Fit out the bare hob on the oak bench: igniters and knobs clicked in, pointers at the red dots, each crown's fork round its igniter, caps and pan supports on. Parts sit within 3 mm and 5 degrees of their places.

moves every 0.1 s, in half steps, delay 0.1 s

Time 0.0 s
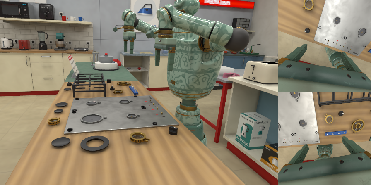C516 R480525563500600500462500593110e483472636 L525532463500600499463501593110e591499442

hold
R500506500 L500506500
R500520500e498514499 L500520500e503504497
R500538500e494530500 L500538500e503514495
R498548501e489542499 L498548499e501530496
R498548501e489540499 L498546501e501532496
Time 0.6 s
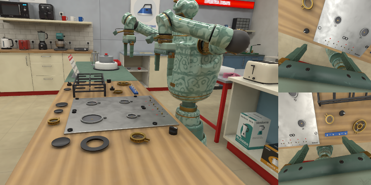C516 R479534563501600500462500593110e481478636 L524540463500600499463501593110e592502441

R502540501e490536501 L502540501e501532496
R504528501e492530500 L504530501e501528496
Re496518501 L502512501e499518496
R502502501 L502500501
hold
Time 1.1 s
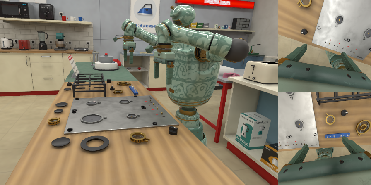C516 R480540563500600500462500593110e479484636 L525546463500600499463501593110e592508440

R502498501
hold
R500502500
R513512509
R530528519501500502477
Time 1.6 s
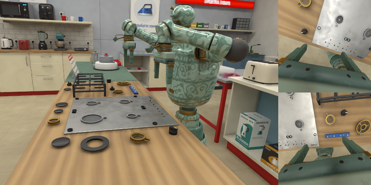C516 R481541564500600500462500593110e479485637 L525546463500600499463501593110e592508440

R544550528
R552572534500500500460
R545588530500500500470
R530600519500500500464
R515604511
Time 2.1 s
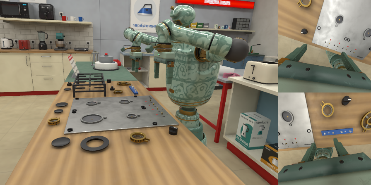C516 R492562571499600500462499593027e476496641 L525546463500600499463501593110e592508440

R505602503
R502584501
R500556500
R500528500
hold
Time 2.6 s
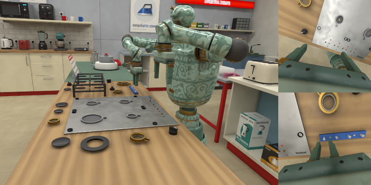C516 R493582571500600500462500593026e473507638 L525546463500600499463501593110e592508440

hold
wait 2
R502524499
R504546499
R504548499
R502540499
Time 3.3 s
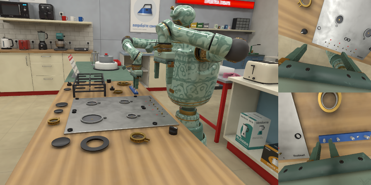C516 R494588571500600501462499593026e473512637 L525546463500600499463501593110e592508440

R500524500
hold
hold
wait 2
R501498502500500500474
hold
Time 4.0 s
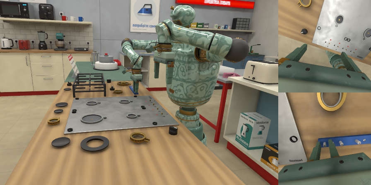C516 R494593571500600500462500593026e473514637 L525546463500600499463501593110e592508440

hold
hold
R502496499
R502482499
R500466494
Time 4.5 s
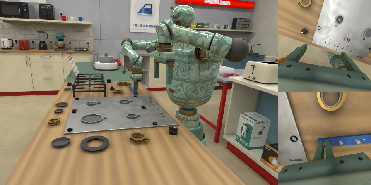C516 R494591571500600500462500593008e473513637 L525546463500600499463501593110e592508440

R498456469
R495456441499500498500
R491464411
R490476389
R490488383
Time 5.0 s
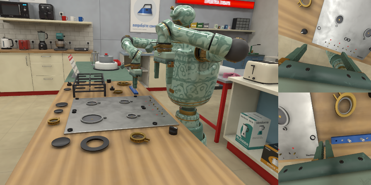C516 R492581552501600501462500593008e474508620 L525546463500600499463501593110e592508440

R490500381
R490512383
R491520393
R493526423
R495530456
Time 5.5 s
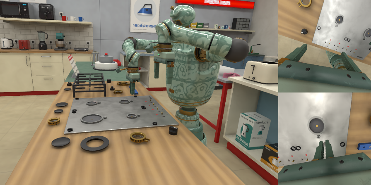C516 R489585523501600501462500593008e482512593 L525546463500600499463501593110e592508440

R497520480
hold
hold
hold
hold
R500510500
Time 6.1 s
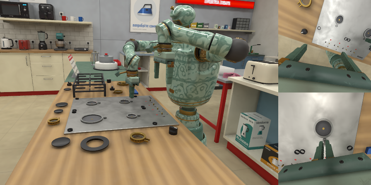C516 R489587520500600500462500593008e483514591 L525546463500600499463501593110e592508440

R500520500
R500520500
R501514502
R501512502
R500514500
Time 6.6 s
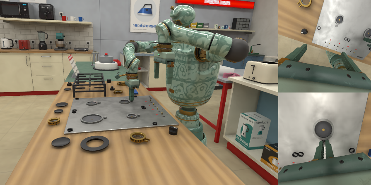C516 R489591520500600500462500593008e484517590 L525546463500600499463501593110e592508440

R500518500
R500522500
R500522500
hold
R501512502
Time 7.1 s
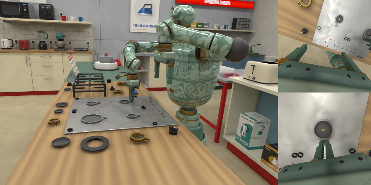C516 R489592520500600500462500593008e484517590 L525546463500600499463501593110e592508440

R501502502 L498500499
R501500502
hold
hold
hold
R500500500500500500516
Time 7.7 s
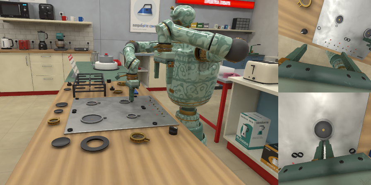C516 R489592520500600500462500593008e484517590 L525546463500600499463501593110e592508440

hold
hold
hold
R501494502
R501480502
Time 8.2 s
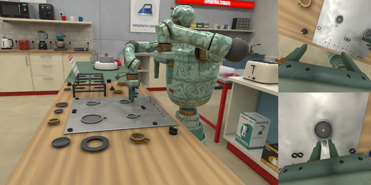C516 R489591520500600500462500593024e484516591 L525546463500600499463501593110e592508440

R501464504
R502454522e487474522
R502450547e475474548
R501460582e466470577
R501470609e464470600
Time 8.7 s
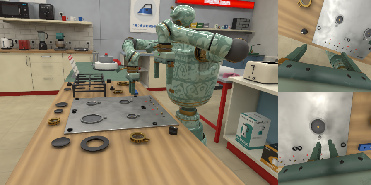C516 R489580531500600499462500593024e478509602 L525546463500600500463500593110e592508440

R503480623e469478611
R504488625502500499503e478486613
R504498627
R504506627
R503514623
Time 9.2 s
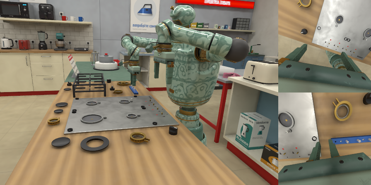C516 R489578565500600499462501593027e473505634 L525546463500600500463500593110e592508440

R502520613
R504528580
R504532548
R502520522
R500506506
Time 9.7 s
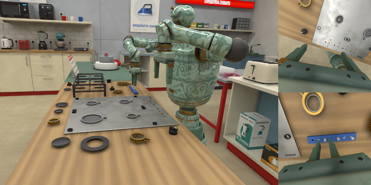C516 R490584583500600500462500593027e476508652 L525546463500600499463501593110e592508440

hold
hold
R502516499
R504534499
R504538499
R502530499
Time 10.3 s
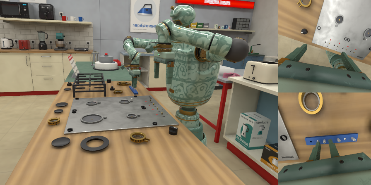C516 R490589583500600500462500593027e475512650 L525546463500600499463501593110e592508440

R502518501
hold
R500500500
hold
R500498500500500500473
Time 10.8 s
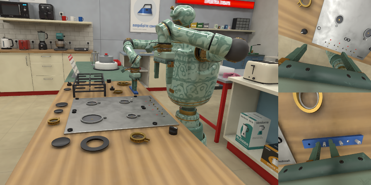C516 R491593583500600500462500593027e475513650 L525546463500600499463501593110e592508440

hold
hold
hold
R500496500
R500480500
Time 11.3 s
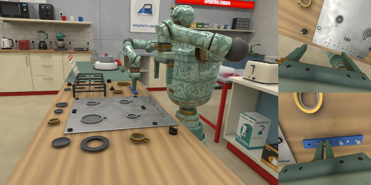C516 R490592583500600500462500593008e475513650 L525546463500600499463501593110e592508440

R497462495
R478452473
R460452448
R442466428
R433482418
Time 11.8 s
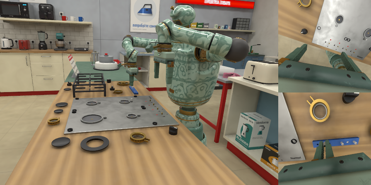C516 R482582573501600501462500593008e474507642 L525546463500600499463501593110e592508440

R445494432
R463502454
R482504478
hold
hold
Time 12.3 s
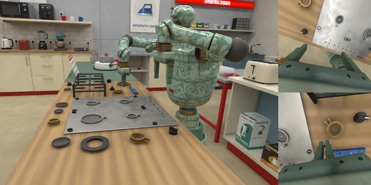C516 R473581562500600500462500593008e473507632 L525546463500600499463501593110e592508440

R501500502
B500501501
B502507506
B505518516
B509531527
B512542537
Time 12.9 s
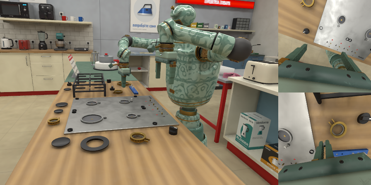C516 R474582553500600500459501591008e472507619 L529546456500600499460501592110e599508433

B513550545
B514555549
B515558551
B515557551
B513552547
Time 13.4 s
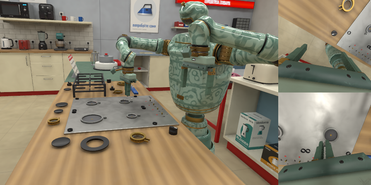C516 R487581501500600500443500582008e472507564 L559546416500600499444501583110e633508406

B512546540
B510536532
B507525523
B503512511
hold
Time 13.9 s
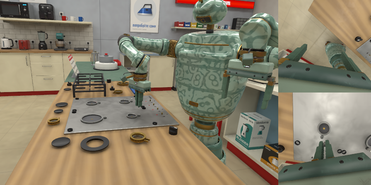C516 R501582467500600501433499574008e477507534 L583546392500600500434500575110e654508394

hold
R499500502
hold
hold
hold
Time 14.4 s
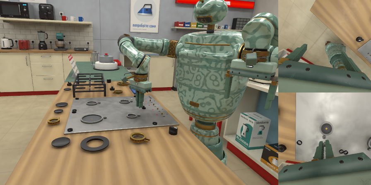C516 R501582468500600500433500575008e477507534 L583546393500600500434501575110e654508394

hold
hold
hold
R500514500
R499530498
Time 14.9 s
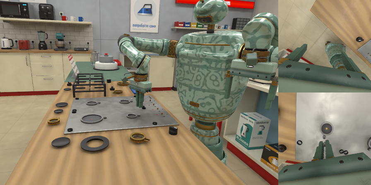C516 R501582468500600500433500575008e477508534 L583546393500600499434501575110e654508394

R499532498
R500528500
R500516500
hold
hold
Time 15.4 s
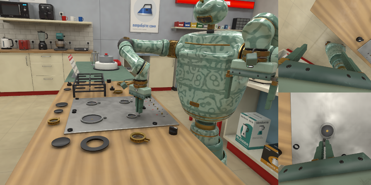C516 R500589468500600500433500575008e477511533 L583546393500600499434501575110e654508394

hold
hold
hold
R502498501
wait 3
R500504500
R500508500
R500510500
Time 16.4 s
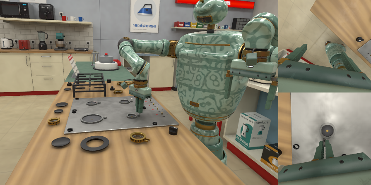C516 R501589468500600500433500575008e477512533 L583546393500600499434501575110e654508394

R500512500
R501514502
R501514502
R501518502
R501522502
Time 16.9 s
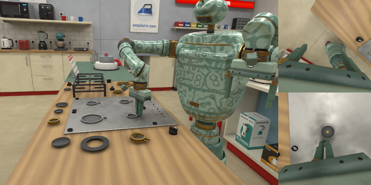C516 R500592468500600500433500575008e478513533 L583546393500600499434501575110e654508394

R502522501
R502520501
R502510501
R502500501
R502498501
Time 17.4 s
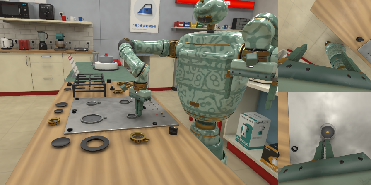C516 R500592468500600500433500575008e478513533 L583546393500600500434501575110e654508394

hold
R502498501
hold
R502498501500500500516
hold
hold
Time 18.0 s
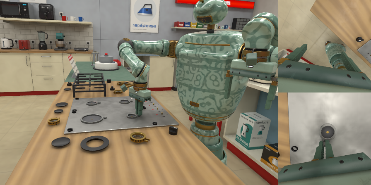C516 R501592468500600500433500574024e478513533 L583546393500600499434501575110e654508394

hold
R500496500
R501480502
R498462507
R485454531500506500500
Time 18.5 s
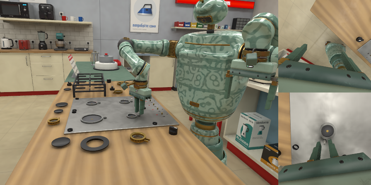C516 R500587468500600500433500575024e477510534 L583546393500600499434501575110e654508394

R472458559500514500500
R460468591499522498500
R453478613500528500500
R454484626500532500500
R458490626502534499500
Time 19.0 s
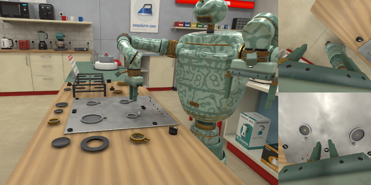C516 R489579494500600499451501587024e474506563 L583546393500600500434501575110e654508394

R463492629502536499500
R468492630502538499500
R474496633502540499500
R479498636502542499500
R486500636502542499500
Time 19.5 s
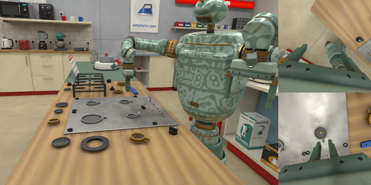C516 R481577530500600499486501599024e486512602 L583546393500600500434500575110e654508394

R492502636502540501500
R498504637502540501500
R505506637502538499500
R510508636504536499500e631544574
R515510637504534499500e629534553
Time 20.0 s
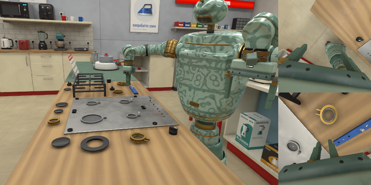C516 R481578567500600499522501597024e519526630 L583546393500600500434501575110e654508394

R520514633502532499500e631518544
R524518624502528499500e617484530
R518522594504518499500e581474518
R514526561504510501500e548474508
R505518528
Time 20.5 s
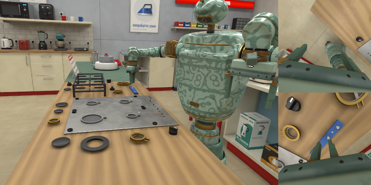C516 R487584594500600500542500591024e546524637 L583546393500600499434501575110e654508394

R503506510500502500500
R501500502
hold
hold
hold
R500516500e496490501
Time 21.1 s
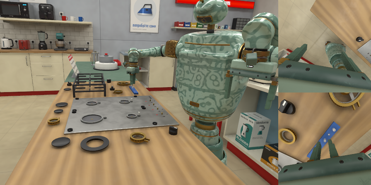C516 R487585596500600499543500590024e547524637 L583546393500600499434501575110e654508394

R502532499e492486500
R502534501e493500498
R501528502
R500516500
hold
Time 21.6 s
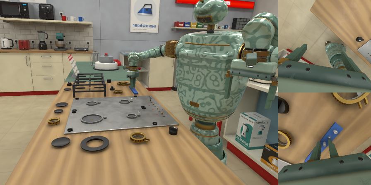C516 R487592596500600500543500590024e546523637 L583546393500600499434501575110e654508394

hold
hold
R500500500500500500476
hold
hold
hold
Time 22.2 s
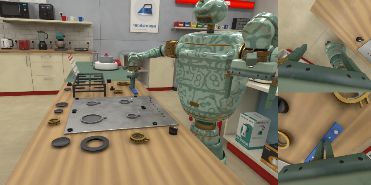C516 R487592596500600500543500590008e545523637 L583546393500600499434501575110e654508394

R500488500
R500470500
R494462479
R487466443e451500494
R477472411e413508483
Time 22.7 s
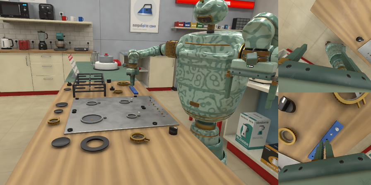C516 R486585590500600500543500590008e541522636 L583546393500600499434501575110e654508394

R471480390e385504470
R470486378e371502457
R471488379e374492444
R472490377e379482430
R474492377
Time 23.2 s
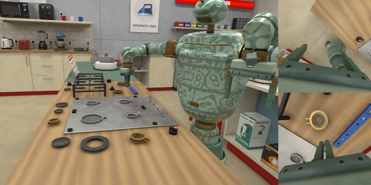C516 R477581557500600500543499590008e506520623 L583546393500600499434501575110e654508394

R474492377
R474494375
R474496377
R476498374
R478500374
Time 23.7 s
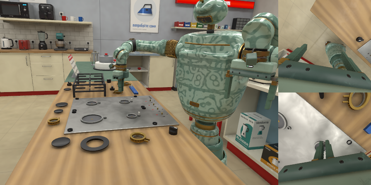C516 R470580522500600501543499590008e481512593 L583546393500600499434501575110e654508394

R478502376e458486377
R478504376
R478504374
R478506376
R480510375
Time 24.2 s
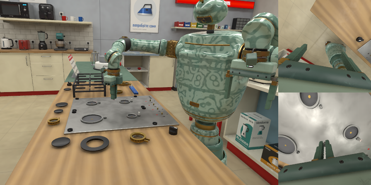C516 R464582487500600501543499590008e473511558 L583546393500600499434501575110e654508394

R482512376
R481514379
R485520401498500501500
R490526437
R494524469
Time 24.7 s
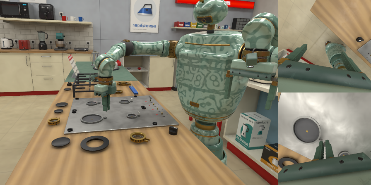C516 R461587459501600501543499590008e480516527 L583546393500600499434501575110e654508394

R496514491
hold
hold
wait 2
R499500502
R497504505
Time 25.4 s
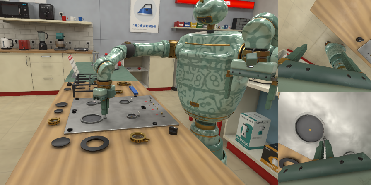C516 R460588457500600500543500590008e480517526 L583546393500600499434501575110e654508394

R497506505
R499508502
R500510500
R502512499
R500512500
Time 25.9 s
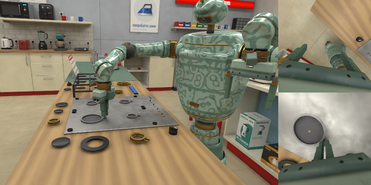C516 R460591458500600500543500590008e480519526 L583546393500600499434501575110e654508394

R500514500
R500518500
R500522500
R498522501
R498520501
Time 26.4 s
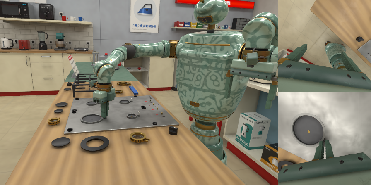C516 R460592458500600500543500590008e481519525 L583546393500600499434501575110e654508394

R498510501
R499502502
R500500500
R500498500
hold
hold
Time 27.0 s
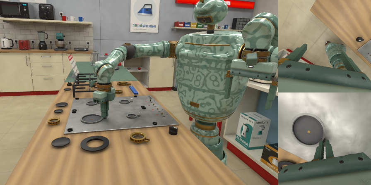C516 R460592458500600500543500590008e480519526 L583546393500600499434501575110e654508394

R500498500500500500516
hold
hold
hold
R501490502
R501472502
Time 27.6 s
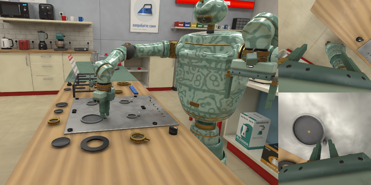C516 R460591458500600500543500590024e480519526 L583546393500600499434501575110e654508394

R502458516
R507458542
R511464574500502500500
R516474603
R520482623500504500500
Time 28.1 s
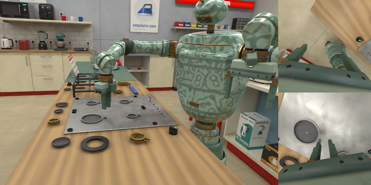C516 R462582469500600500544500590024e475511543 L583546393500600500434501575110e654508394

R519488629
R519490627502504499500
R521492627501506498500
R521494629501506498500
R521494629502504499500
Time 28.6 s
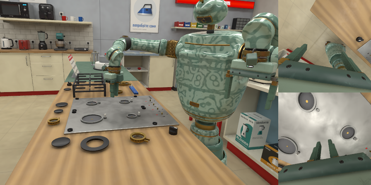C516 R467578504500600499548501588024e476509579 L583546393500600500434500575110e654508394

R521496629502504499500
R519498629502506499500
R519498629502506499500
R521500627501506498500
R521504627503506497503
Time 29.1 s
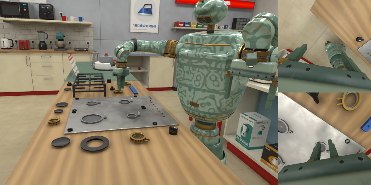C516 R472577539499600499552501586024e495516613 L583546393500600500434501575110e654508394

R519504627504504499500
R519504629502504499500
R521506629502506499500e620526566
R521508629e618516550
R519508629502504499500e615504538
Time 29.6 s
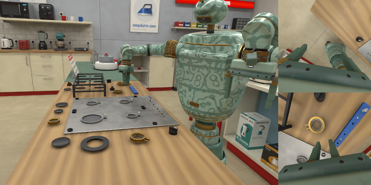C516 R478578574500600499555501583027e527524633 L583546393500600500434501575110e654508394

R519510627502504499500e606498526
R518514624502504499500e595496517
R514518604e570494509
R510524572504502499500e540492504
R506522540e517492502
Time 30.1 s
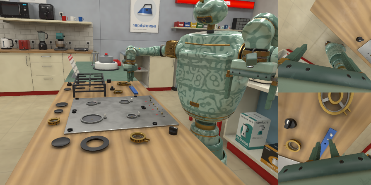C516 R483582605500600499558501582027e549523637 L583546393500600499434501575110e654508394

R503512518e506496500
Re504498501
hold
hold
R504514499e498492501
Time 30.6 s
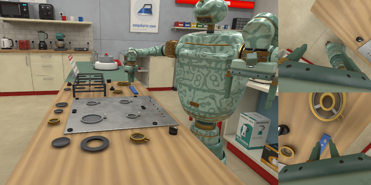C516 R483585608500600500558500581027e550523637 L583546393500600499434501575110e654508394

R506530498e501488502
R504534499e498498501
R502530499
R500516500
R500504500
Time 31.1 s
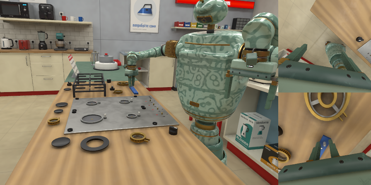C516 R484592608501600500558499581027e549522637 L583546393500600499434501575110e654508394

hold
hold
R500500500501500502473
hold
hold
hold
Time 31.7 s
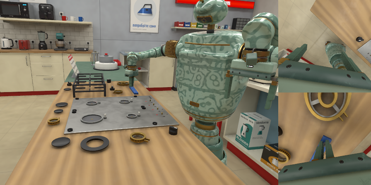C516 R484592608500600501558500581008e549523637 L583546393500600499434501575110e654508394

R501496502
R500480500
R498464492
R487462466
R473468437e445500496
R460474411e419506490
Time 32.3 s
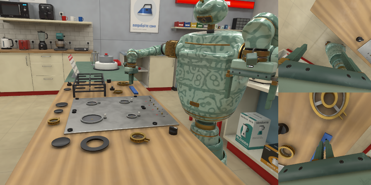C516 R482585603500600501558500581008e543520637 L583546393500600499434501575110e654508394

R456480394e397510479
R454484388
R452488388498500501500
R452492388
R452494386
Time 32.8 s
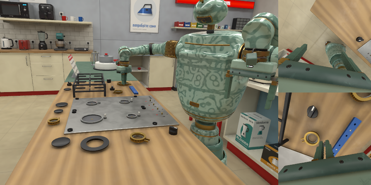C516 R469581573500600501558499581008e512520627 L583546393500600499434501575110e654508394

R452496388
R452498388
R452502388
R452504388e423478404
R452508388e431478394
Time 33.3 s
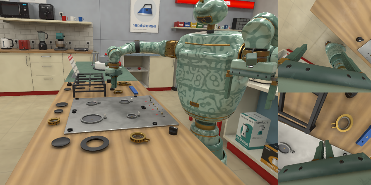C516 R456581542500600501558499581008e486514602 L583546393500600499434501575110e654508394

R451510391
R453514392
R457516399498500501500
R467522430
R482528461
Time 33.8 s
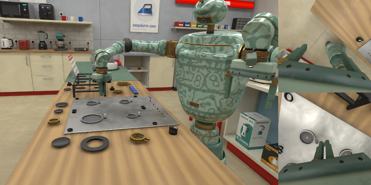C516 R444585512501600501558499581008e474514574 L583546393500600499434501575110e653508394

R490520484
hold
hold
hold
R501502504
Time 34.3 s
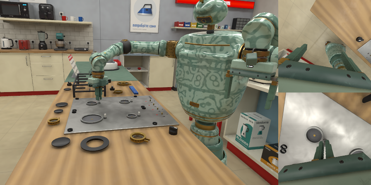C516 R442588509500600500558500581008e474515572 L583546393500600499434501575110e654508394

R503504503
R503504503
R501506502
R500510500
R500512500
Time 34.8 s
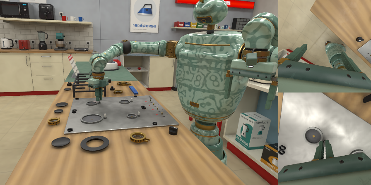C516 R442590509500600500558500581008e474516572 L583546393500600499434501575110e654508394

R500512500
R501512502
R501516502
R501520502
R501520502
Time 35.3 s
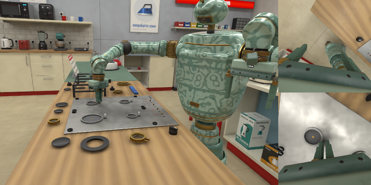C516 R442592509499600500558500581008e474517572 L583546393500600499434501575110e653508394

R501518502
R501508502
R501500502
R501496502
hold
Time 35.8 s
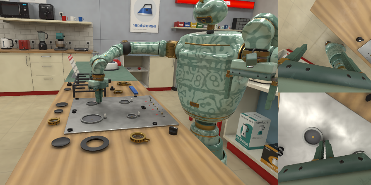C516 R442592509500600500558500581008e474517572 L583546393500600499434501575110e654509394

hold
R502498501
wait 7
R501498502500500500516
hold
hold
hold
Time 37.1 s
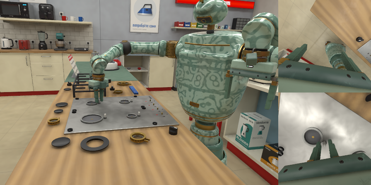C516 R442592509500600500558500581024e474517572 L583546393500600499434501575110e653508394

R502496499
R502478499
R500460506500502500500
R503450526500506500500
R504450548500512500500
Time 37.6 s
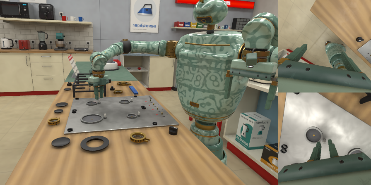C516 R443584512500600500560500580024e475513575 L583546393500600500434501575110e654508394

R506448579500520500500
R508450603499526498503
R509454615499530498500
R511462615500534500503
R510480619502536499500
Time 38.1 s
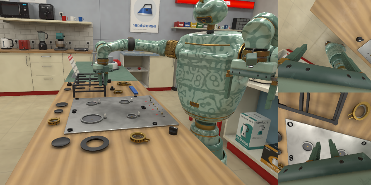C516 R445571539499600499578501562028e485512600 L583546393500600500434501575110e654509394

R509494624502538499500
R509500624502538499500
R509500624501536498503
R509502624499534498500
R509510622500534500500e566530549
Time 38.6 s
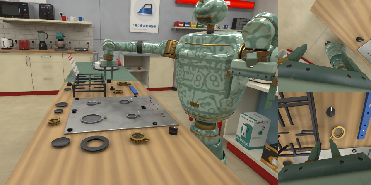C516 R447571572500600499595500532031e503519620 L583546393500600500434501575110e654509394

R509538607502530499500e555528537
R507562581502524499500e541522524
R501562545502516499500e521516511
R500548516502508499500
R501526504
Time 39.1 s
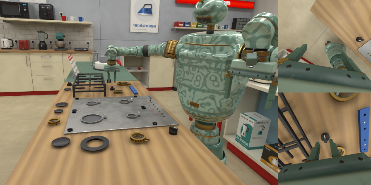C516 R449584591500600500599500513031e512525626 L583546393500600499434501575110e654509394

R502506499501502502500
hold
R500498500500500500500
hold
R500504500
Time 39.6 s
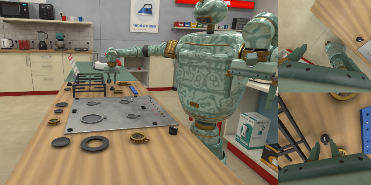C516 R449585591500600500599500512031e512525626 L583546393500600499434501575110e653509394

R502518501500502500500
R504530501500504500500
R502532499
R500528500
R500514500
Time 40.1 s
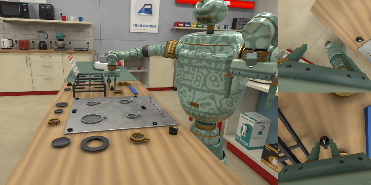C516 R449592591500600500599500511031e512525626 L583546393500600499434501575110e653509394

hold
hold
R502502499500500500469
hold
hold
hold
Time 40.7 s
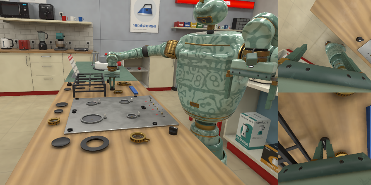C516 R449592590500600500599500510011e512525626 L583546393500600499434501575110e653509394

hold
R500490500
R499470498
R506458476500492500500e495498497
R514460441500480500500e483496490
R520470408500470500500e468488481
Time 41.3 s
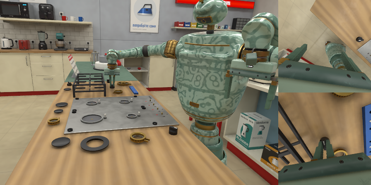C516 R450586586500600500599500515011e510524625 L583546393500600499434501575110e653509394

R528480385500462500500e456480472
R537488381500456500500e452480465
R545490379499450498500
R552490383498448499500
R557490386498446501500
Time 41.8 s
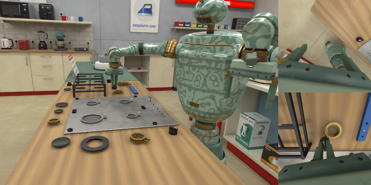C516 R460581555500600501585500553011e496518615 L583546393500600499434501575110e653508394

R565490390498444501500
R573494392499442498500
R581496396499442498500e446468419
R588498401498440499500e451470407
R592500410498442499500e458474401
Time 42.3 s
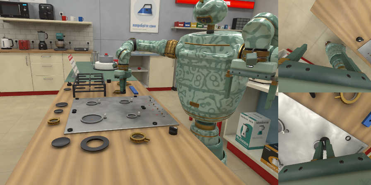C516 R479580525500600501545499590011e481509593 L583546393500600499434501575110e653508394

R598502417499444498500
R604504421500448500500
R608506424498450501500
R609510433498456499500
R611512442499460498500
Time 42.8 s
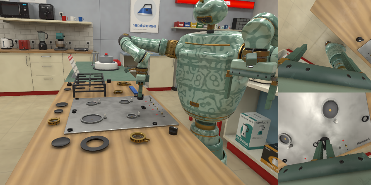C516 R507581503499600501495499600011e473506560 L583546393500600499434501575110e653508394

R594518455499468498500
R563526471498480499500
R533522485
R513510495499498498500
hold
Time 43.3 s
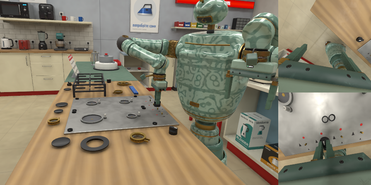C516 R525586494499600500475500597011e475509542 L583546393500600499434501575110e653508394

R500498500
hold
hold
R499502498
R500504494
R501504496
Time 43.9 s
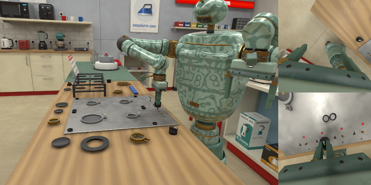C516 R525586493500600500475500597011e475510541 L583546393500600499434501575110e654508394

R500504500
R500510500
R500516500
R501520502
R500518500
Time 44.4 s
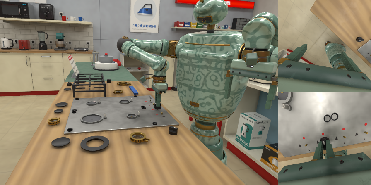C516 R525589493500600500475500597011e475512540 L583546393500600499434501575110e654508394

R500518500
R500526500
hold
hold
R499512502
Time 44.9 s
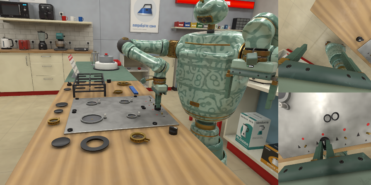C516 R525590493500600500475500597011e475512540 L583546393500600499434501575110e653508394

R499502502
R501498502
hold
R500498500
hold
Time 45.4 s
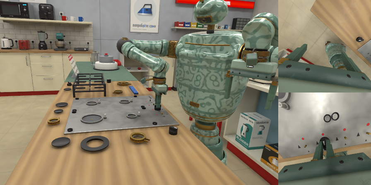C516 R525590493500600500475500597011e475512540 L583546393500600499434501575110e654508394

R500498500498502501515
hold
R501498502500500500500
R501500502
R501498502
R500482500
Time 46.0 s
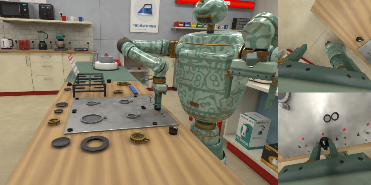C516 R525590493500600500476500597026e475512541 L583546393500600499434501575110e654508394

R501464496
R507456478500508500500
R510456452500518500503
R516464419500530500500
R520474394500540500500
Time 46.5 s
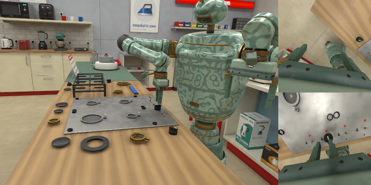C516 R527580485500600500485500599029e478507533 L583546393500600499434501575110e654508394

R523482382500546500500
R525490382500550500500
R525500382498552501500
R523508382498550501503
R521514383498544501500
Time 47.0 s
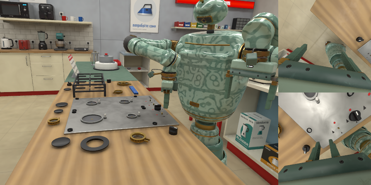C516 R533578452500600501531499595032e493510507 L583546393500600499434501575110e653508394

R521522391498538501500
R515530424496526501500
R507532457496514501500
R501520481496506501500
hold
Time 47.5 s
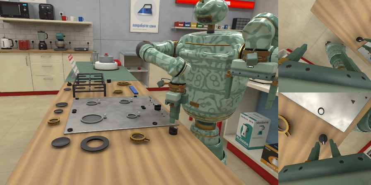C516 R537584431500600501555499584032e506516495 L583546393500600499434501575110e654508394

hold
R499500502500500500500
R498504501
R498518501500502500500
R498532501500504500500
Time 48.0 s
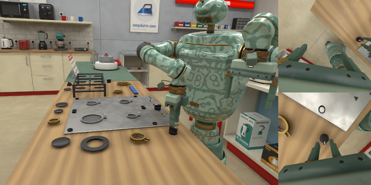C516 R537585431500600500555500584032e506517495 L583546393500600499434501575110e654508394

R498536501
R500530500
R501518502
hold
hold
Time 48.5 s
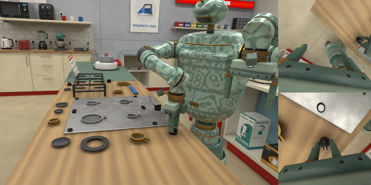C516 R537592431500600500556500583032e506521495 L583546393500600499434501575110e654508394

R500502500500500500468
hold
hold
hold
R499500502
R499484504
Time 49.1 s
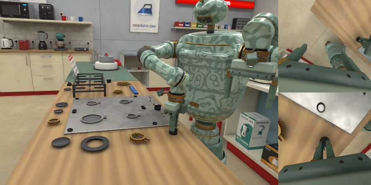C516 R537592431500600500556500583011e506521495 L583546393500600499434501575110e654508394

R499468511500506500500
R496462534500536500500
R492464556500568500500
R489472563500586500500
R489480563500592500500e455508543
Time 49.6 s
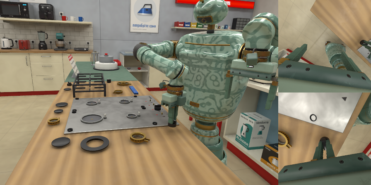C516 R535584439500600499582500558011e497517502 L583546393500600500434501575110e654508394

R491486560502596499500e459516542
R492490558502596499500e466518538
R492492558500596500500
R492494558500594500500
R490498558502596499500
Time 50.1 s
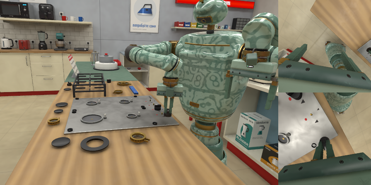C516 R533581456500600499596500470011e487522514 L583546393500600500434501575110e654509394

R491500560502594499500
R492504564500594500500
R490510567500592500500
R491520554500570500500
R495526538502544499500
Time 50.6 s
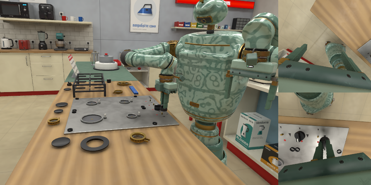C516 R530583473500600499539499408011e481531528 L583546393500600500434501575110e654509394

R499518519502522499500
hold
hold
hold
R502502499
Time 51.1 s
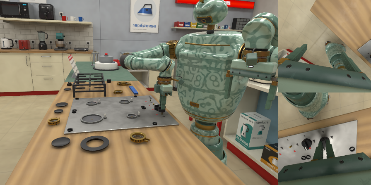C516 R530586476500600500525500403011e481533530 L583546393500600499434501575110e653509394

R504504499
R504506501
R502506501
R500510500
R500516500
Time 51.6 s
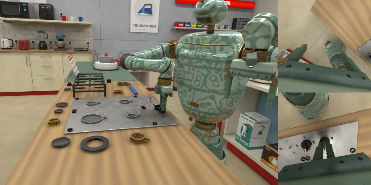C516 R530588476500600500525500403011e481534529 L583546393500600499434501575110e653509394

R500518500
R501518502
R501518502
R501526502
hold
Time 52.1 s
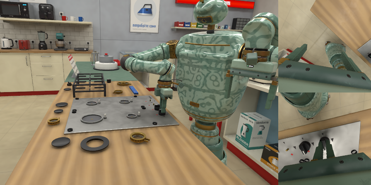C516 R530590476500600500525500403011e481536530 L583546393500600499434501575110e653508394

hold
R500512500
R501502502
R501500502
hold
hold
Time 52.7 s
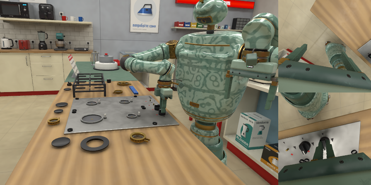C516 R530590476500600500525500403011e481536530 L583546393500600499434501575110e653509394

R500498500
R500498500500500500515
hold
hold
R501500502
R501496502
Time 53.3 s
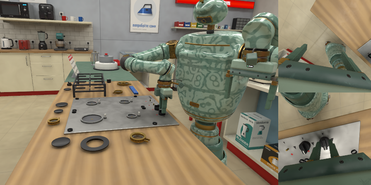C516 R530590476500600500525500403026e481536530 L583546393500600499434501575110e653509394

R501480502
R495462505500498500500e496484501
R476458521500490500500
R451460542500482500500
R425466563500472500500
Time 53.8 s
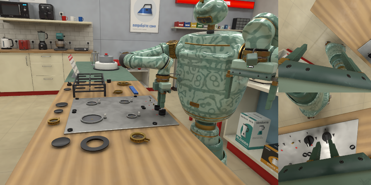C516 R525581481500600500532500405026e477530536 L583546393500600500434501575110e654509394

R409472577501462502500
R404478585502456501500
R402480585502454499500
R402480583502452499500
R402480583502448501503
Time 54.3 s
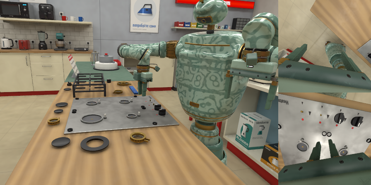C516 R498575503501600500567499426026e474519572 L583546393500600500434501575110e654509394

R400482584501446502500
R400486584500444500500
R402488583502444501500
R400486584502442501500
R398488586502442501500
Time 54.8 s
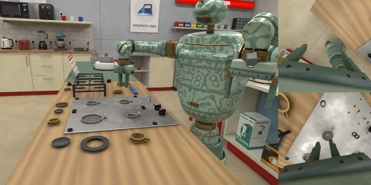C516 R471571526500600500596499471029e483515598 L583546393500600500434501575110e654509394

R400490584501444502503
R400492584500444500500
R398494584502444499500
R399496582502448501500
R400496584501450502500
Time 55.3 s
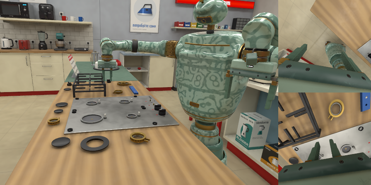C516 R443569549501600499597499524032e489515606 L583546393500600499434501575110e654509394

R398498586501452502500
R398500584503454503500
R399502582503458503500e474490463
R406504576501466502500e469488450
R425504561501476502500
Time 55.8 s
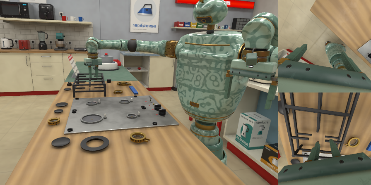C516 R416569572501600499579500561032e484513598 L583546393500600499434501575110e654508394

R448506540502486501500
R474504519
R491500506
hold
hold
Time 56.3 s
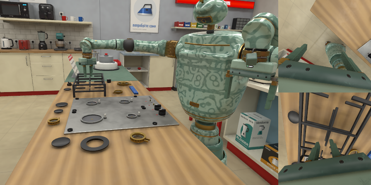C516 R409569578500600500575500566032e480513592 L583546393500600499434501575110e654508394

hold
hold
hold
R500500500
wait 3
B501497500
B503488500
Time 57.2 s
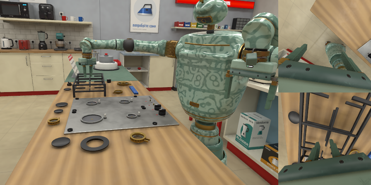C516 R409570578500600500575500566032e480513592 L583546393500600499434501575110e653508394

B506476500
B509464500
R497504503 B511454500
B513447501
B514443501
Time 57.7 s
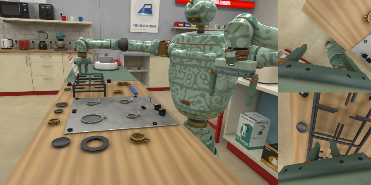C516 R393569588500600500575500566032e462513604 L567546403500600500434500575110e635509406

B514444501
B513444500
B512450500
B510458500
B508468500
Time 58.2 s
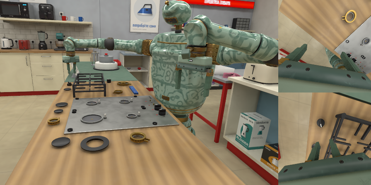C516 R367570606500600500575500566032e437513621 L542546422501600499434501575110e611508423

B505480500
B502492500
hold
hold
hold
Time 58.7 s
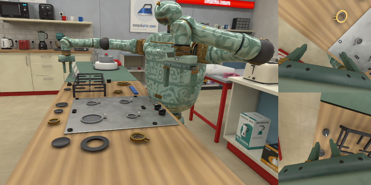C516 R362569610500600500575500566032e433513624 L536546425500600499434501575110e607508426

hold
hold
hold
hold
hold
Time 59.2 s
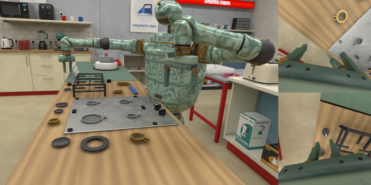C516 R362570610500600500575500566032e433513624 L536546425500600499434501575110e607508426

R500532506
R498562509
R498568507
R499558502
R501534502
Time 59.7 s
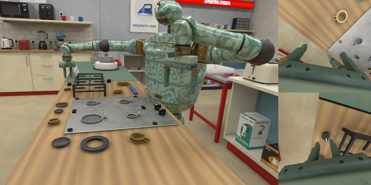C516 R361583611500600500575500566032e432518622 L536546425500600499434501575110e607508426

hold
hold
hold
hold
R502516506500502500500
R503532510500504500500
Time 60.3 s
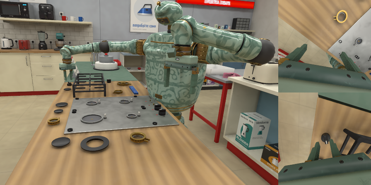C516 R361586612500600500576500565032e432519622 L536546425500600499434501575110e607508426

R504534507500504500500
R503528503
R501518502
hold
hold
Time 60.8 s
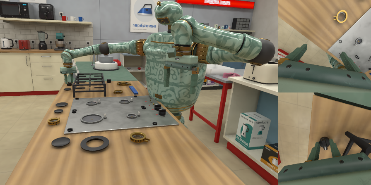C516 R362592613500600500577500564032e432522622 L536546425500600499434501575110e607508426

hold
R501500502500500500468
hold
hold
hold
R500490500
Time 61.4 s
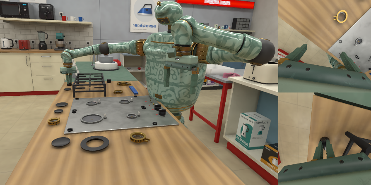C516 R362592613500600500577500564011e432522622 L536546425500600499434501575110e607508426

R500472500
R502444501498506501500
R502416501500514500500
R515406488500522500500
R540410463500528500500
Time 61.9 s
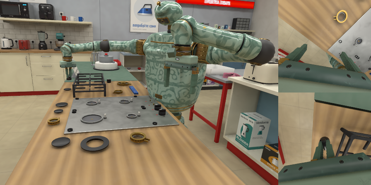C516 R363575612500600500583500556011e434515627 L536546425500600499434501575110e607508426

R566434444500532500500
R584468426499536498500
R594492418499540498500
R598500415499542498500
R598500415499542498500
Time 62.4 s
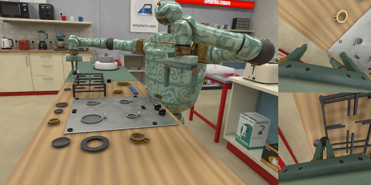C516 R385567592499600500597501524011e441514638 L536546425500600499434501575110e607508426

R596500415499544498500
R596502415499546496500
R598500415498546499500
R598500415498546499500
R597500413499548498500e473490461
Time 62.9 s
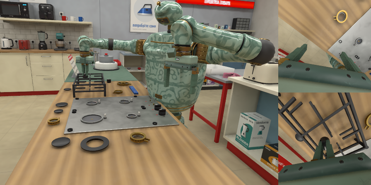C516 R411567568499600500598501481011e439515635 L536546425500600499434501575110e607508426

R596502415499548498500
R597500413499548498500
R596500415498546499500
R596500415498546499500
R597506413498546499500
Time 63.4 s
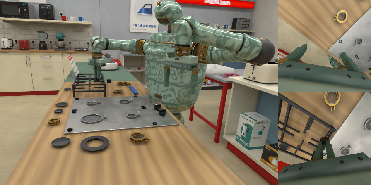C516 R437567544499600500579501439011e430514617 L536546425500600499434501575110e607508426

R594514416499544498500
R594520416499542498500
R594526416498540499500
R594528416498538499500
R594528418498536499500
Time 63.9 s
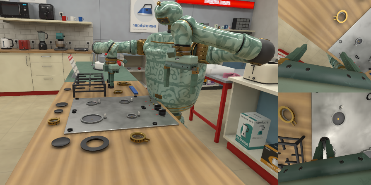C516 R462572521499600501550501413011e426521583 L536546425500600499434501575110e607508426

R592528418498534499500
R592528418498530499500
R581524429499524498500
R559518450499516498500
R534512473
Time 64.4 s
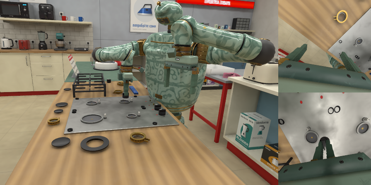C516 R484579501499600501526501404011e436529555 L536546425500600499434501575110e607508426

R516506490498502499500
hold
hold
hold
B497501500
B490505500
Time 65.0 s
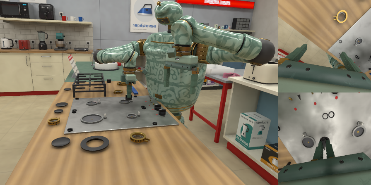C516 R486580500500600500525500403011e437530554 L536546425500600499434501575110e607508427

B479511499
B469515499
B462519499
B459520499
B459520499
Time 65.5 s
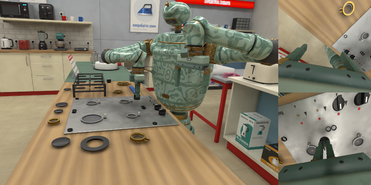C516 R503580505500600500525500403011e456530559 L552546430500600499434501575110e626508431

B462519500
B468516500
B476512499
B487506499
R496500499
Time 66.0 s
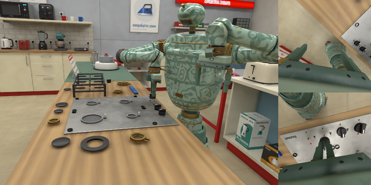C516 R522580510500600500525500403011e473530564 L571546435500600499434500575110e642508436

hold
hold
hold
hold
hold
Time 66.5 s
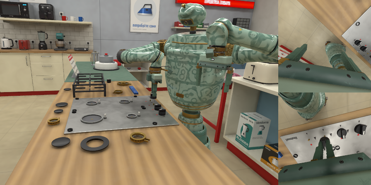C516 R521580510500600500525500403011e472530564 L571546435500600499434501575110e642508436

hold
R502512499
R504526501
R504530501
R502526499
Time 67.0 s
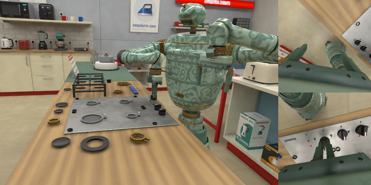C516 R522583510500600500525500403011e473533564 L571546435500600499434501575110e642508436

R502516499
R502504499500500500500
hold
R501498502
hold
R501502502
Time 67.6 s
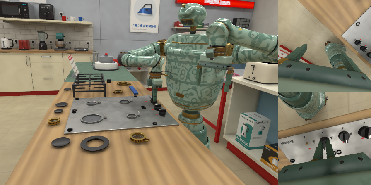C516 R522586510500600500525500403011e473534564 L571546435500600499434501575110e642508436

R501506502
R501512502
R500516500
R500518500
R501518502
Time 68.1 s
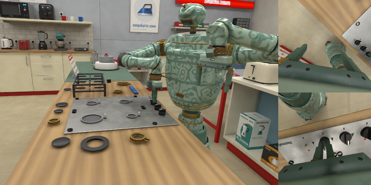C516 R522590510500600500525500403011e474536565 L571546435500600499434501575110e642508436

R501518502
R501524502
R500526500502500499500
R500522500
R501512502
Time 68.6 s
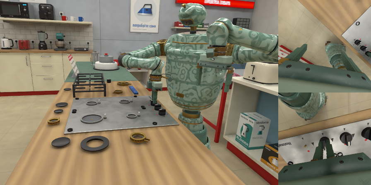C516 R522590510500600500525500403011e474536564 L571546436500600499434501575110e641508436

R501500502
R501498502
hold
hold
hold
hold
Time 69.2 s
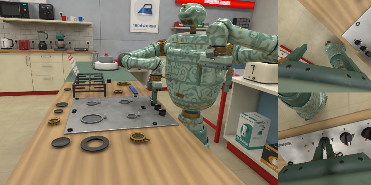C516 R522590510500600500525500403011e474536564 L571546435500600499434501575110e642508436

hold
R501498502500500500515
hold
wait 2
R500490500
R500472500
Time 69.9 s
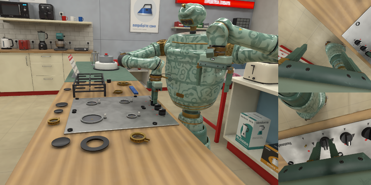C516 R522590510500600500525500403026e474536565 L571546435500600499434501575110e642508436

R491460513
R472460534
R449468557
R431480578
R421486593
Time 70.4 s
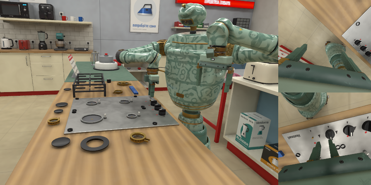C516 R514581519500600500525500403026e466529579 L571546435500600500434501575110e642508436

R420488597502502499500
R422490597
R422492599
R423494603501502502503
R426494604
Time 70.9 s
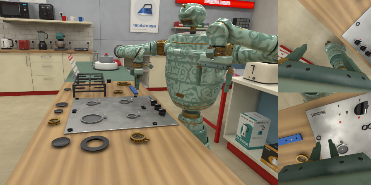C516 R492578546500600500524499403027e463524617 L571546435500600500434500575110e642508436

R428494603
R430496603502502499500
R430498605
R431500607
R433500608
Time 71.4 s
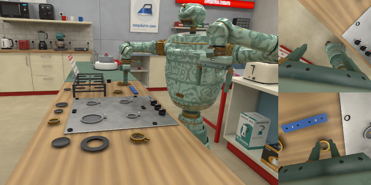C516 R472577575501600499522499403029e479518650 L571546435500600500434501575110e642508436

R435500608502502501500
R437502607502502501503
R439504609
R440504611500502500500e551490538
R442506610e545494532
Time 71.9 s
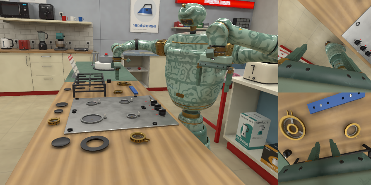C516 R454578605500600500521500402032e496513666 L571546435500600500434501575110e642509436

R444508610e535492522
R446508611502502501500e524492514
R448510611e517496510
R450512610
R458518592
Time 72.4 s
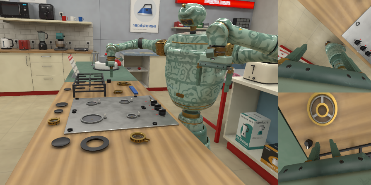C516 R439580636500600500520500402032e502511670 L571546435500600499434501575110e642508436

R472524561
R485522531
R494512510500502500500
hold
hold
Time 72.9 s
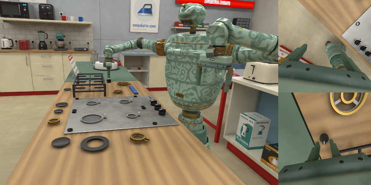C516 R434585648500600500519500402032e501512669 L571546435500600499434501575110e642508436

hold
hold
R502516501500526500500
R503532503500550500500
R503536503500536500500
R501532502500512500500
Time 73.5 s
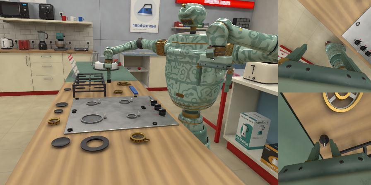C516 R434589648500600500497500400032e500512669 L571546435500600499434501575110e642508436

R500518500
hold
hold
R500500500500500500468
hold
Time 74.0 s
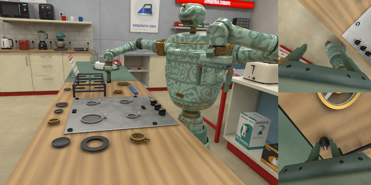C516 R434592648500600500495500400032e500513669 L571546435500600499434501575110e642508436

hold
hold
R503492497
R504474491e510502506
R510464466500498500500
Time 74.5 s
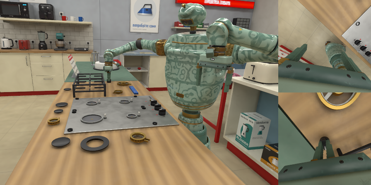C516 R434591648500600500495500400011e501513669 L571546435500600499434501575110e642508436

R524466432500496500500
R535474404500496500500
R541480388500494500500
R546484381500494500500
R551488379499492498500e465514478
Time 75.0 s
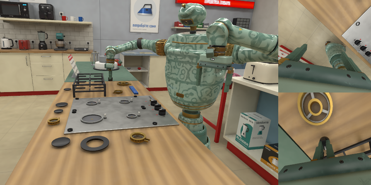C516 R442583624499600501499501400011e498512667 L571546435500600499434501575110e642508436

R557490378499492498500
R560490381498492499500
R565492384498490499500
R568494387500490500500
R570494389500492500500
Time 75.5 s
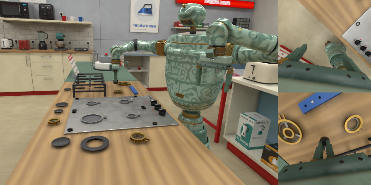C516 R459581591500600500507500400011e484517656 L571546435500600499434501575110e641509436

R575496390498492499500
R580496393498490499500e437516409
R583498396500490500500e438512396
R585500399500490500500
R588502403498492499500
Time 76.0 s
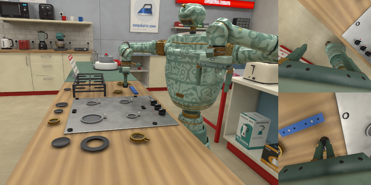C516 R481580561499600501516501401011e467522629 L571546435500600499434501575110e641508436

R589504407498492499500
R594506407499492498500
R597508411499492498500
R600510414499494498500
R584514433498496499500
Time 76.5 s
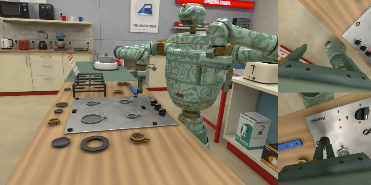C516 R506582536500600501523501403011e463529589 L571546435500600499434501575110e641508436

R558522454498496499500
R533522475
R512512491
hold
hold
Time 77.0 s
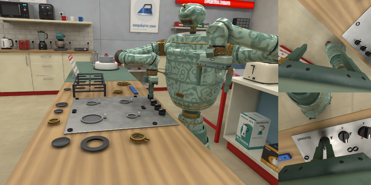C516 R518586527500600500525500403011e467533579 L571546435500600499434501575110e641508436

hold
R501504502
R501510502
R501514502
R500516500
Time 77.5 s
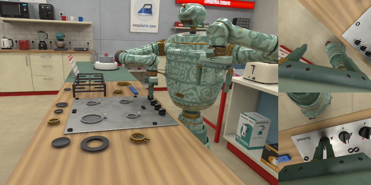C516 R518588527500600500525500403011e467534579 L571546435500600499434501575110e642508436

R500518500
R500518500
R500518500
R500524500
R500524500
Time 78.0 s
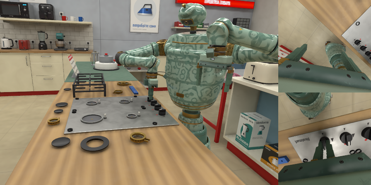C516 R518590527500600500525500403011e467535580 L571546435500600499434501575110e642508436

R500522500
R500512500
R500502500
R500498500
hold
hold
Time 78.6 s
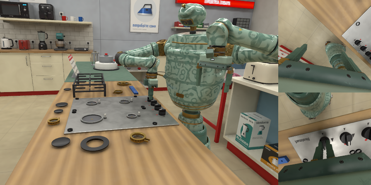C516 R518590527501600500525500403011e467535579 L571546435500600499434501575110e642509436

hold
R500498500501498502515
hold
R502498501500500500500
R502500501
R501498502
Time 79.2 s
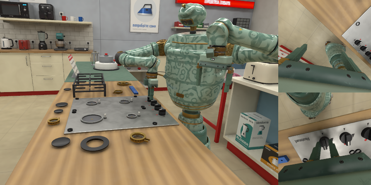C516 R518590527500600500525500403026e467535579 L571546435500600499434501575110e642508436

R498480501
R495462503500500500504
R476456521
R453458541500500500515
R427470560
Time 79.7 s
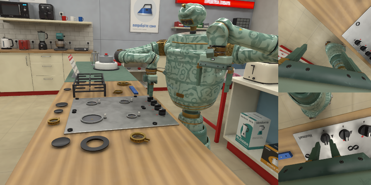C516 R514582530500600500525500403043e464529586 L571546435500600500434501575110e642508436

R408480574500502500515
R399490580
R399496582501502502514
R399504582
R401512579502502499509
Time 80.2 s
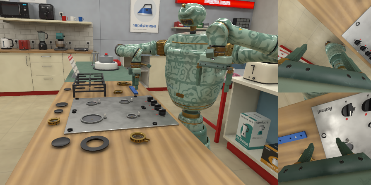C516 R488578551500600499524499403073e465522623 L571546435500600500434501575110e642508436

R402520577502502499500
R408526574
R434532554
R461534533
R481522513
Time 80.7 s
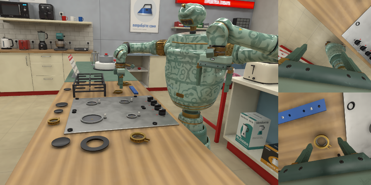C516 R465585569501600500523499403082e472521641 L571546435500600499434501575110e642508436

hold
R500500500501502502500
hold
hold
R501514502
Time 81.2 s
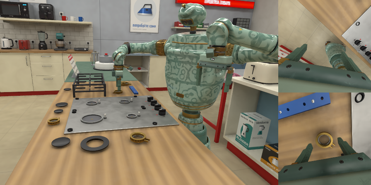C516 R464587570500600500522500403082e472521641 L571546435500600499434501575110e642508436

R501528502
R501532502
R500526500
R501514502
R501504502
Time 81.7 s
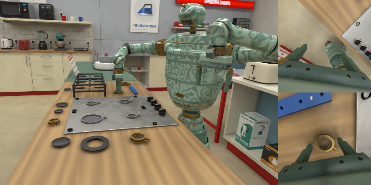C516 R463594570500600500522500403082e472523641 L571546435500600499434501575110e642508436

hold
hold
R502498499500500500473
hold
hold
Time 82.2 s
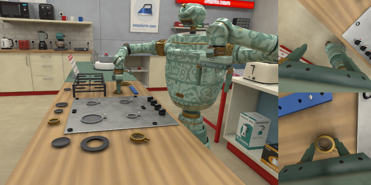C516 R464594570500600500522500403061e472523641 L571546435500600499434501575110e642508436

R500500500
R499490498500498500500
R503470495500496500500
R509458477500476500500
R516456450500442500500e477486458
R522460432500416500500
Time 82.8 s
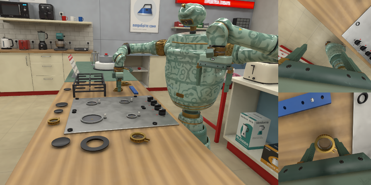C516 R465588566500600500537500407061e470521636 L571546435500600499434501575110e642509436

R523468430502404499500
R522476432500400500500
R520482435500400500500
R521486437500398500500
R521488437500398500500
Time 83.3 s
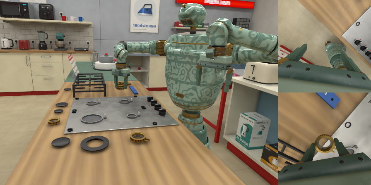C516 R471581547500600501597500475061e463518617 L571546435500600499434501575110e641509436

R520490435499398498500
R522492432499398498500
R523498430500398500500
R526502423498398501500
R523512430498414501500
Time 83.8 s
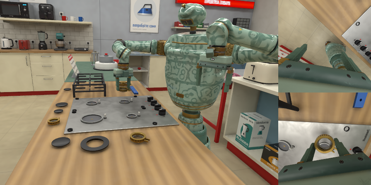C516 R476579528500600501575499567061e462514596 L571546435500600499434501575110e641509436

R516522444498438501500
R510520468500466500500
R505508488500488500500
R502502499
hold
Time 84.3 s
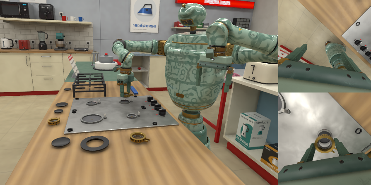C516 R480583517500600500542500591061e463515587 L571546435500600499434501575110e641509436

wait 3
R501498502
hold
hold
R497506503
R493512506
R495518503
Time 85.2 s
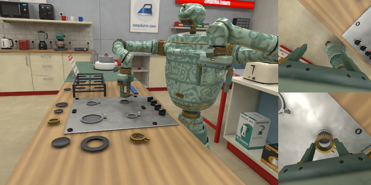C516 R479584518500600500543500590061e463515588 L571546435500600499434501575110e642509436

R499520502
R500520500
R500516500
R500516500
R502514501
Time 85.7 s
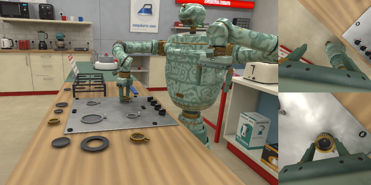C516 R478590518500600500543500590061e463518587 L571546435500600499434501575110e642509436

R502510501
R500504500
hold
hold
R502500501500500500513
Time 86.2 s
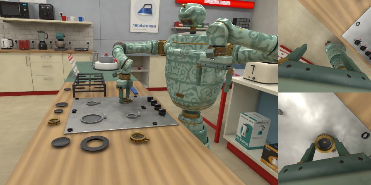C516 R478592518500600500543500590061e463519587 L571546435500600499434501575110e642509436

hold
hold
hold
R500496500
R500478500
R500460506
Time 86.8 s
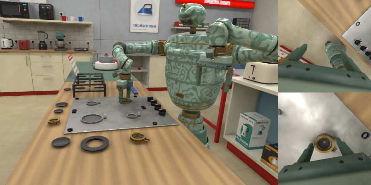C516 R479591518500600500543500590074e463518587 L571546435500600499434501575110e642509436

R495454538
R490456575500498500503
R488468606
R487480623500500500507
R486488628500498500500
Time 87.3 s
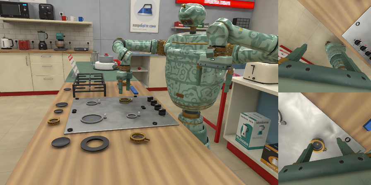C516 R476581536500600500542500591084e462512610 L571546435500600500434501575110e642509436

R486492630502498499507
R485496632502498499500
R487498632502498499506
R486500630502498499500
R487504632502498499507
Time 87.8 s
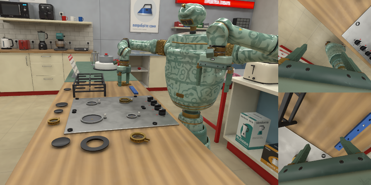C516 R472579572500600499540501592097e477515648 L571546435500600500434501575110e642509436

R486506630
R484508630502498499506
R485510632e611526579
R486514630e608522559
R485518626502498499500e601512546
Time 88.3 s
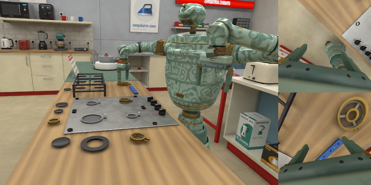C516 R468581607500600499538501592110e507522672 L571546435500600500434501575110e642509436

R486520619e582500530
R490524589e556496518
R496528555e529502507
R497520528
R498506509502500501500
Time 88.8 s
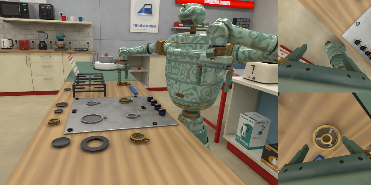C516 R466587631501600499537501593110e521523677 L571546435500600499434501575110e642508436

hold
hold
R502514501
R502528501
R500528500
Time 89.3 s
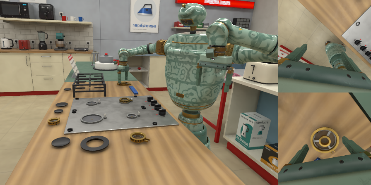C516 R466590631500600500537500593110e521523677 L571546435500600499434501575110e642508436

R500524500
R502514499
hold
hold
hold
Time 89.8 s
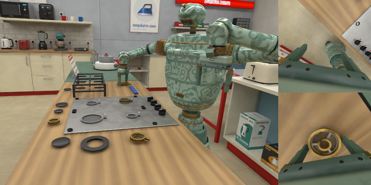C516 R466594631500600500537500593110e520523677 L571546435500600499434501575110e642508436

R500498500500500500484
hold
hold
hold
R500490500500500500494
R501470496e502496501
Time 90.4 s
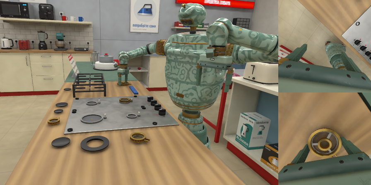C516 R466594631500600500537500593099e520523677 L571546435500600499434501575110e642508436

R503460472500498500500e489500497
R506460436500496500500
R508468405500494500500
R511478383500492500500
R512482373500492500500e391492448
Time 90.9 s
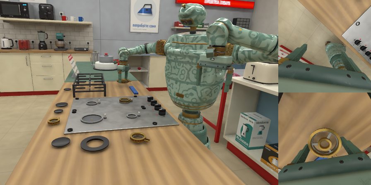C516 R467585615500600501534500594099e506521672 L571546435500600499434501575110e641509436

R512482371498490499500
R510484371498490499500
R512484371498490501500e391468400
R512486371498490501500e402462387
R511488369498488501500e415462378
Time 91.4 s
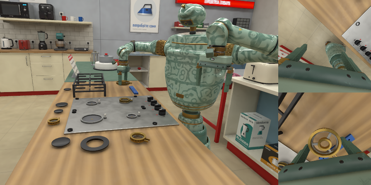C516 R470580579500600501525499597099e476514647 L571546435500600499434501575110e642508436

R512492371498488501500
R512494371498490501500
R512494371498490499500
R511498369498490499500
R510502371498492501500
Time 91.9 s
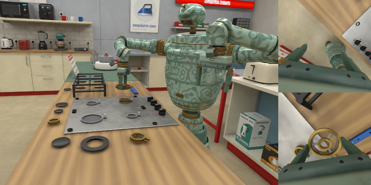C516 R474579543500600501515499599099e462509609 L571546435500600499434501575110e641509436

R510504371498492501500
R511506390498494501500
R506508420
R502506452496498501500
R499502482
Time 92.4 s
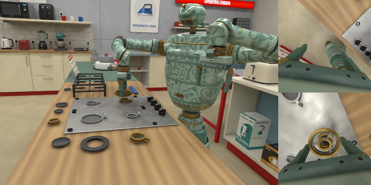C516 R476581515500600501510499599099e463511584 L571546435500600499434501575110e641509436

hold
hold
hold
R500498500
B502501500
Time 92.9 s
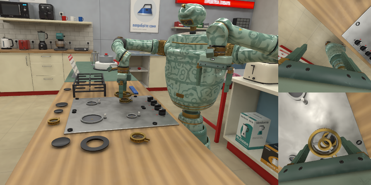C516 R476581513500600500510500600099e463511584 L571546435500600499434501575110e642509436

B505502500
B507503500
B509504500
B511504500
B514505500
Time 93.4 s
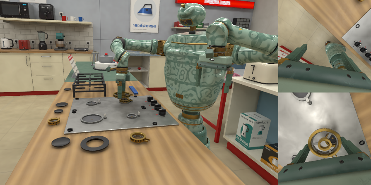C516 R474581509500600500510500600099e461511580 L569546431500600499434501575110e639509432

B515506500
B517507500
B519508500
B520509500
B521509500
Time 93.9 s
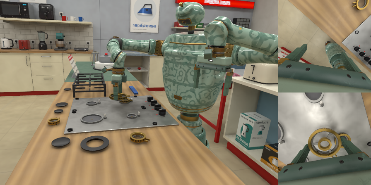C516 R469581500500600500510500600099e457511570 L564546421500600499434501575110e635509422

B523509500
B524509500
B524510500
B525511500
B526510500
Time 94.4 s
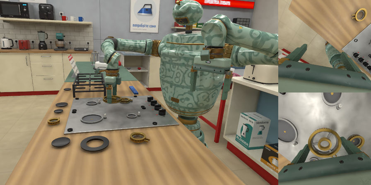C516 R463581487500600500510500600099e450511557 L558546409500600499434501575110e628509409

B526510500
B525510500
B525510500
B525510500
B524510500
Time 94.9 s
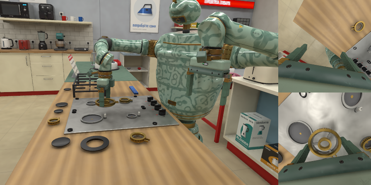C516 R456581473500600500510500600099e443511544 L551546395500600499434501575110e621509396

B522510500
B521509500
B520508500
B519508500
B517507500
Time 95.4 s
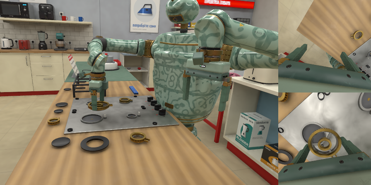C516 R450581462500600500510500600099e438511532 L545546384500600499434501575110e616509384

B515506500
B514505500
B511504500
B509504500
B507503500
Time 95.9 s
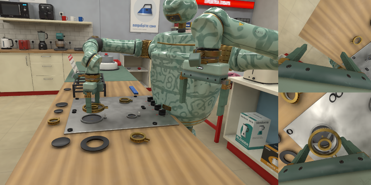C516 R447581455500600500510500600099e434511526 L542546377500600500434501575110e612509378

B505502500
hold
hold
hold
hold
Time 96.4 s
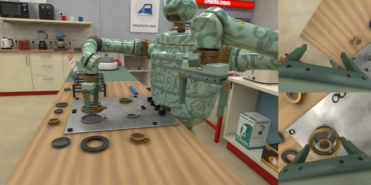C516 R446581454500600500510500600099e434511524 L541546376500600499434501575110e612509376

hold
R496508501
R492518502
R494526502
R498530501
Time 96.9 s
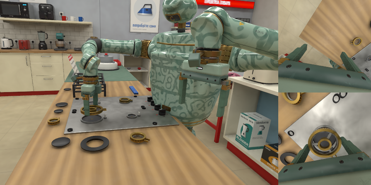C516 R445585454500600500510500600099e434513524 L541546376500600499434501575110e612509376

R500526500
R500518500
R502514499500500500500
R502514501
R501510502
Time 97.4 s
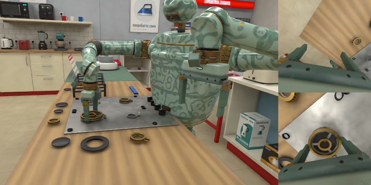C516 R445591454500600500510500600099e434516523 L541546376500600499434501575110e612509376

hold
R500500500
hold
hold
R502500499500500500511
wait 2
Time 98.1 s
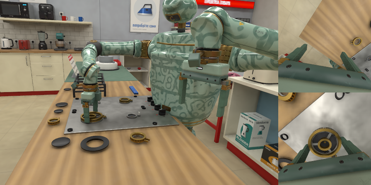C516 R445592454500600500510500600110e434517523 L541546376500600499434501575110e612509376

R501498502
R501488502
R501468502500502500500
R483454496500514500489
R449450486500532500500
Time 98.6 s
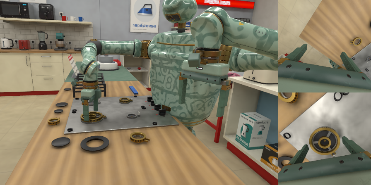C516 R444586454500600500514500599099e434514524 L541546376500600499434501575110e612509376

R416462478500548500486
R391478470500562500500
R382496467500568500485
R386512468500564500500
R404524473500552500500
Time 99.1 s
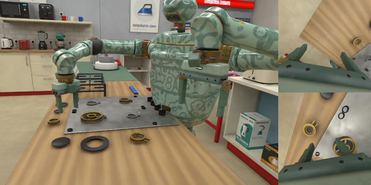C516 R415582446501600500565499576070e437514514 L541546376500600499434501575110e612509376

R436534484499532502500
R465532491499516502500
R487516497501506502500
hold
hold
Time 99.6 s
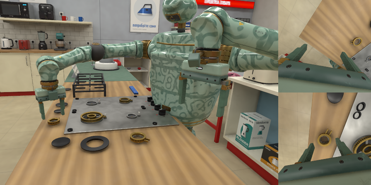C516 R406587443501600501576499564070e441520505 L541546376500600499434501575110e612509376

R499514502499500502500
R497528503
R499532502
R500526500
hold
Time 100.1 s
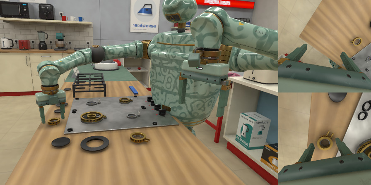C516 R405594444500600500577500564070e441523505 L541546376500600499434501575110e612509376

R502502501
hold
hold
R500500500500500500474
hold
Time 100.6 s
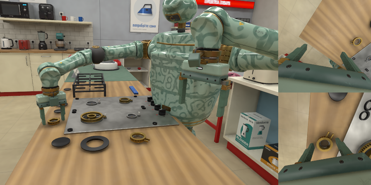C516 R405594444500600500577500564058e441523505 L541546376500600499434501575110e612509376

hold
hold
R501496502
R502478501500500500494
R511460503500504500500
R542450512500516500500
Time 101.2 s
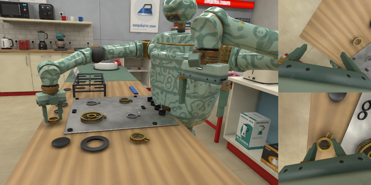C516 R406590444499600500577500563049e440521507 L541546376500600499434501575110e612509376

R576448522500528500500
R603462531500542500500
R623476534499552498500
R629484535499558498500
R629484535501564498500
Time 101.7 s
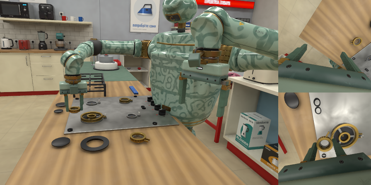C516 R435581451499600499596502527049e434514524 L541546376500600500434501575110e612509376

R629488535501566498500e496516516
R629492535499566498500
R629496535499564498500
R628500533501560498500
R626506533501554498500
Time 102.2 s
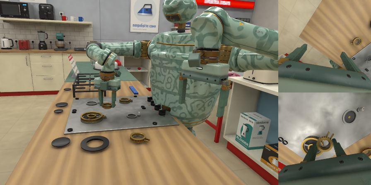C516 R470579461499600500594501466049e434519523 L541546376500600499434501575110e612509376

R620512531499546498500
R593520525499534498500
R558522516500518500500
R527516508500508500500
R509506502
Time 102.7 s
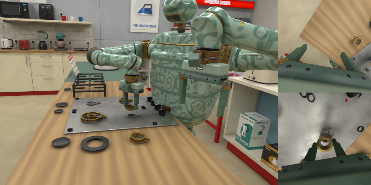C516 R491583466499600500582500443049e437527515 L541546376500600499434501575110e612509376

hold
hold
R504504499
R506512498
R504516501
R502518501
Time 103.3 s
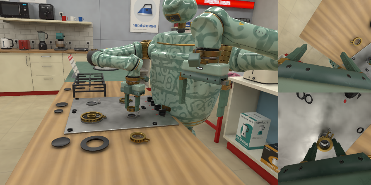C516 R492586466499600500582500443049e438529514 L541546376500600499434501575110e612509376

R501518502
R500516500
R500514500
R502514499
R502510499
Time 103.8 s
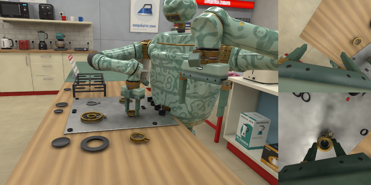C516 R492590466500600500582500443049e438532514 L541546376500600499434501575110e612509376

R500506500
hold
R501500502500500500500
hold
hold
R500500500500500500513
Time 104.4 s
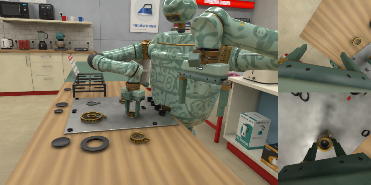C516 R492592466500600500582500443049e438532514 L541546376500600499434501575110e612509376

hold
hold
hold
R501496502
R501480502
R501462496500496500503
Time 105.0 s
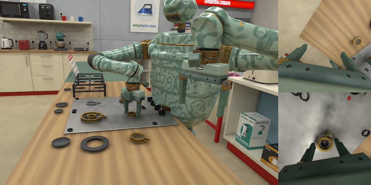C516 R492591466500600500582500443062e438531514 L541546376500600499434501575110e612509376

R507452469500480500500
R511450439500462500506
R518462409502446499500
R523478389502434499506
R523492380500426500500
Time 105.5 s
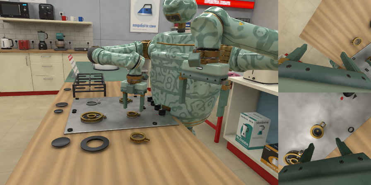C516 R495580450500600501596500473077e445520498 L541546376500600499434501575110e612509376

R523504380498424501505
R522516385498432501500
R519526392498442499500
R513532422498460499500
R507534457498478501500
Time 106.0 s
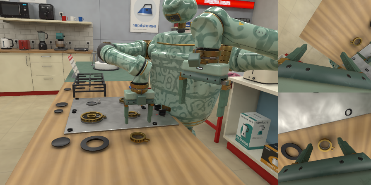C516 R501583419500600501594499535082e464518479 L541546376500600499434501575110e612509376

R502522483
R499508496498498501500
hold
hold
R499516502
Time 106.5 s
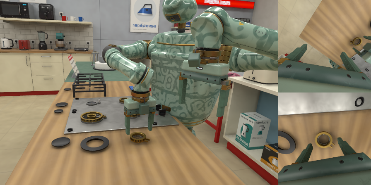C516 R501587415500600500591500541082e466520477 L541546376500600499434501575110e612509376

R495530503e497526505
R494532502
R498526501
R501514502
hold
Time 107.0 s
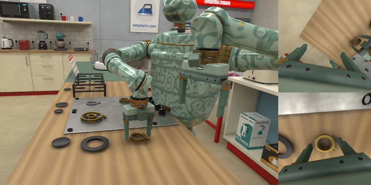C516 R500594415500600500591500541082e466525478 L541546376500600499434501575110e612509376

R500500500
hold
R502498501500500500474
hold
R500498500
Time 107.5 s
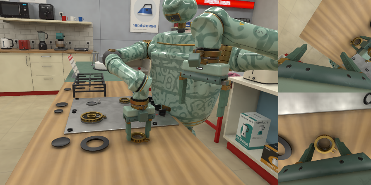C516 R500594415500600500591500541061e466525478 L541546376500600499434501575110e612509376

hold
R501496502
R497480505500500500494
R491464513500498500500
R473462538500494500500
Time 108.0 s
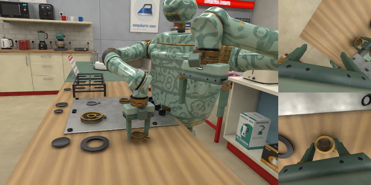C516 R499590416500600500591500541061e464522479 L541546376500600499434501575110e612509376

R451468566500490500500
R436472587500484500500
R430476597502480499500
R427478600502478499500
R425480602502476499500
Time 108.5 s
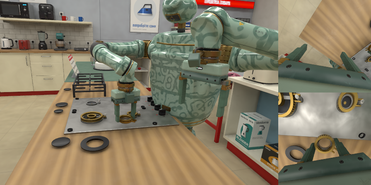C516 R482583439500600499583500555061e444515500 L541546376500600500434500575110e612509376

R424484604502474501500e446482609
R423486603502472501500
R423490603502472499500
R426492604502474499500
R426494604502474501500
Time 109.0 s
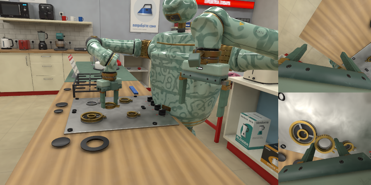C516 R461580467500600499567500574061e432510533 L541546376500600500434500575110e612509376

R423496603502474501500
R425498602502474499500
R425502602502476499500
R427506600502480501500
R431510594502484501500
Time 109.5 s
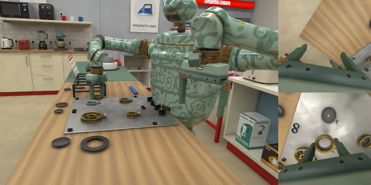C516 R441580495500600499548501588061e436510567 L541546376500600500434501575110e612509376

R448518571502488499500
R468524543502492499500
R485516521
R496504507501500502500
hold
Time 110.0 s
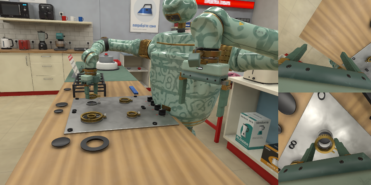C516 R433584506500600500542500591061e440512577 L541546376500600499434501575110e612509376

hold
R496506501
R495512503
R499516502
R501518502
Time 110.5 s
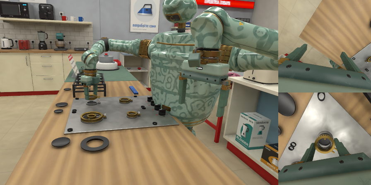C516 R432586507500600500543500591061e440513577 L541546376500600499434501575110e612509376

R501518502
R500518500
R502516499
R502514499
R500510500
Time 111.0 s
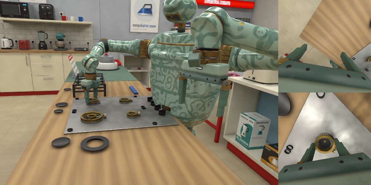C516 R432591506500600500542500591061e439514576 L541546376500600499434501575110e612509376

R501504502500502500500
R501500502
hold
R500500500
hold
R500500500500500500513
hold
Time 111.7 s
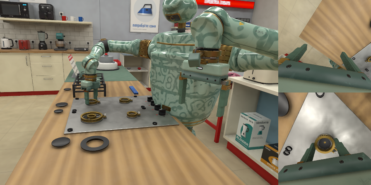C516 R432592507500600500543500590069e439515576 L541546376500600499434501575110e612509376

hold
hold
R502494501
R502478501
R494460500500500500503
R466452494500504500500
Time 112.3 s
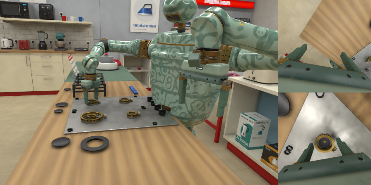C516 R432589507500600500543500590074e440514577 L541546376500600499434501575110e612509376

R433456488500510500507
R403472484500514500500e487480466
R381492481500516500503
R377512478500516500500
R385526480500514500500
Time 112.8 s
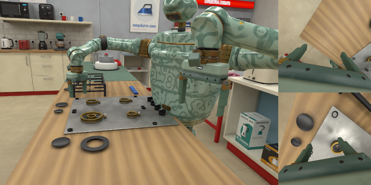C516 R408582503501600500553500585084e436510565 L541546376500600499434501575110e612508376

R418532486499508502500
R453536494499504502500
R481522499501502502500
R494508500
hold
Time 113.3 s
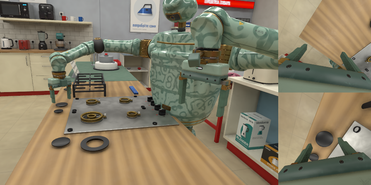C516 R392589500501600500558500581084e433514556 L541546376500600499434501575110e612508376

hold
R501512504
R499524504
R499526502
R501522502
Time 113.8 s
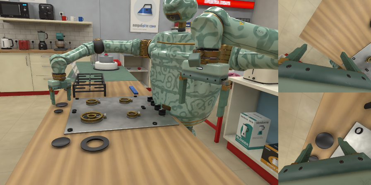C516 R391593501500600500558500581084e433516556 L541546376500600499434501575110e612508376

R501510502
hold
R500500500
hold
R502498499500500500475
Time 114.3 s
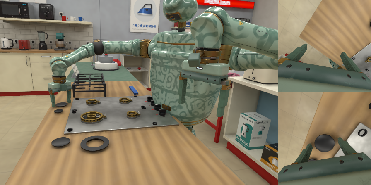C516 R391595501500600500558500581084e433517556 L541546376500600499434501575110e612508376

hold
hold
hold
R501496502
R501480502500500500495
R509460502
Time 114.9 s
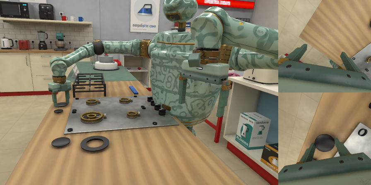C516 R391594501500600500558500581063e433516556 L541546376500600499434501575110e612508376

R536446505
R569440511
R595446517500500500500
R612456518
R621470520
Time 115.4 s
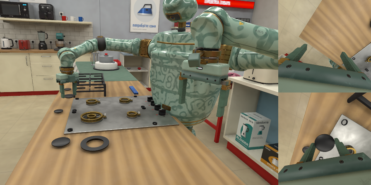C516 R408580503499600500558501581063e437510571 L541546376500600500434501575110e612508376

R617486519
R591502516
R558514510
R528514503
R511504501
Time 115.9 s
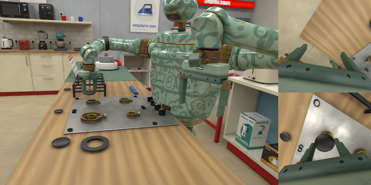C516 R432579507500600500558500581063e441512578 L541546376500600499434501575110e612508376

hold
hold
R499512498
R499524498
R499528498
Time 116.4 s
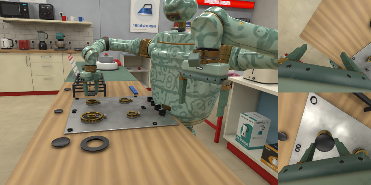C516 R432582507500600500558500581063e440512577 L541546376500600499434501575110e612508376

R500526500
R500518500
R500514500
R501512502
R501510502
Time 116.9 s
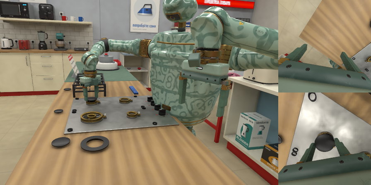C516 R432588506500600500558500581063e440514576 L541546376500600499434501575110e612508376

R500508500
R502504499
hold
hold
hold
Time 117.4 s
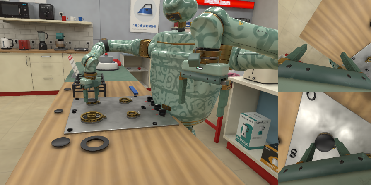C516 R432589506500600500558500581063e440514576 L541546376500600499434501575110e612508376

R500500500501500502513
hold
hold
hold
R500486500
R497466497e500482500
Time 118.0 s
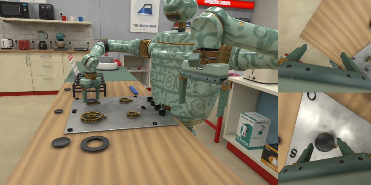C516 R432589506500600500558500581076e440514576 L541546376500600499434501575110e612508376

R476456479499500498497
R441462449
R416478425500500500496
R408494416
R404506415498500501495
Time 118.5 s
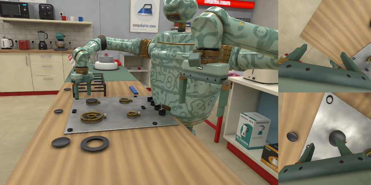C516 R418581494500600500558499581069e434509560 L541546376500600499434501575110e612508376

R406520417
R423530433
R449538455
R474532478
hold
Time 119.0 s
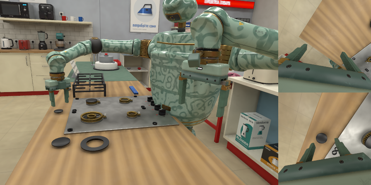C516 R398588476501600500558500581064e432515538 L541546376500600499434501575110e612508376

hold
R500500500
hold
hold
hold
R499512502
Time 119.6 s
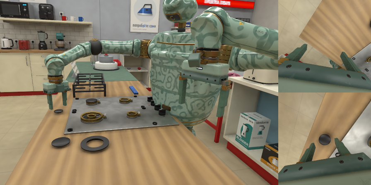C516 R397589476500600499558500581064e432515538 L541546376500600499434501575110e612508376

R499524502
R501528502
R501522502
R501512502
hold
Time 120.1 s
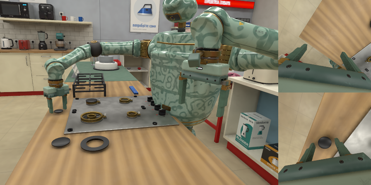C516 R397595476500600499558500581064e432518537 L541546376500600499434501575110e612508376

hold
hold
R501498502502500499475
hold
hold
hold
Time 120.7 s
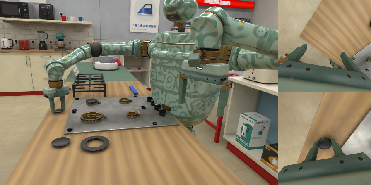C516 R397595476500600500558500581043e432518536 L541546376500600499434501575110e612508376

R502490499
R504472499500500500495
R520458491
R550450479
R576450468
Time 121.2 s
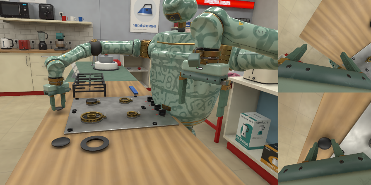C516 R400589475500600500558500581043e432514538 L541546376500600499434501575110e612508376

R595452459500500500500
R606458454
R611468451e504474468
R611478451
R609488451
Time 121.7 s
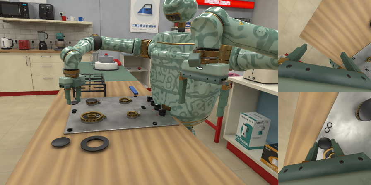C516 R428578463500600500558500581043e433507532 L541546376500600499434501575110e612509376

R593500459
R563518473
R535518485
R513508495
hold
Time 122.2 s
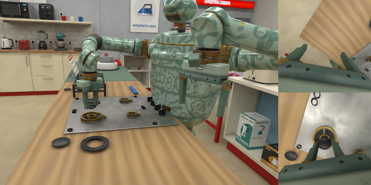C516 R446580454500600500558500581043e434508524 L541546376500600499434501575110e612509376

hold
R498512501
R498524501
R498528501
R500526500
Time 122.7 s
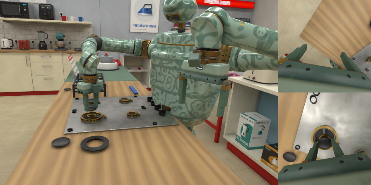C516 R445583454500600500558500581043e434511524 L541546376500600499434501575110e612509376

R500520500
R500514500
R502512499
R502510499
R501508502
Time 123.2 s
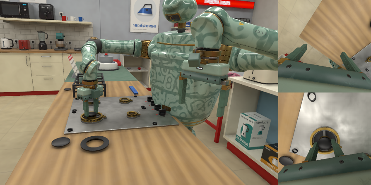C516 R445589454500600500558500581043e434513523 L541546376500600499434501575110e612509376

R501504502
hold
R500500500
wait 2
R501500502501500502510
hold
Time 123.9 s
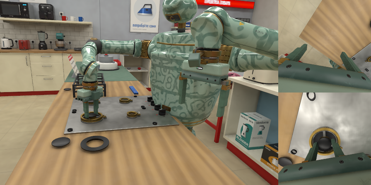C516 R445589454500600500558500581043e434514523 L541546376500600499434501575110e612509376

hold
hold
R501488502
R497466505500502500500
R483456529498508501500
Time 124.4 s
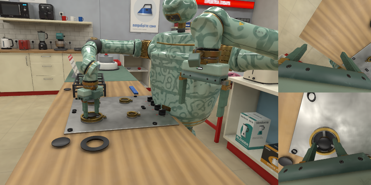C516 R445586455499600500559500581053e434512524 L541546376500600499434501575110e612509376

R461460566500518500500
R444466595499524498500
R438474605499528498500
R437478609500532500503
R435478610502536499500
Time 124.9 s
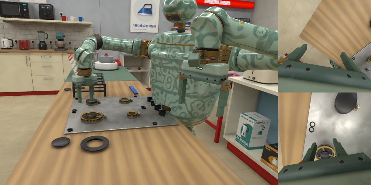C516 R430577479500600499576501565054e433508551 L541546376500600500434501575110e612509376

R434480610502538499504
R434482610502538499500
R432484613502540499500
R434484610501542502500
R434486610501542502505
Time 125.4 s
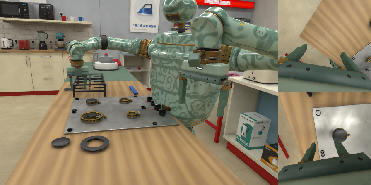C516 R412572509500600499595500532058e440510577 L541546376500600500434501575110e612509376

R432488613502544499500
R432490611502544499500
R432492611502542499500
R434494610502542499505
R432496613501542502500
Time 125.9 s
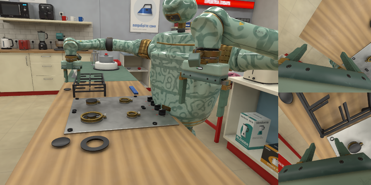C516 R393570540501600499600499492068e447513589 L541546376500600499434501575110e612509376

R432498613501540502503
R432500613502540499500
R432502611502536499500
R432504611502534501500e476488471
R443530591502532501500
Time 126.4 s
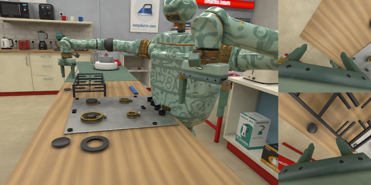C516 R375570571501600499590499457071e446513587 L541546376500600499434501575110e612509376

R466574552502528501500
R484592525502522501500
R494576508501516502500
R499546502
R500518500501502502500
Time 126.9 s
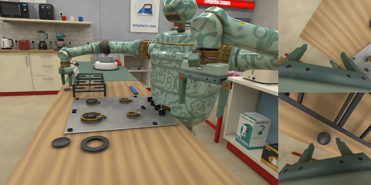C516 R370589578500600500581499442071e441518580 L541546376500600499434501575110e612509376

R500502500
hold
R501500502
R501512504
R502530506
R502532506
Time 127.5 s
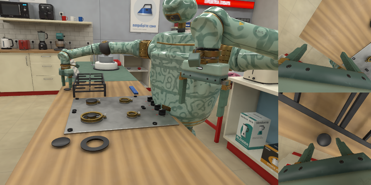C516 R370591579500600500581500442071e441520579 L541546376500600499434501575110e612509376

R501516504
hold
hold
hold
R500500500500500500475
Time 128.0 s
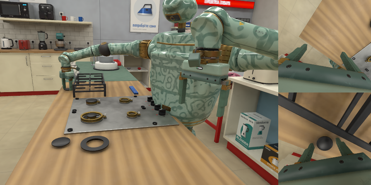C516 R371595579500600500581500442071e441521579 L541546376500600499434501575110e612509376

hold
hold
hold
R500488500
R500470500
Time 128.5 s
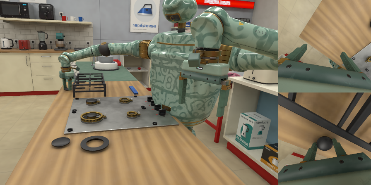C516 R370594579500600500581500442051e441520579 L541546376500600499434501575110e612509376

R502442501
R502414501
R510404491
R526408473
R547428449
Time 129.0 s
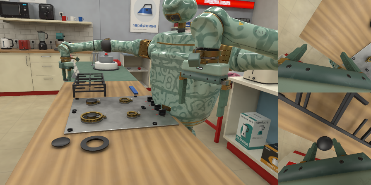C516 R373572576499600500581500442051e445513586 L541546376500600499434501575110e612509376

R569464424
R584486408
R588494403
R591496404499500498500
R590500409
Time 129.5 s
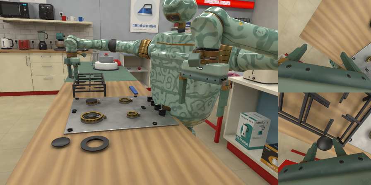C516 R394567552499600500581501442051e453516596 L541546376500600499434501575110e612509376

R590502409
R592502408
R594502407
R595504411499500498500
R597506411e473480466 Le499500498
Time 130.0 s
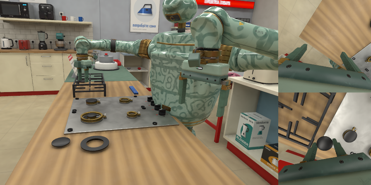C516 R419567527499600500581501442051e450515593 L541546376500600499434501575110e612509376

R595506411e466474455
R595506413e460476442
R598510415e458480426
R598512415e457478414
R600512416
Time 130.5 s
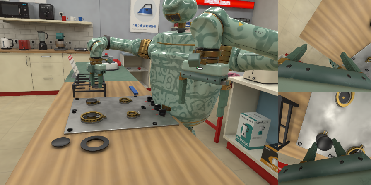C516 R445570503499600501581501442051e439508575 L541546376500600499434501575110e612509376

R601512418
R603514418
R603516418
R601516420
R602518424
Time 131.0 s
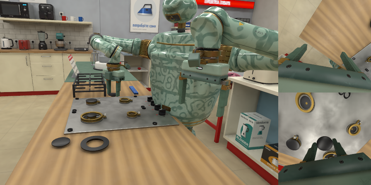C516 R472574480499600500581501442051e432507540 L541546376500600499434501575110e612509376

R603522426e521514358
R587524438e526516384
R561526457e525522419
R536522478e514520457
Re506512484
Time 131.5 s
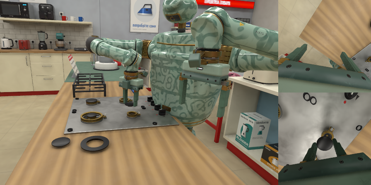C516 R491580466500600500581500442051e437511513 L541546376500600499434501575110e612509376

R506502498500500500500
R502500499
hold
hold
R502510501
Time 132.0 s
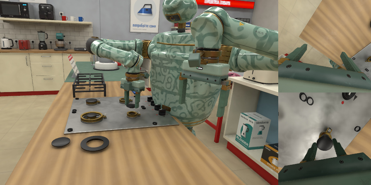C516 R491580466500600500581500442051e437512513 L541546376500600499434501575110e612509376

R506522500
R506526500
R502524501
R501518502
R500512500
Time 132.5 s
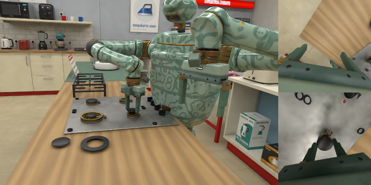C516 R492587466500600500581500442051e438516511 L541546376500600499434501575110e612509376

R500512500
R500512500
R500508500
hold
hold
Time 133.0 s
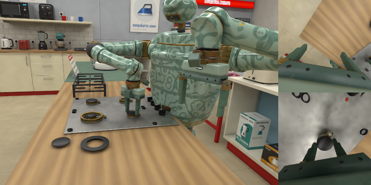C516 R492589466500600500581500442051e438518511 L541546376500600499434501575110e612509376

R501502502500500500513
hold
hold
hold
hold
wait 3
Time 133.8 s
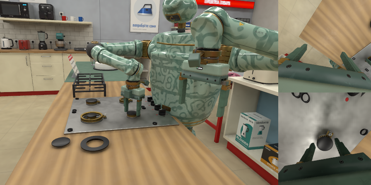C516 R492590466500600500581500442064e438518511 L541546376500600499434501575110e612509376

R500494500 L498502499500504500500
R499478502 L487514489500528500500
R492460508 L474528480501554502500
R465450526 L469538475501574502500
R436448548 L469540475500588500500
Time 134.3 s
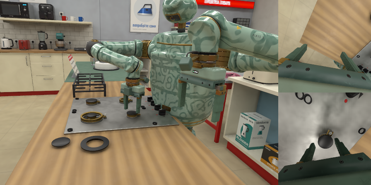C516 R490584467500600500581500442064e436513517 L537551373500600500458500591110e607513375

R420452564 L471540476498594501500
R413458570 L474540480499592502500
R409460573 L479542483499594502500
R410462575 L484542486498594501500
R410466577 L492544492498592501500
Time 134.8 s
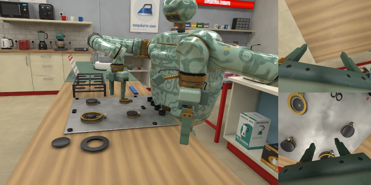C516 R467571485500600500581499442064e433505552 L530562367500600501545500589110e601523374

R409468579 L497548497498594501500
R410470581 L500550500498594501500
R412474583 L502552499498592501500
R411478585 L502558499500594500500
R412482585 L501560502500590500500
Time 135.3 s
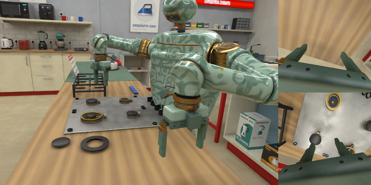C516 R442563507500600499581499442064e444508583 L529577366500600500598500520110e600535376

R415486586 L501556502499570502500
R422492580 L500546500499544502500
R438496564 L502526499500522500500
R458500544
R477502524
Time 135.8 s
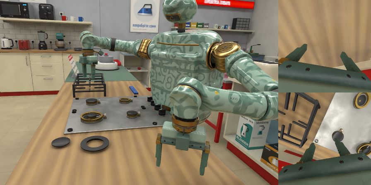C516 R422560527500600499581499442064e452514594 L529588366500600500596500473110e601541378

L501498502
R501500502500500500500
hold
hold
hold
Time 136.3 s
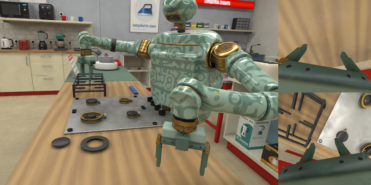C516 R420561530500600500581500442064e452514595 L529588366500600500596500474110e601541378

hold
B500500497
B500500487
B500500473
B500500459
B500500447
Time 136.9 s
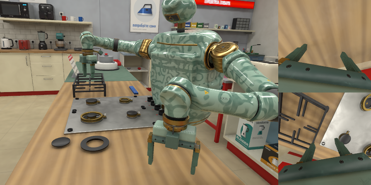C516 R422561540500600500577500436064e459514603 L518588369500600500594500466110e590541375

B500500438
B500500432
B500500430
R500498500 B500500430
B500500433
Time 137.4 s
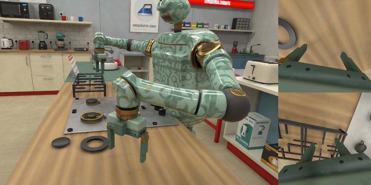C516 R435560576500600500557500418064e487514627 L483588386500600500582500443110e555541373

B500500438
B500500447
B500500459
B500500472
B500500485
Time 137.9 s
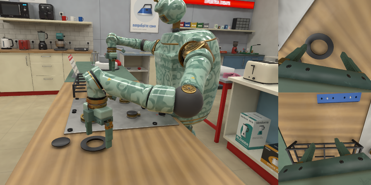C516 R449560599500600500541500409064e510514640 L462588403500600500570500429110e530541377

hold
hold
hold
hold
L500502500
L497520503
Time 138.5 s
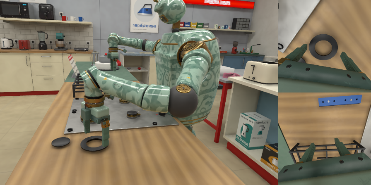C516 R450560600500600500541500409064e510514640 L461588404500600500570500428110e529541378

L495538503
L497528503
hold
hold
hold
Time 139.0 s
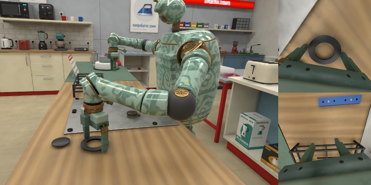C516 R450560600500600500541500409064e510514640 L460594404500600500570500428110e529544379

L500500500500500500486
hold
hold
hold
L500496500
L499482504
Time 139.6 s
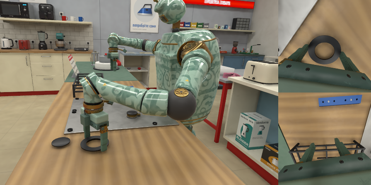C516 R450560600500600500541500409064e510514640 L460594404500600500570500428101e528544379

L497466513
L489456538
L482452567
L475452587
L470454601
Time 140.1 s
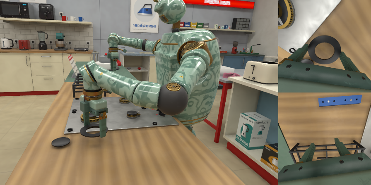C516 R450560600500600500541500409064e510514640 L456583418500600500570500428101e519540382

L468462609
L469472611
L468482609
L471490603
L478504576e456510555
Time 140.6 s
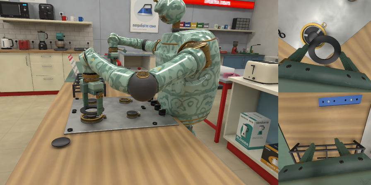C516 R450560600500600500541500409064e510514640 L448576448500600500570499428101e499535398

L487516547
L495514520
L499504504
hold
hold
hold
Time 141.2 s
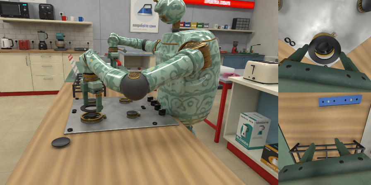C516 R450560600500600500541500409064e510514640 L446579454500600500570500428101e496538403

L498504501
L497510503
L497512503
L497512503
L499518502
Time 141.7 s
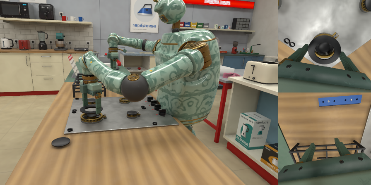C516 R450560600500600500541500409064e510514640 L445582455500600500570500428101e495540404

L502524499
L502520499
L502512499
L500510500
L500510500
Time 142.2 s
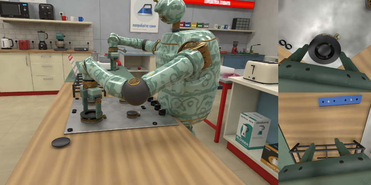C516 R450560600500600500541500409064e510514640 L445587455500600500570500428101e497544405

L502508499
L502504499
hold
hold
L500500500500500500510
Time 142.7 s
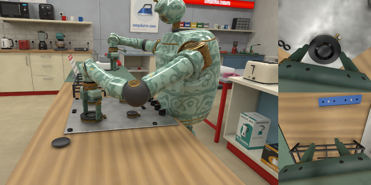C516 R450560600500600500541500409064e510514640 L445588455500600500570500428101e497545405

hold
L502496499
L502480499
L497462490500500500496
L487458458
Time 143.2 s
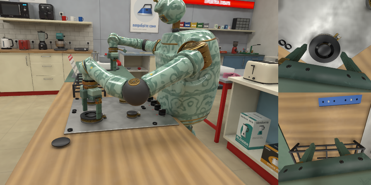C516 R450560600500600500541500409064e510514640 L445584454500600500570500428106e496542404

L476464424500500500492
L470476400
L467490389500500500492
L467502387e518508483
L467510387498500501494
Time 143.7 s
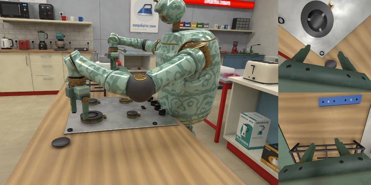C516 R450560600500600500541500409064e510514640 L436579427500600501570500428090e501539397

L468522391
L470530400
L480534431
L490534463
L496520485
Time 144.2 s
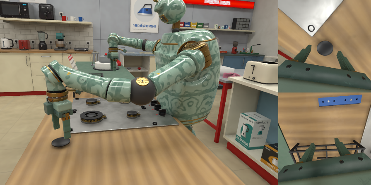C516 R450560600500600500541500409064e510514640 L429587405501600500570500428084e501541398

L499506496
hold
hold
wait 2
L501522502
L501540502
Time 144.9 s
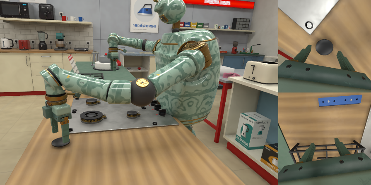C516 R450560600500600500541500409064e510514640 L429588405500600500570500428084e501543398

L501528502
L502508499
hold
hold
hold
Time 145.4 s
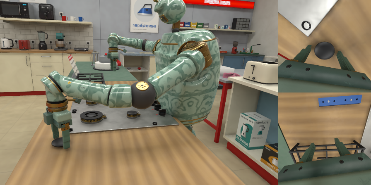C516 R450560600500600500541500409064e510514640 L429594405500600500570500428084e501544399

hold
L500498500501500502475
hold
hold
hold
L502490501
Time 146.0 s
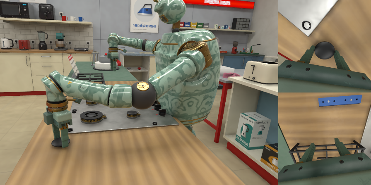C516 R450560600500600500541500409064e510514640 L429594405500600500570500428063e502544398

L503472503500500500495
L510460522
L523460556
L536464582
L543466601
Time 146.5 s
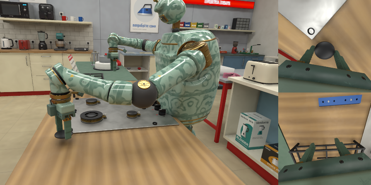C516 R450560600500600500541500409064e510514640 L432586413499600500570500428063e503542396

L548470612
L550476615
L550484615
L549486617501500498500
L549486617
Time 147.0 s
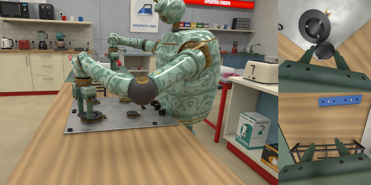C516 R450560600500600500541500409064e510514640 L446579443499600499570500428063e499539398

L549486617
L550486615e461490549
L550488615
L549492617
L549492616
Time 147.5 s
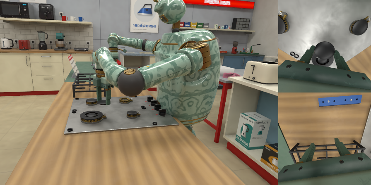C516 R450560600500600500541500409064e510514640 L459576475499600499570500428063e489535412

L550494615
L549496616e468494591
L548498614e474498598
L548502612e482496598
L539508593e491502583
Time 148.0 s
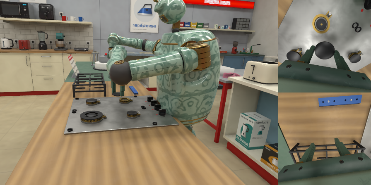C516 R450560600500600500541500409064e510514640 L473576507500600499570500428063e480532438

L529516565
L517516535
hold
L502500501
hold
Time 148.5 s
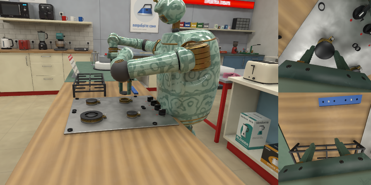C516 R450560600500600500541500409064e510514640 L479579519500600500570500428063e480534447

hold
L499510498
L499522496
L499528496
L499526498
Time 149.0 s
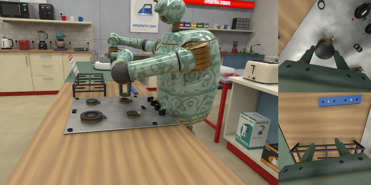C516 R450560600500600500541500409064e510514640 L478583519500600500570500428063e481537446

L500518500
L500514500
L502512499
L502510499
L502508499
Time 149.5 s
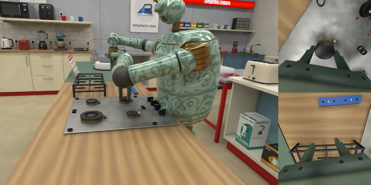C516 R450560600500600500541500409064e510514640 L478587519500600500570500428063e482540446

hold
L500500500
L500500500
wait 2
L502500499499500498513
hold
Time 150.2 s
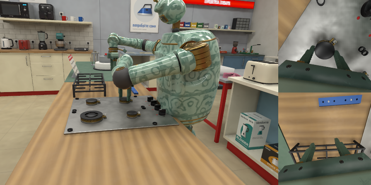C516 R450560600500600500541500409064e510514640 L478588519500600500570500428064e482541446

hold
hold
R491496496500496500500 L501486498
R468490490500490500500 L500466494e494480493
R442490482500480500497 L502454467e493470467
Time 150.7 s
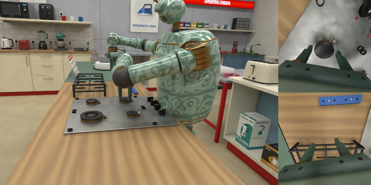C516 R447560599500600500544500410064e507513639 L479585518500600500570500428076e482539446

R417494474500466500500 L507454422e497466424
R403500467501456502496 L513458391e507468393
R398510466501452502500 L515462376500500500500e521470381
R399520468501452502495 L514464372e534472376
R404530471501456502500 L516468370e546476376
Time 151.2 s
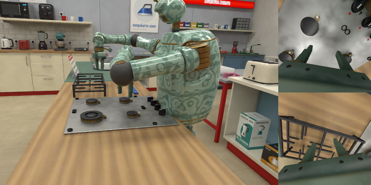C516 R421562591501600500575499434052e485505625 L481574490499600501570501428076e485530418

R424534476501466502500 L515468368e562478379
R455534485501480502500 L516472370
R478526495499490502500 L518472369
R494512500 L518474369
R500502500501500502500 L516478370
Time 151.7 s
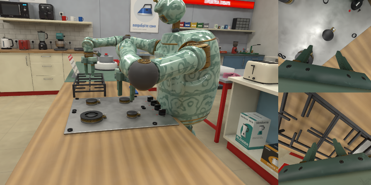C516 R409569587501600500586499449052e475507616 L485566454500600501570501428076e508525386

L515480368e619494426
L515480368
L515482368
L515486368
L515488366
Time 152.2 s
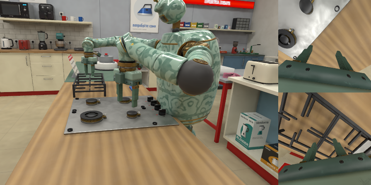C516 R409569587500600500586500449052e475507617 L488561418500600501570500428076e541522370

L517488365498500501500
L515490368
L514496387
L511500415
L505500447
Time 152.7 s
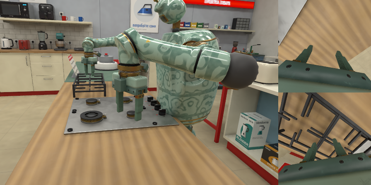C516 R409569587500600500586500449052e476507617 L491559386500600501570501428076e561516368

L502500477
L503500495
hold
hold
R501522504
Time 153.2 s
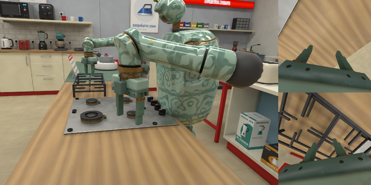C516 R409569587500600500586500449052e476507617 L492559384500600500570500428076e562516368

R500544508 L500500500
R500548508
R501540504
R502522499
hold
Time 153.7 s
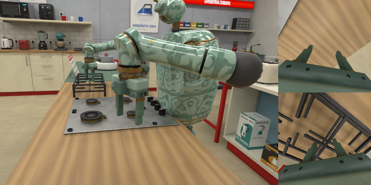C516 R409580589500600500586500449052e475512617 L492559384500600500570500428076e562516368

hold
hold
R502500499500500500460
R502500499500500500460
R501498502500500500466
hold
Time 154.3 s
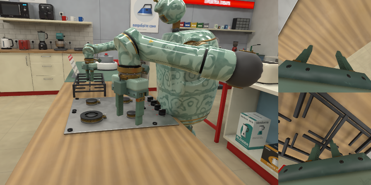C516 R409580589500600500585500448030e475512617 L492559384500600500570500428076e562516368

R500496500
R502486499
R505474495500500500500
R511464479500504500500
R521466460501508502500
R528466441501512502500
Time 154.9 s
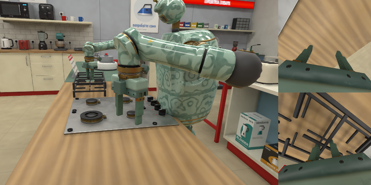C516 R411576584500600501584501445030e476510617 L491559384500600500570500428076e562516368

R533472429498516501500
R536480424498520499500
R538484424498520499500
R538484424498520499500
R538484424498522501500
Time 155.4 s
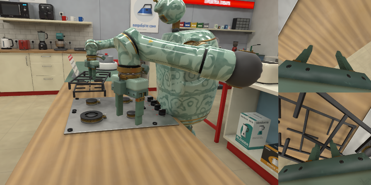C516 R421572564500600500570500428030e473508614 L491559384500600500570500428076e562516368

R538486424500524500500
R538486424499524498500
R538488422498526499500
R538488422498526501500
R538490424500526500500
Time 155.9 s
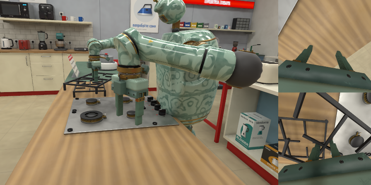C516 R430570543500600500547500412030e467509605 L491559384500600500570500428076e562516368

R538490424500528500500
R538490422498528501500
R538490424498526499500
R540492423499528498500
R538492424500528500500
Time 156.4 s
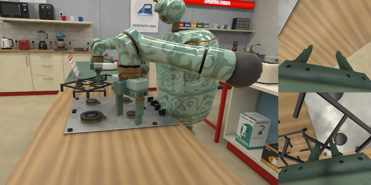C516 R440570522500600500518501402030e460511591 L491559384500600500570500428076e562516368

R538494422498528501500
R538494422498526501500
R538494422499526498500
R538496424499526498500
R536498424498526501500
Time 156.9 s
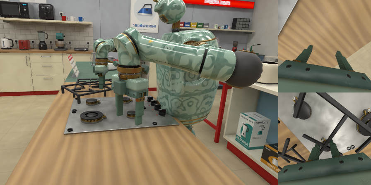C516 R450570500500600501488501401030e456514573 L491559383500600500570500428076e562516368

R538498424498526501500
R538498424500524500500
R538498422500522500500
R538498424498520499500
R538500424498520499500
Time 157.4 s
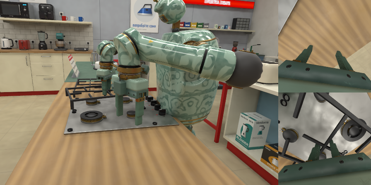C516 R460572479500600501463501407030e457517551 L491559383500600500570500428076e562516368

R536502424498520501500
R537504426498516501500
R531504436498510501500
R524504450500508500500
R514500474
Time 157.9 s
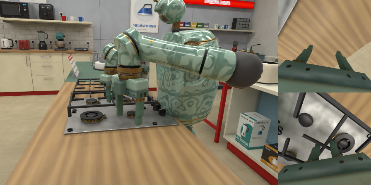C516 R469574461500600501449501414030e463520533 L492559383500600500570500428076e562516368

R506494492
hold
hold
R500512500498502501500
R498530499
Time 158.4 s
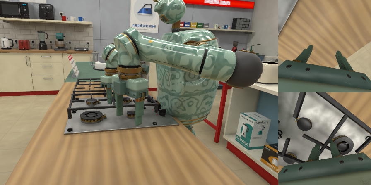C516 R469576459500600500448500414030e463521532 L492559383500600500570500428076e562516368

R498538501
R499534502
R501526502
R502516501
R502510499
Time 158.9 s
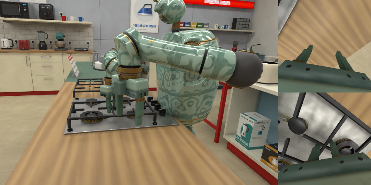C516 R469586459500600500448500414030e464527532 L491559383500600500570500428076e562516368

R502506499
R501504502
R500504500500500500500
R500500500
hold
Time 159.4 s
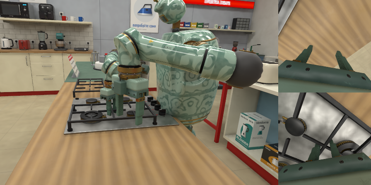C516 R469589459500600500448500415030e464528532 L492559384500600500570500428076e562516368

hold
R500494500500500500500
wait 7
R500498500500500500520
hold
hold
R502500501
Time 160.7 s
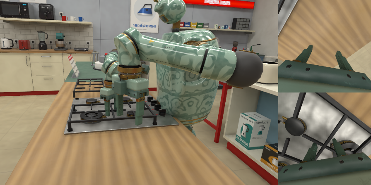C516 R469588459500600500448500415050e464528532 L492559383500600500570500428076e562516368

R502496501
R501482502
R499464504
R494454516
R485452537
R466462575
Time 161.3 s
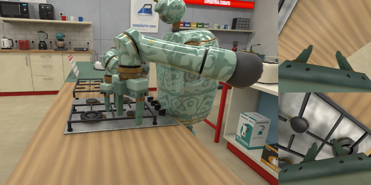C516 R467580462500600500448500415050e461522536 L492559383500600500570500428076e562516368

R449476606
R444484620
R445486622
R445486622
R445490622
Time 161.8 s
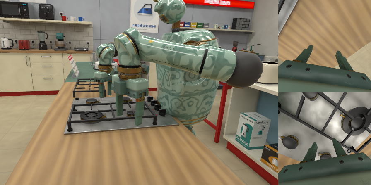C516 R453574491500600499448499415050e456518568 L492559384500600500570500428076e562516368

R443492624
R443494622
R442496620502498501500
R443498622
R445500622
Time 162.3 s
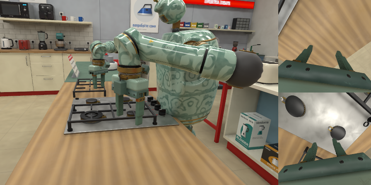C516 R438573525500600500449500414050e462515597 L492559384500600500570500428076e562516368

R445502622
R443502622500500500500
R444504620
R442506620
R444508618
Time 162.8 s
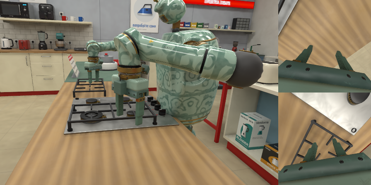C516 R422574559500600499449499414050e472514614 L492559384500600500570500428076e562516368

R444512618
R450516608
R463522580
R477524547
R489516520
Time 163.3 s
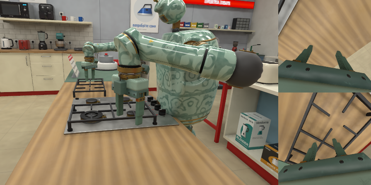C516 R409578587500600499449500414050e475516617 L492559384500600500570500428076e562516368

hold
hold
hold
hold
hold
hold
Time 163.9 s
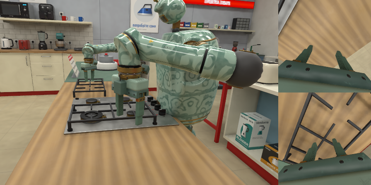C516 R408580588500600500449500414050e475517617 L492559384500600500570500428076e562516368

R499498498
hold
hold
R502502499
R504516501
R507530502
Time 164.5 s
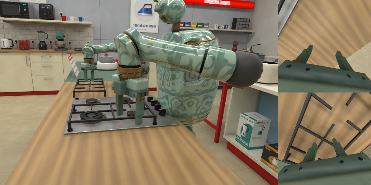C516 R408581588500600500449500414050e475517617 L492559384500600500570500428076e562516368

R507534502
R504532501
R502530499
R502526499
R500516500
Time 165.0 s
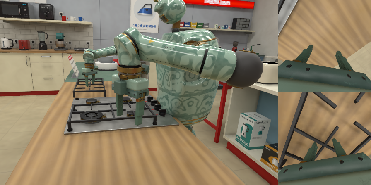C516 R409590588500600500449500414050e475521617 L492559384500600500570500428076e562516368

hold
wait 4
R502498501
hold
R501500502
hold
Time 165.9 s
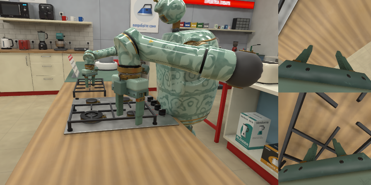C516 R409591588500600500449500414050e475521617 L492559384500600500570500428076e562516368

hold
R502498499500500500460
R502498499500502500460
R500498500500502500464
hold
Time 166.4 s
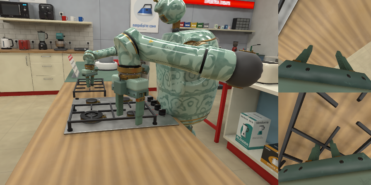C516 R409591588500600500449500414030e475521617 L492559384500600500570500428076e562516368

hold
R500486500
R502472499500500500500
R506456490500494500500
R515448478500488500500
R528448458500478500500
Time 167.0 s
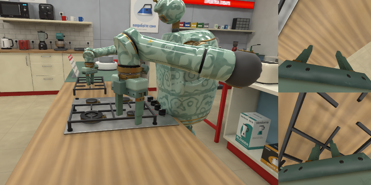C516 R411584586500600500453501412030e476518617 L491559384500600500570500428076e562516368

R536456441498470501500
R540466432498464501500
R544472429500462500500
R542472431500460500500
R544474431498456501500
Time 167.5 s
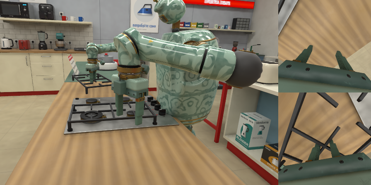C516 R421577568500600501486501401030e475515617 L491559384500600500570500428076e562516368

R544476429498454501500
R544478429500454500500
R542480429499454498500
R542482431499454498500
R544484431500454500500
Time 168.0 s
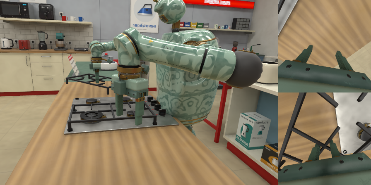C516 R433573549500600500532500405030e470512611 L491559384500600500570500428076e562516368

R544484431500454500500
R544486431500456500500
R544490429500458500500
R544492429498460501500
R544492431498462501500
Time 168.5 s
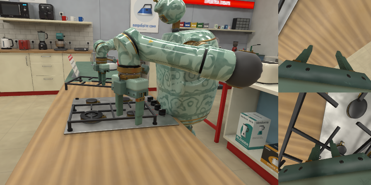C516 R444572529500600500569500428030e464511599 L491559384500600500570500428076e562516368

R544494431500464500500
R542496431500468500500e479494441
R534504441500478500500e483500451
R526510458500486500500e488506462
R515504479e494502479
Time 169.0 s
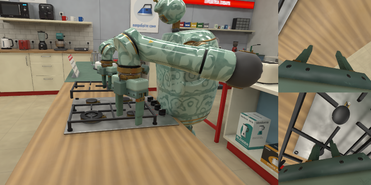C516 R454574512500600501586500449030e458511584 L491559383500600500570500428076e562516368

R507496494498498501500e499500498
Re501498504
hold
R501496502
R502512501
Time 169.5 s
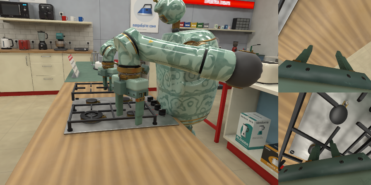C516 R455575511500600500586500449030e458512584 L491559384500600500570500428076e562516368

R505528503500498500500
R505536503
R502536501
R502526501
R500516500
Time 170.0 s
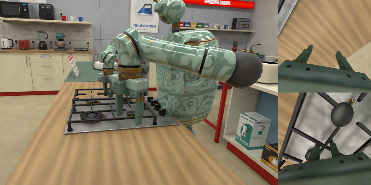C516 R456586512500600500587500450030e458518584 L491559384500600500570500428076e562516368

R502508499
R502506501
R501504502
R500502500
hold
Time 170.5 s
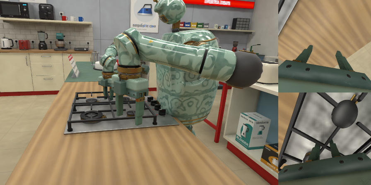C516 R456589512501600500587499450030e458520584 L492559384500600500570500428076e562516368

hold
R500494500
hold
hold
hold
R502492499
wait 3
R501494502500500500520
R501500502
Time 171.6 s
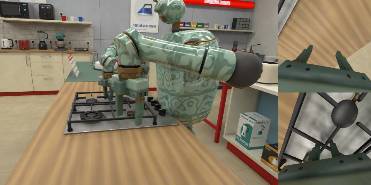C516 R455589512501600499587499450042e458520584 L492559384500600500570500428076e562516368

hold
hold
hold
R502484499
R502460499
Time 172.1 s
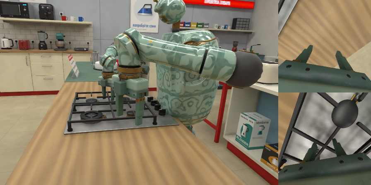C516 R456588512500600500587499450050e458519584 L492559384500600500570500428076e562516368

R504430501500500500503
R507402504500500500516
R512390507
R518386512502500499514
R518406512
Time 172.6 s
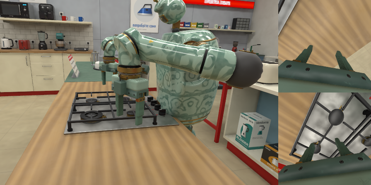C516 R458562513500600500587500450080e459504586 L492559384500600500570500428076e562516368

R513432509
R508462506
R503484503
hold
hold
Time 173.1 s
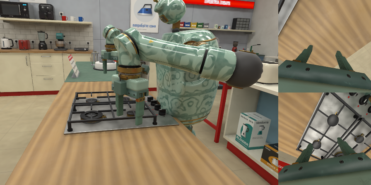C516 R459552515500600500587500450080e461498587 L492559384500600500570500428076e562516368

hold
hold
hold
hold
hold
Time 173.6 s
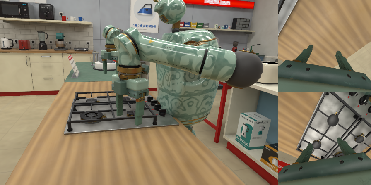C516 R459552515500600500587500450080e461498587 L492559384500600500570500428076e562516368

hold
hold
hold
hold
hold
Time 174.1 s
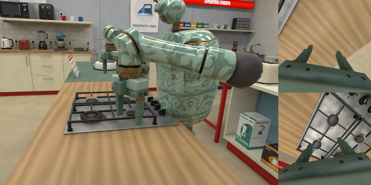C516 R459552515500600500587500450080e461498587 L492559384500600500570500428076e562516368

done
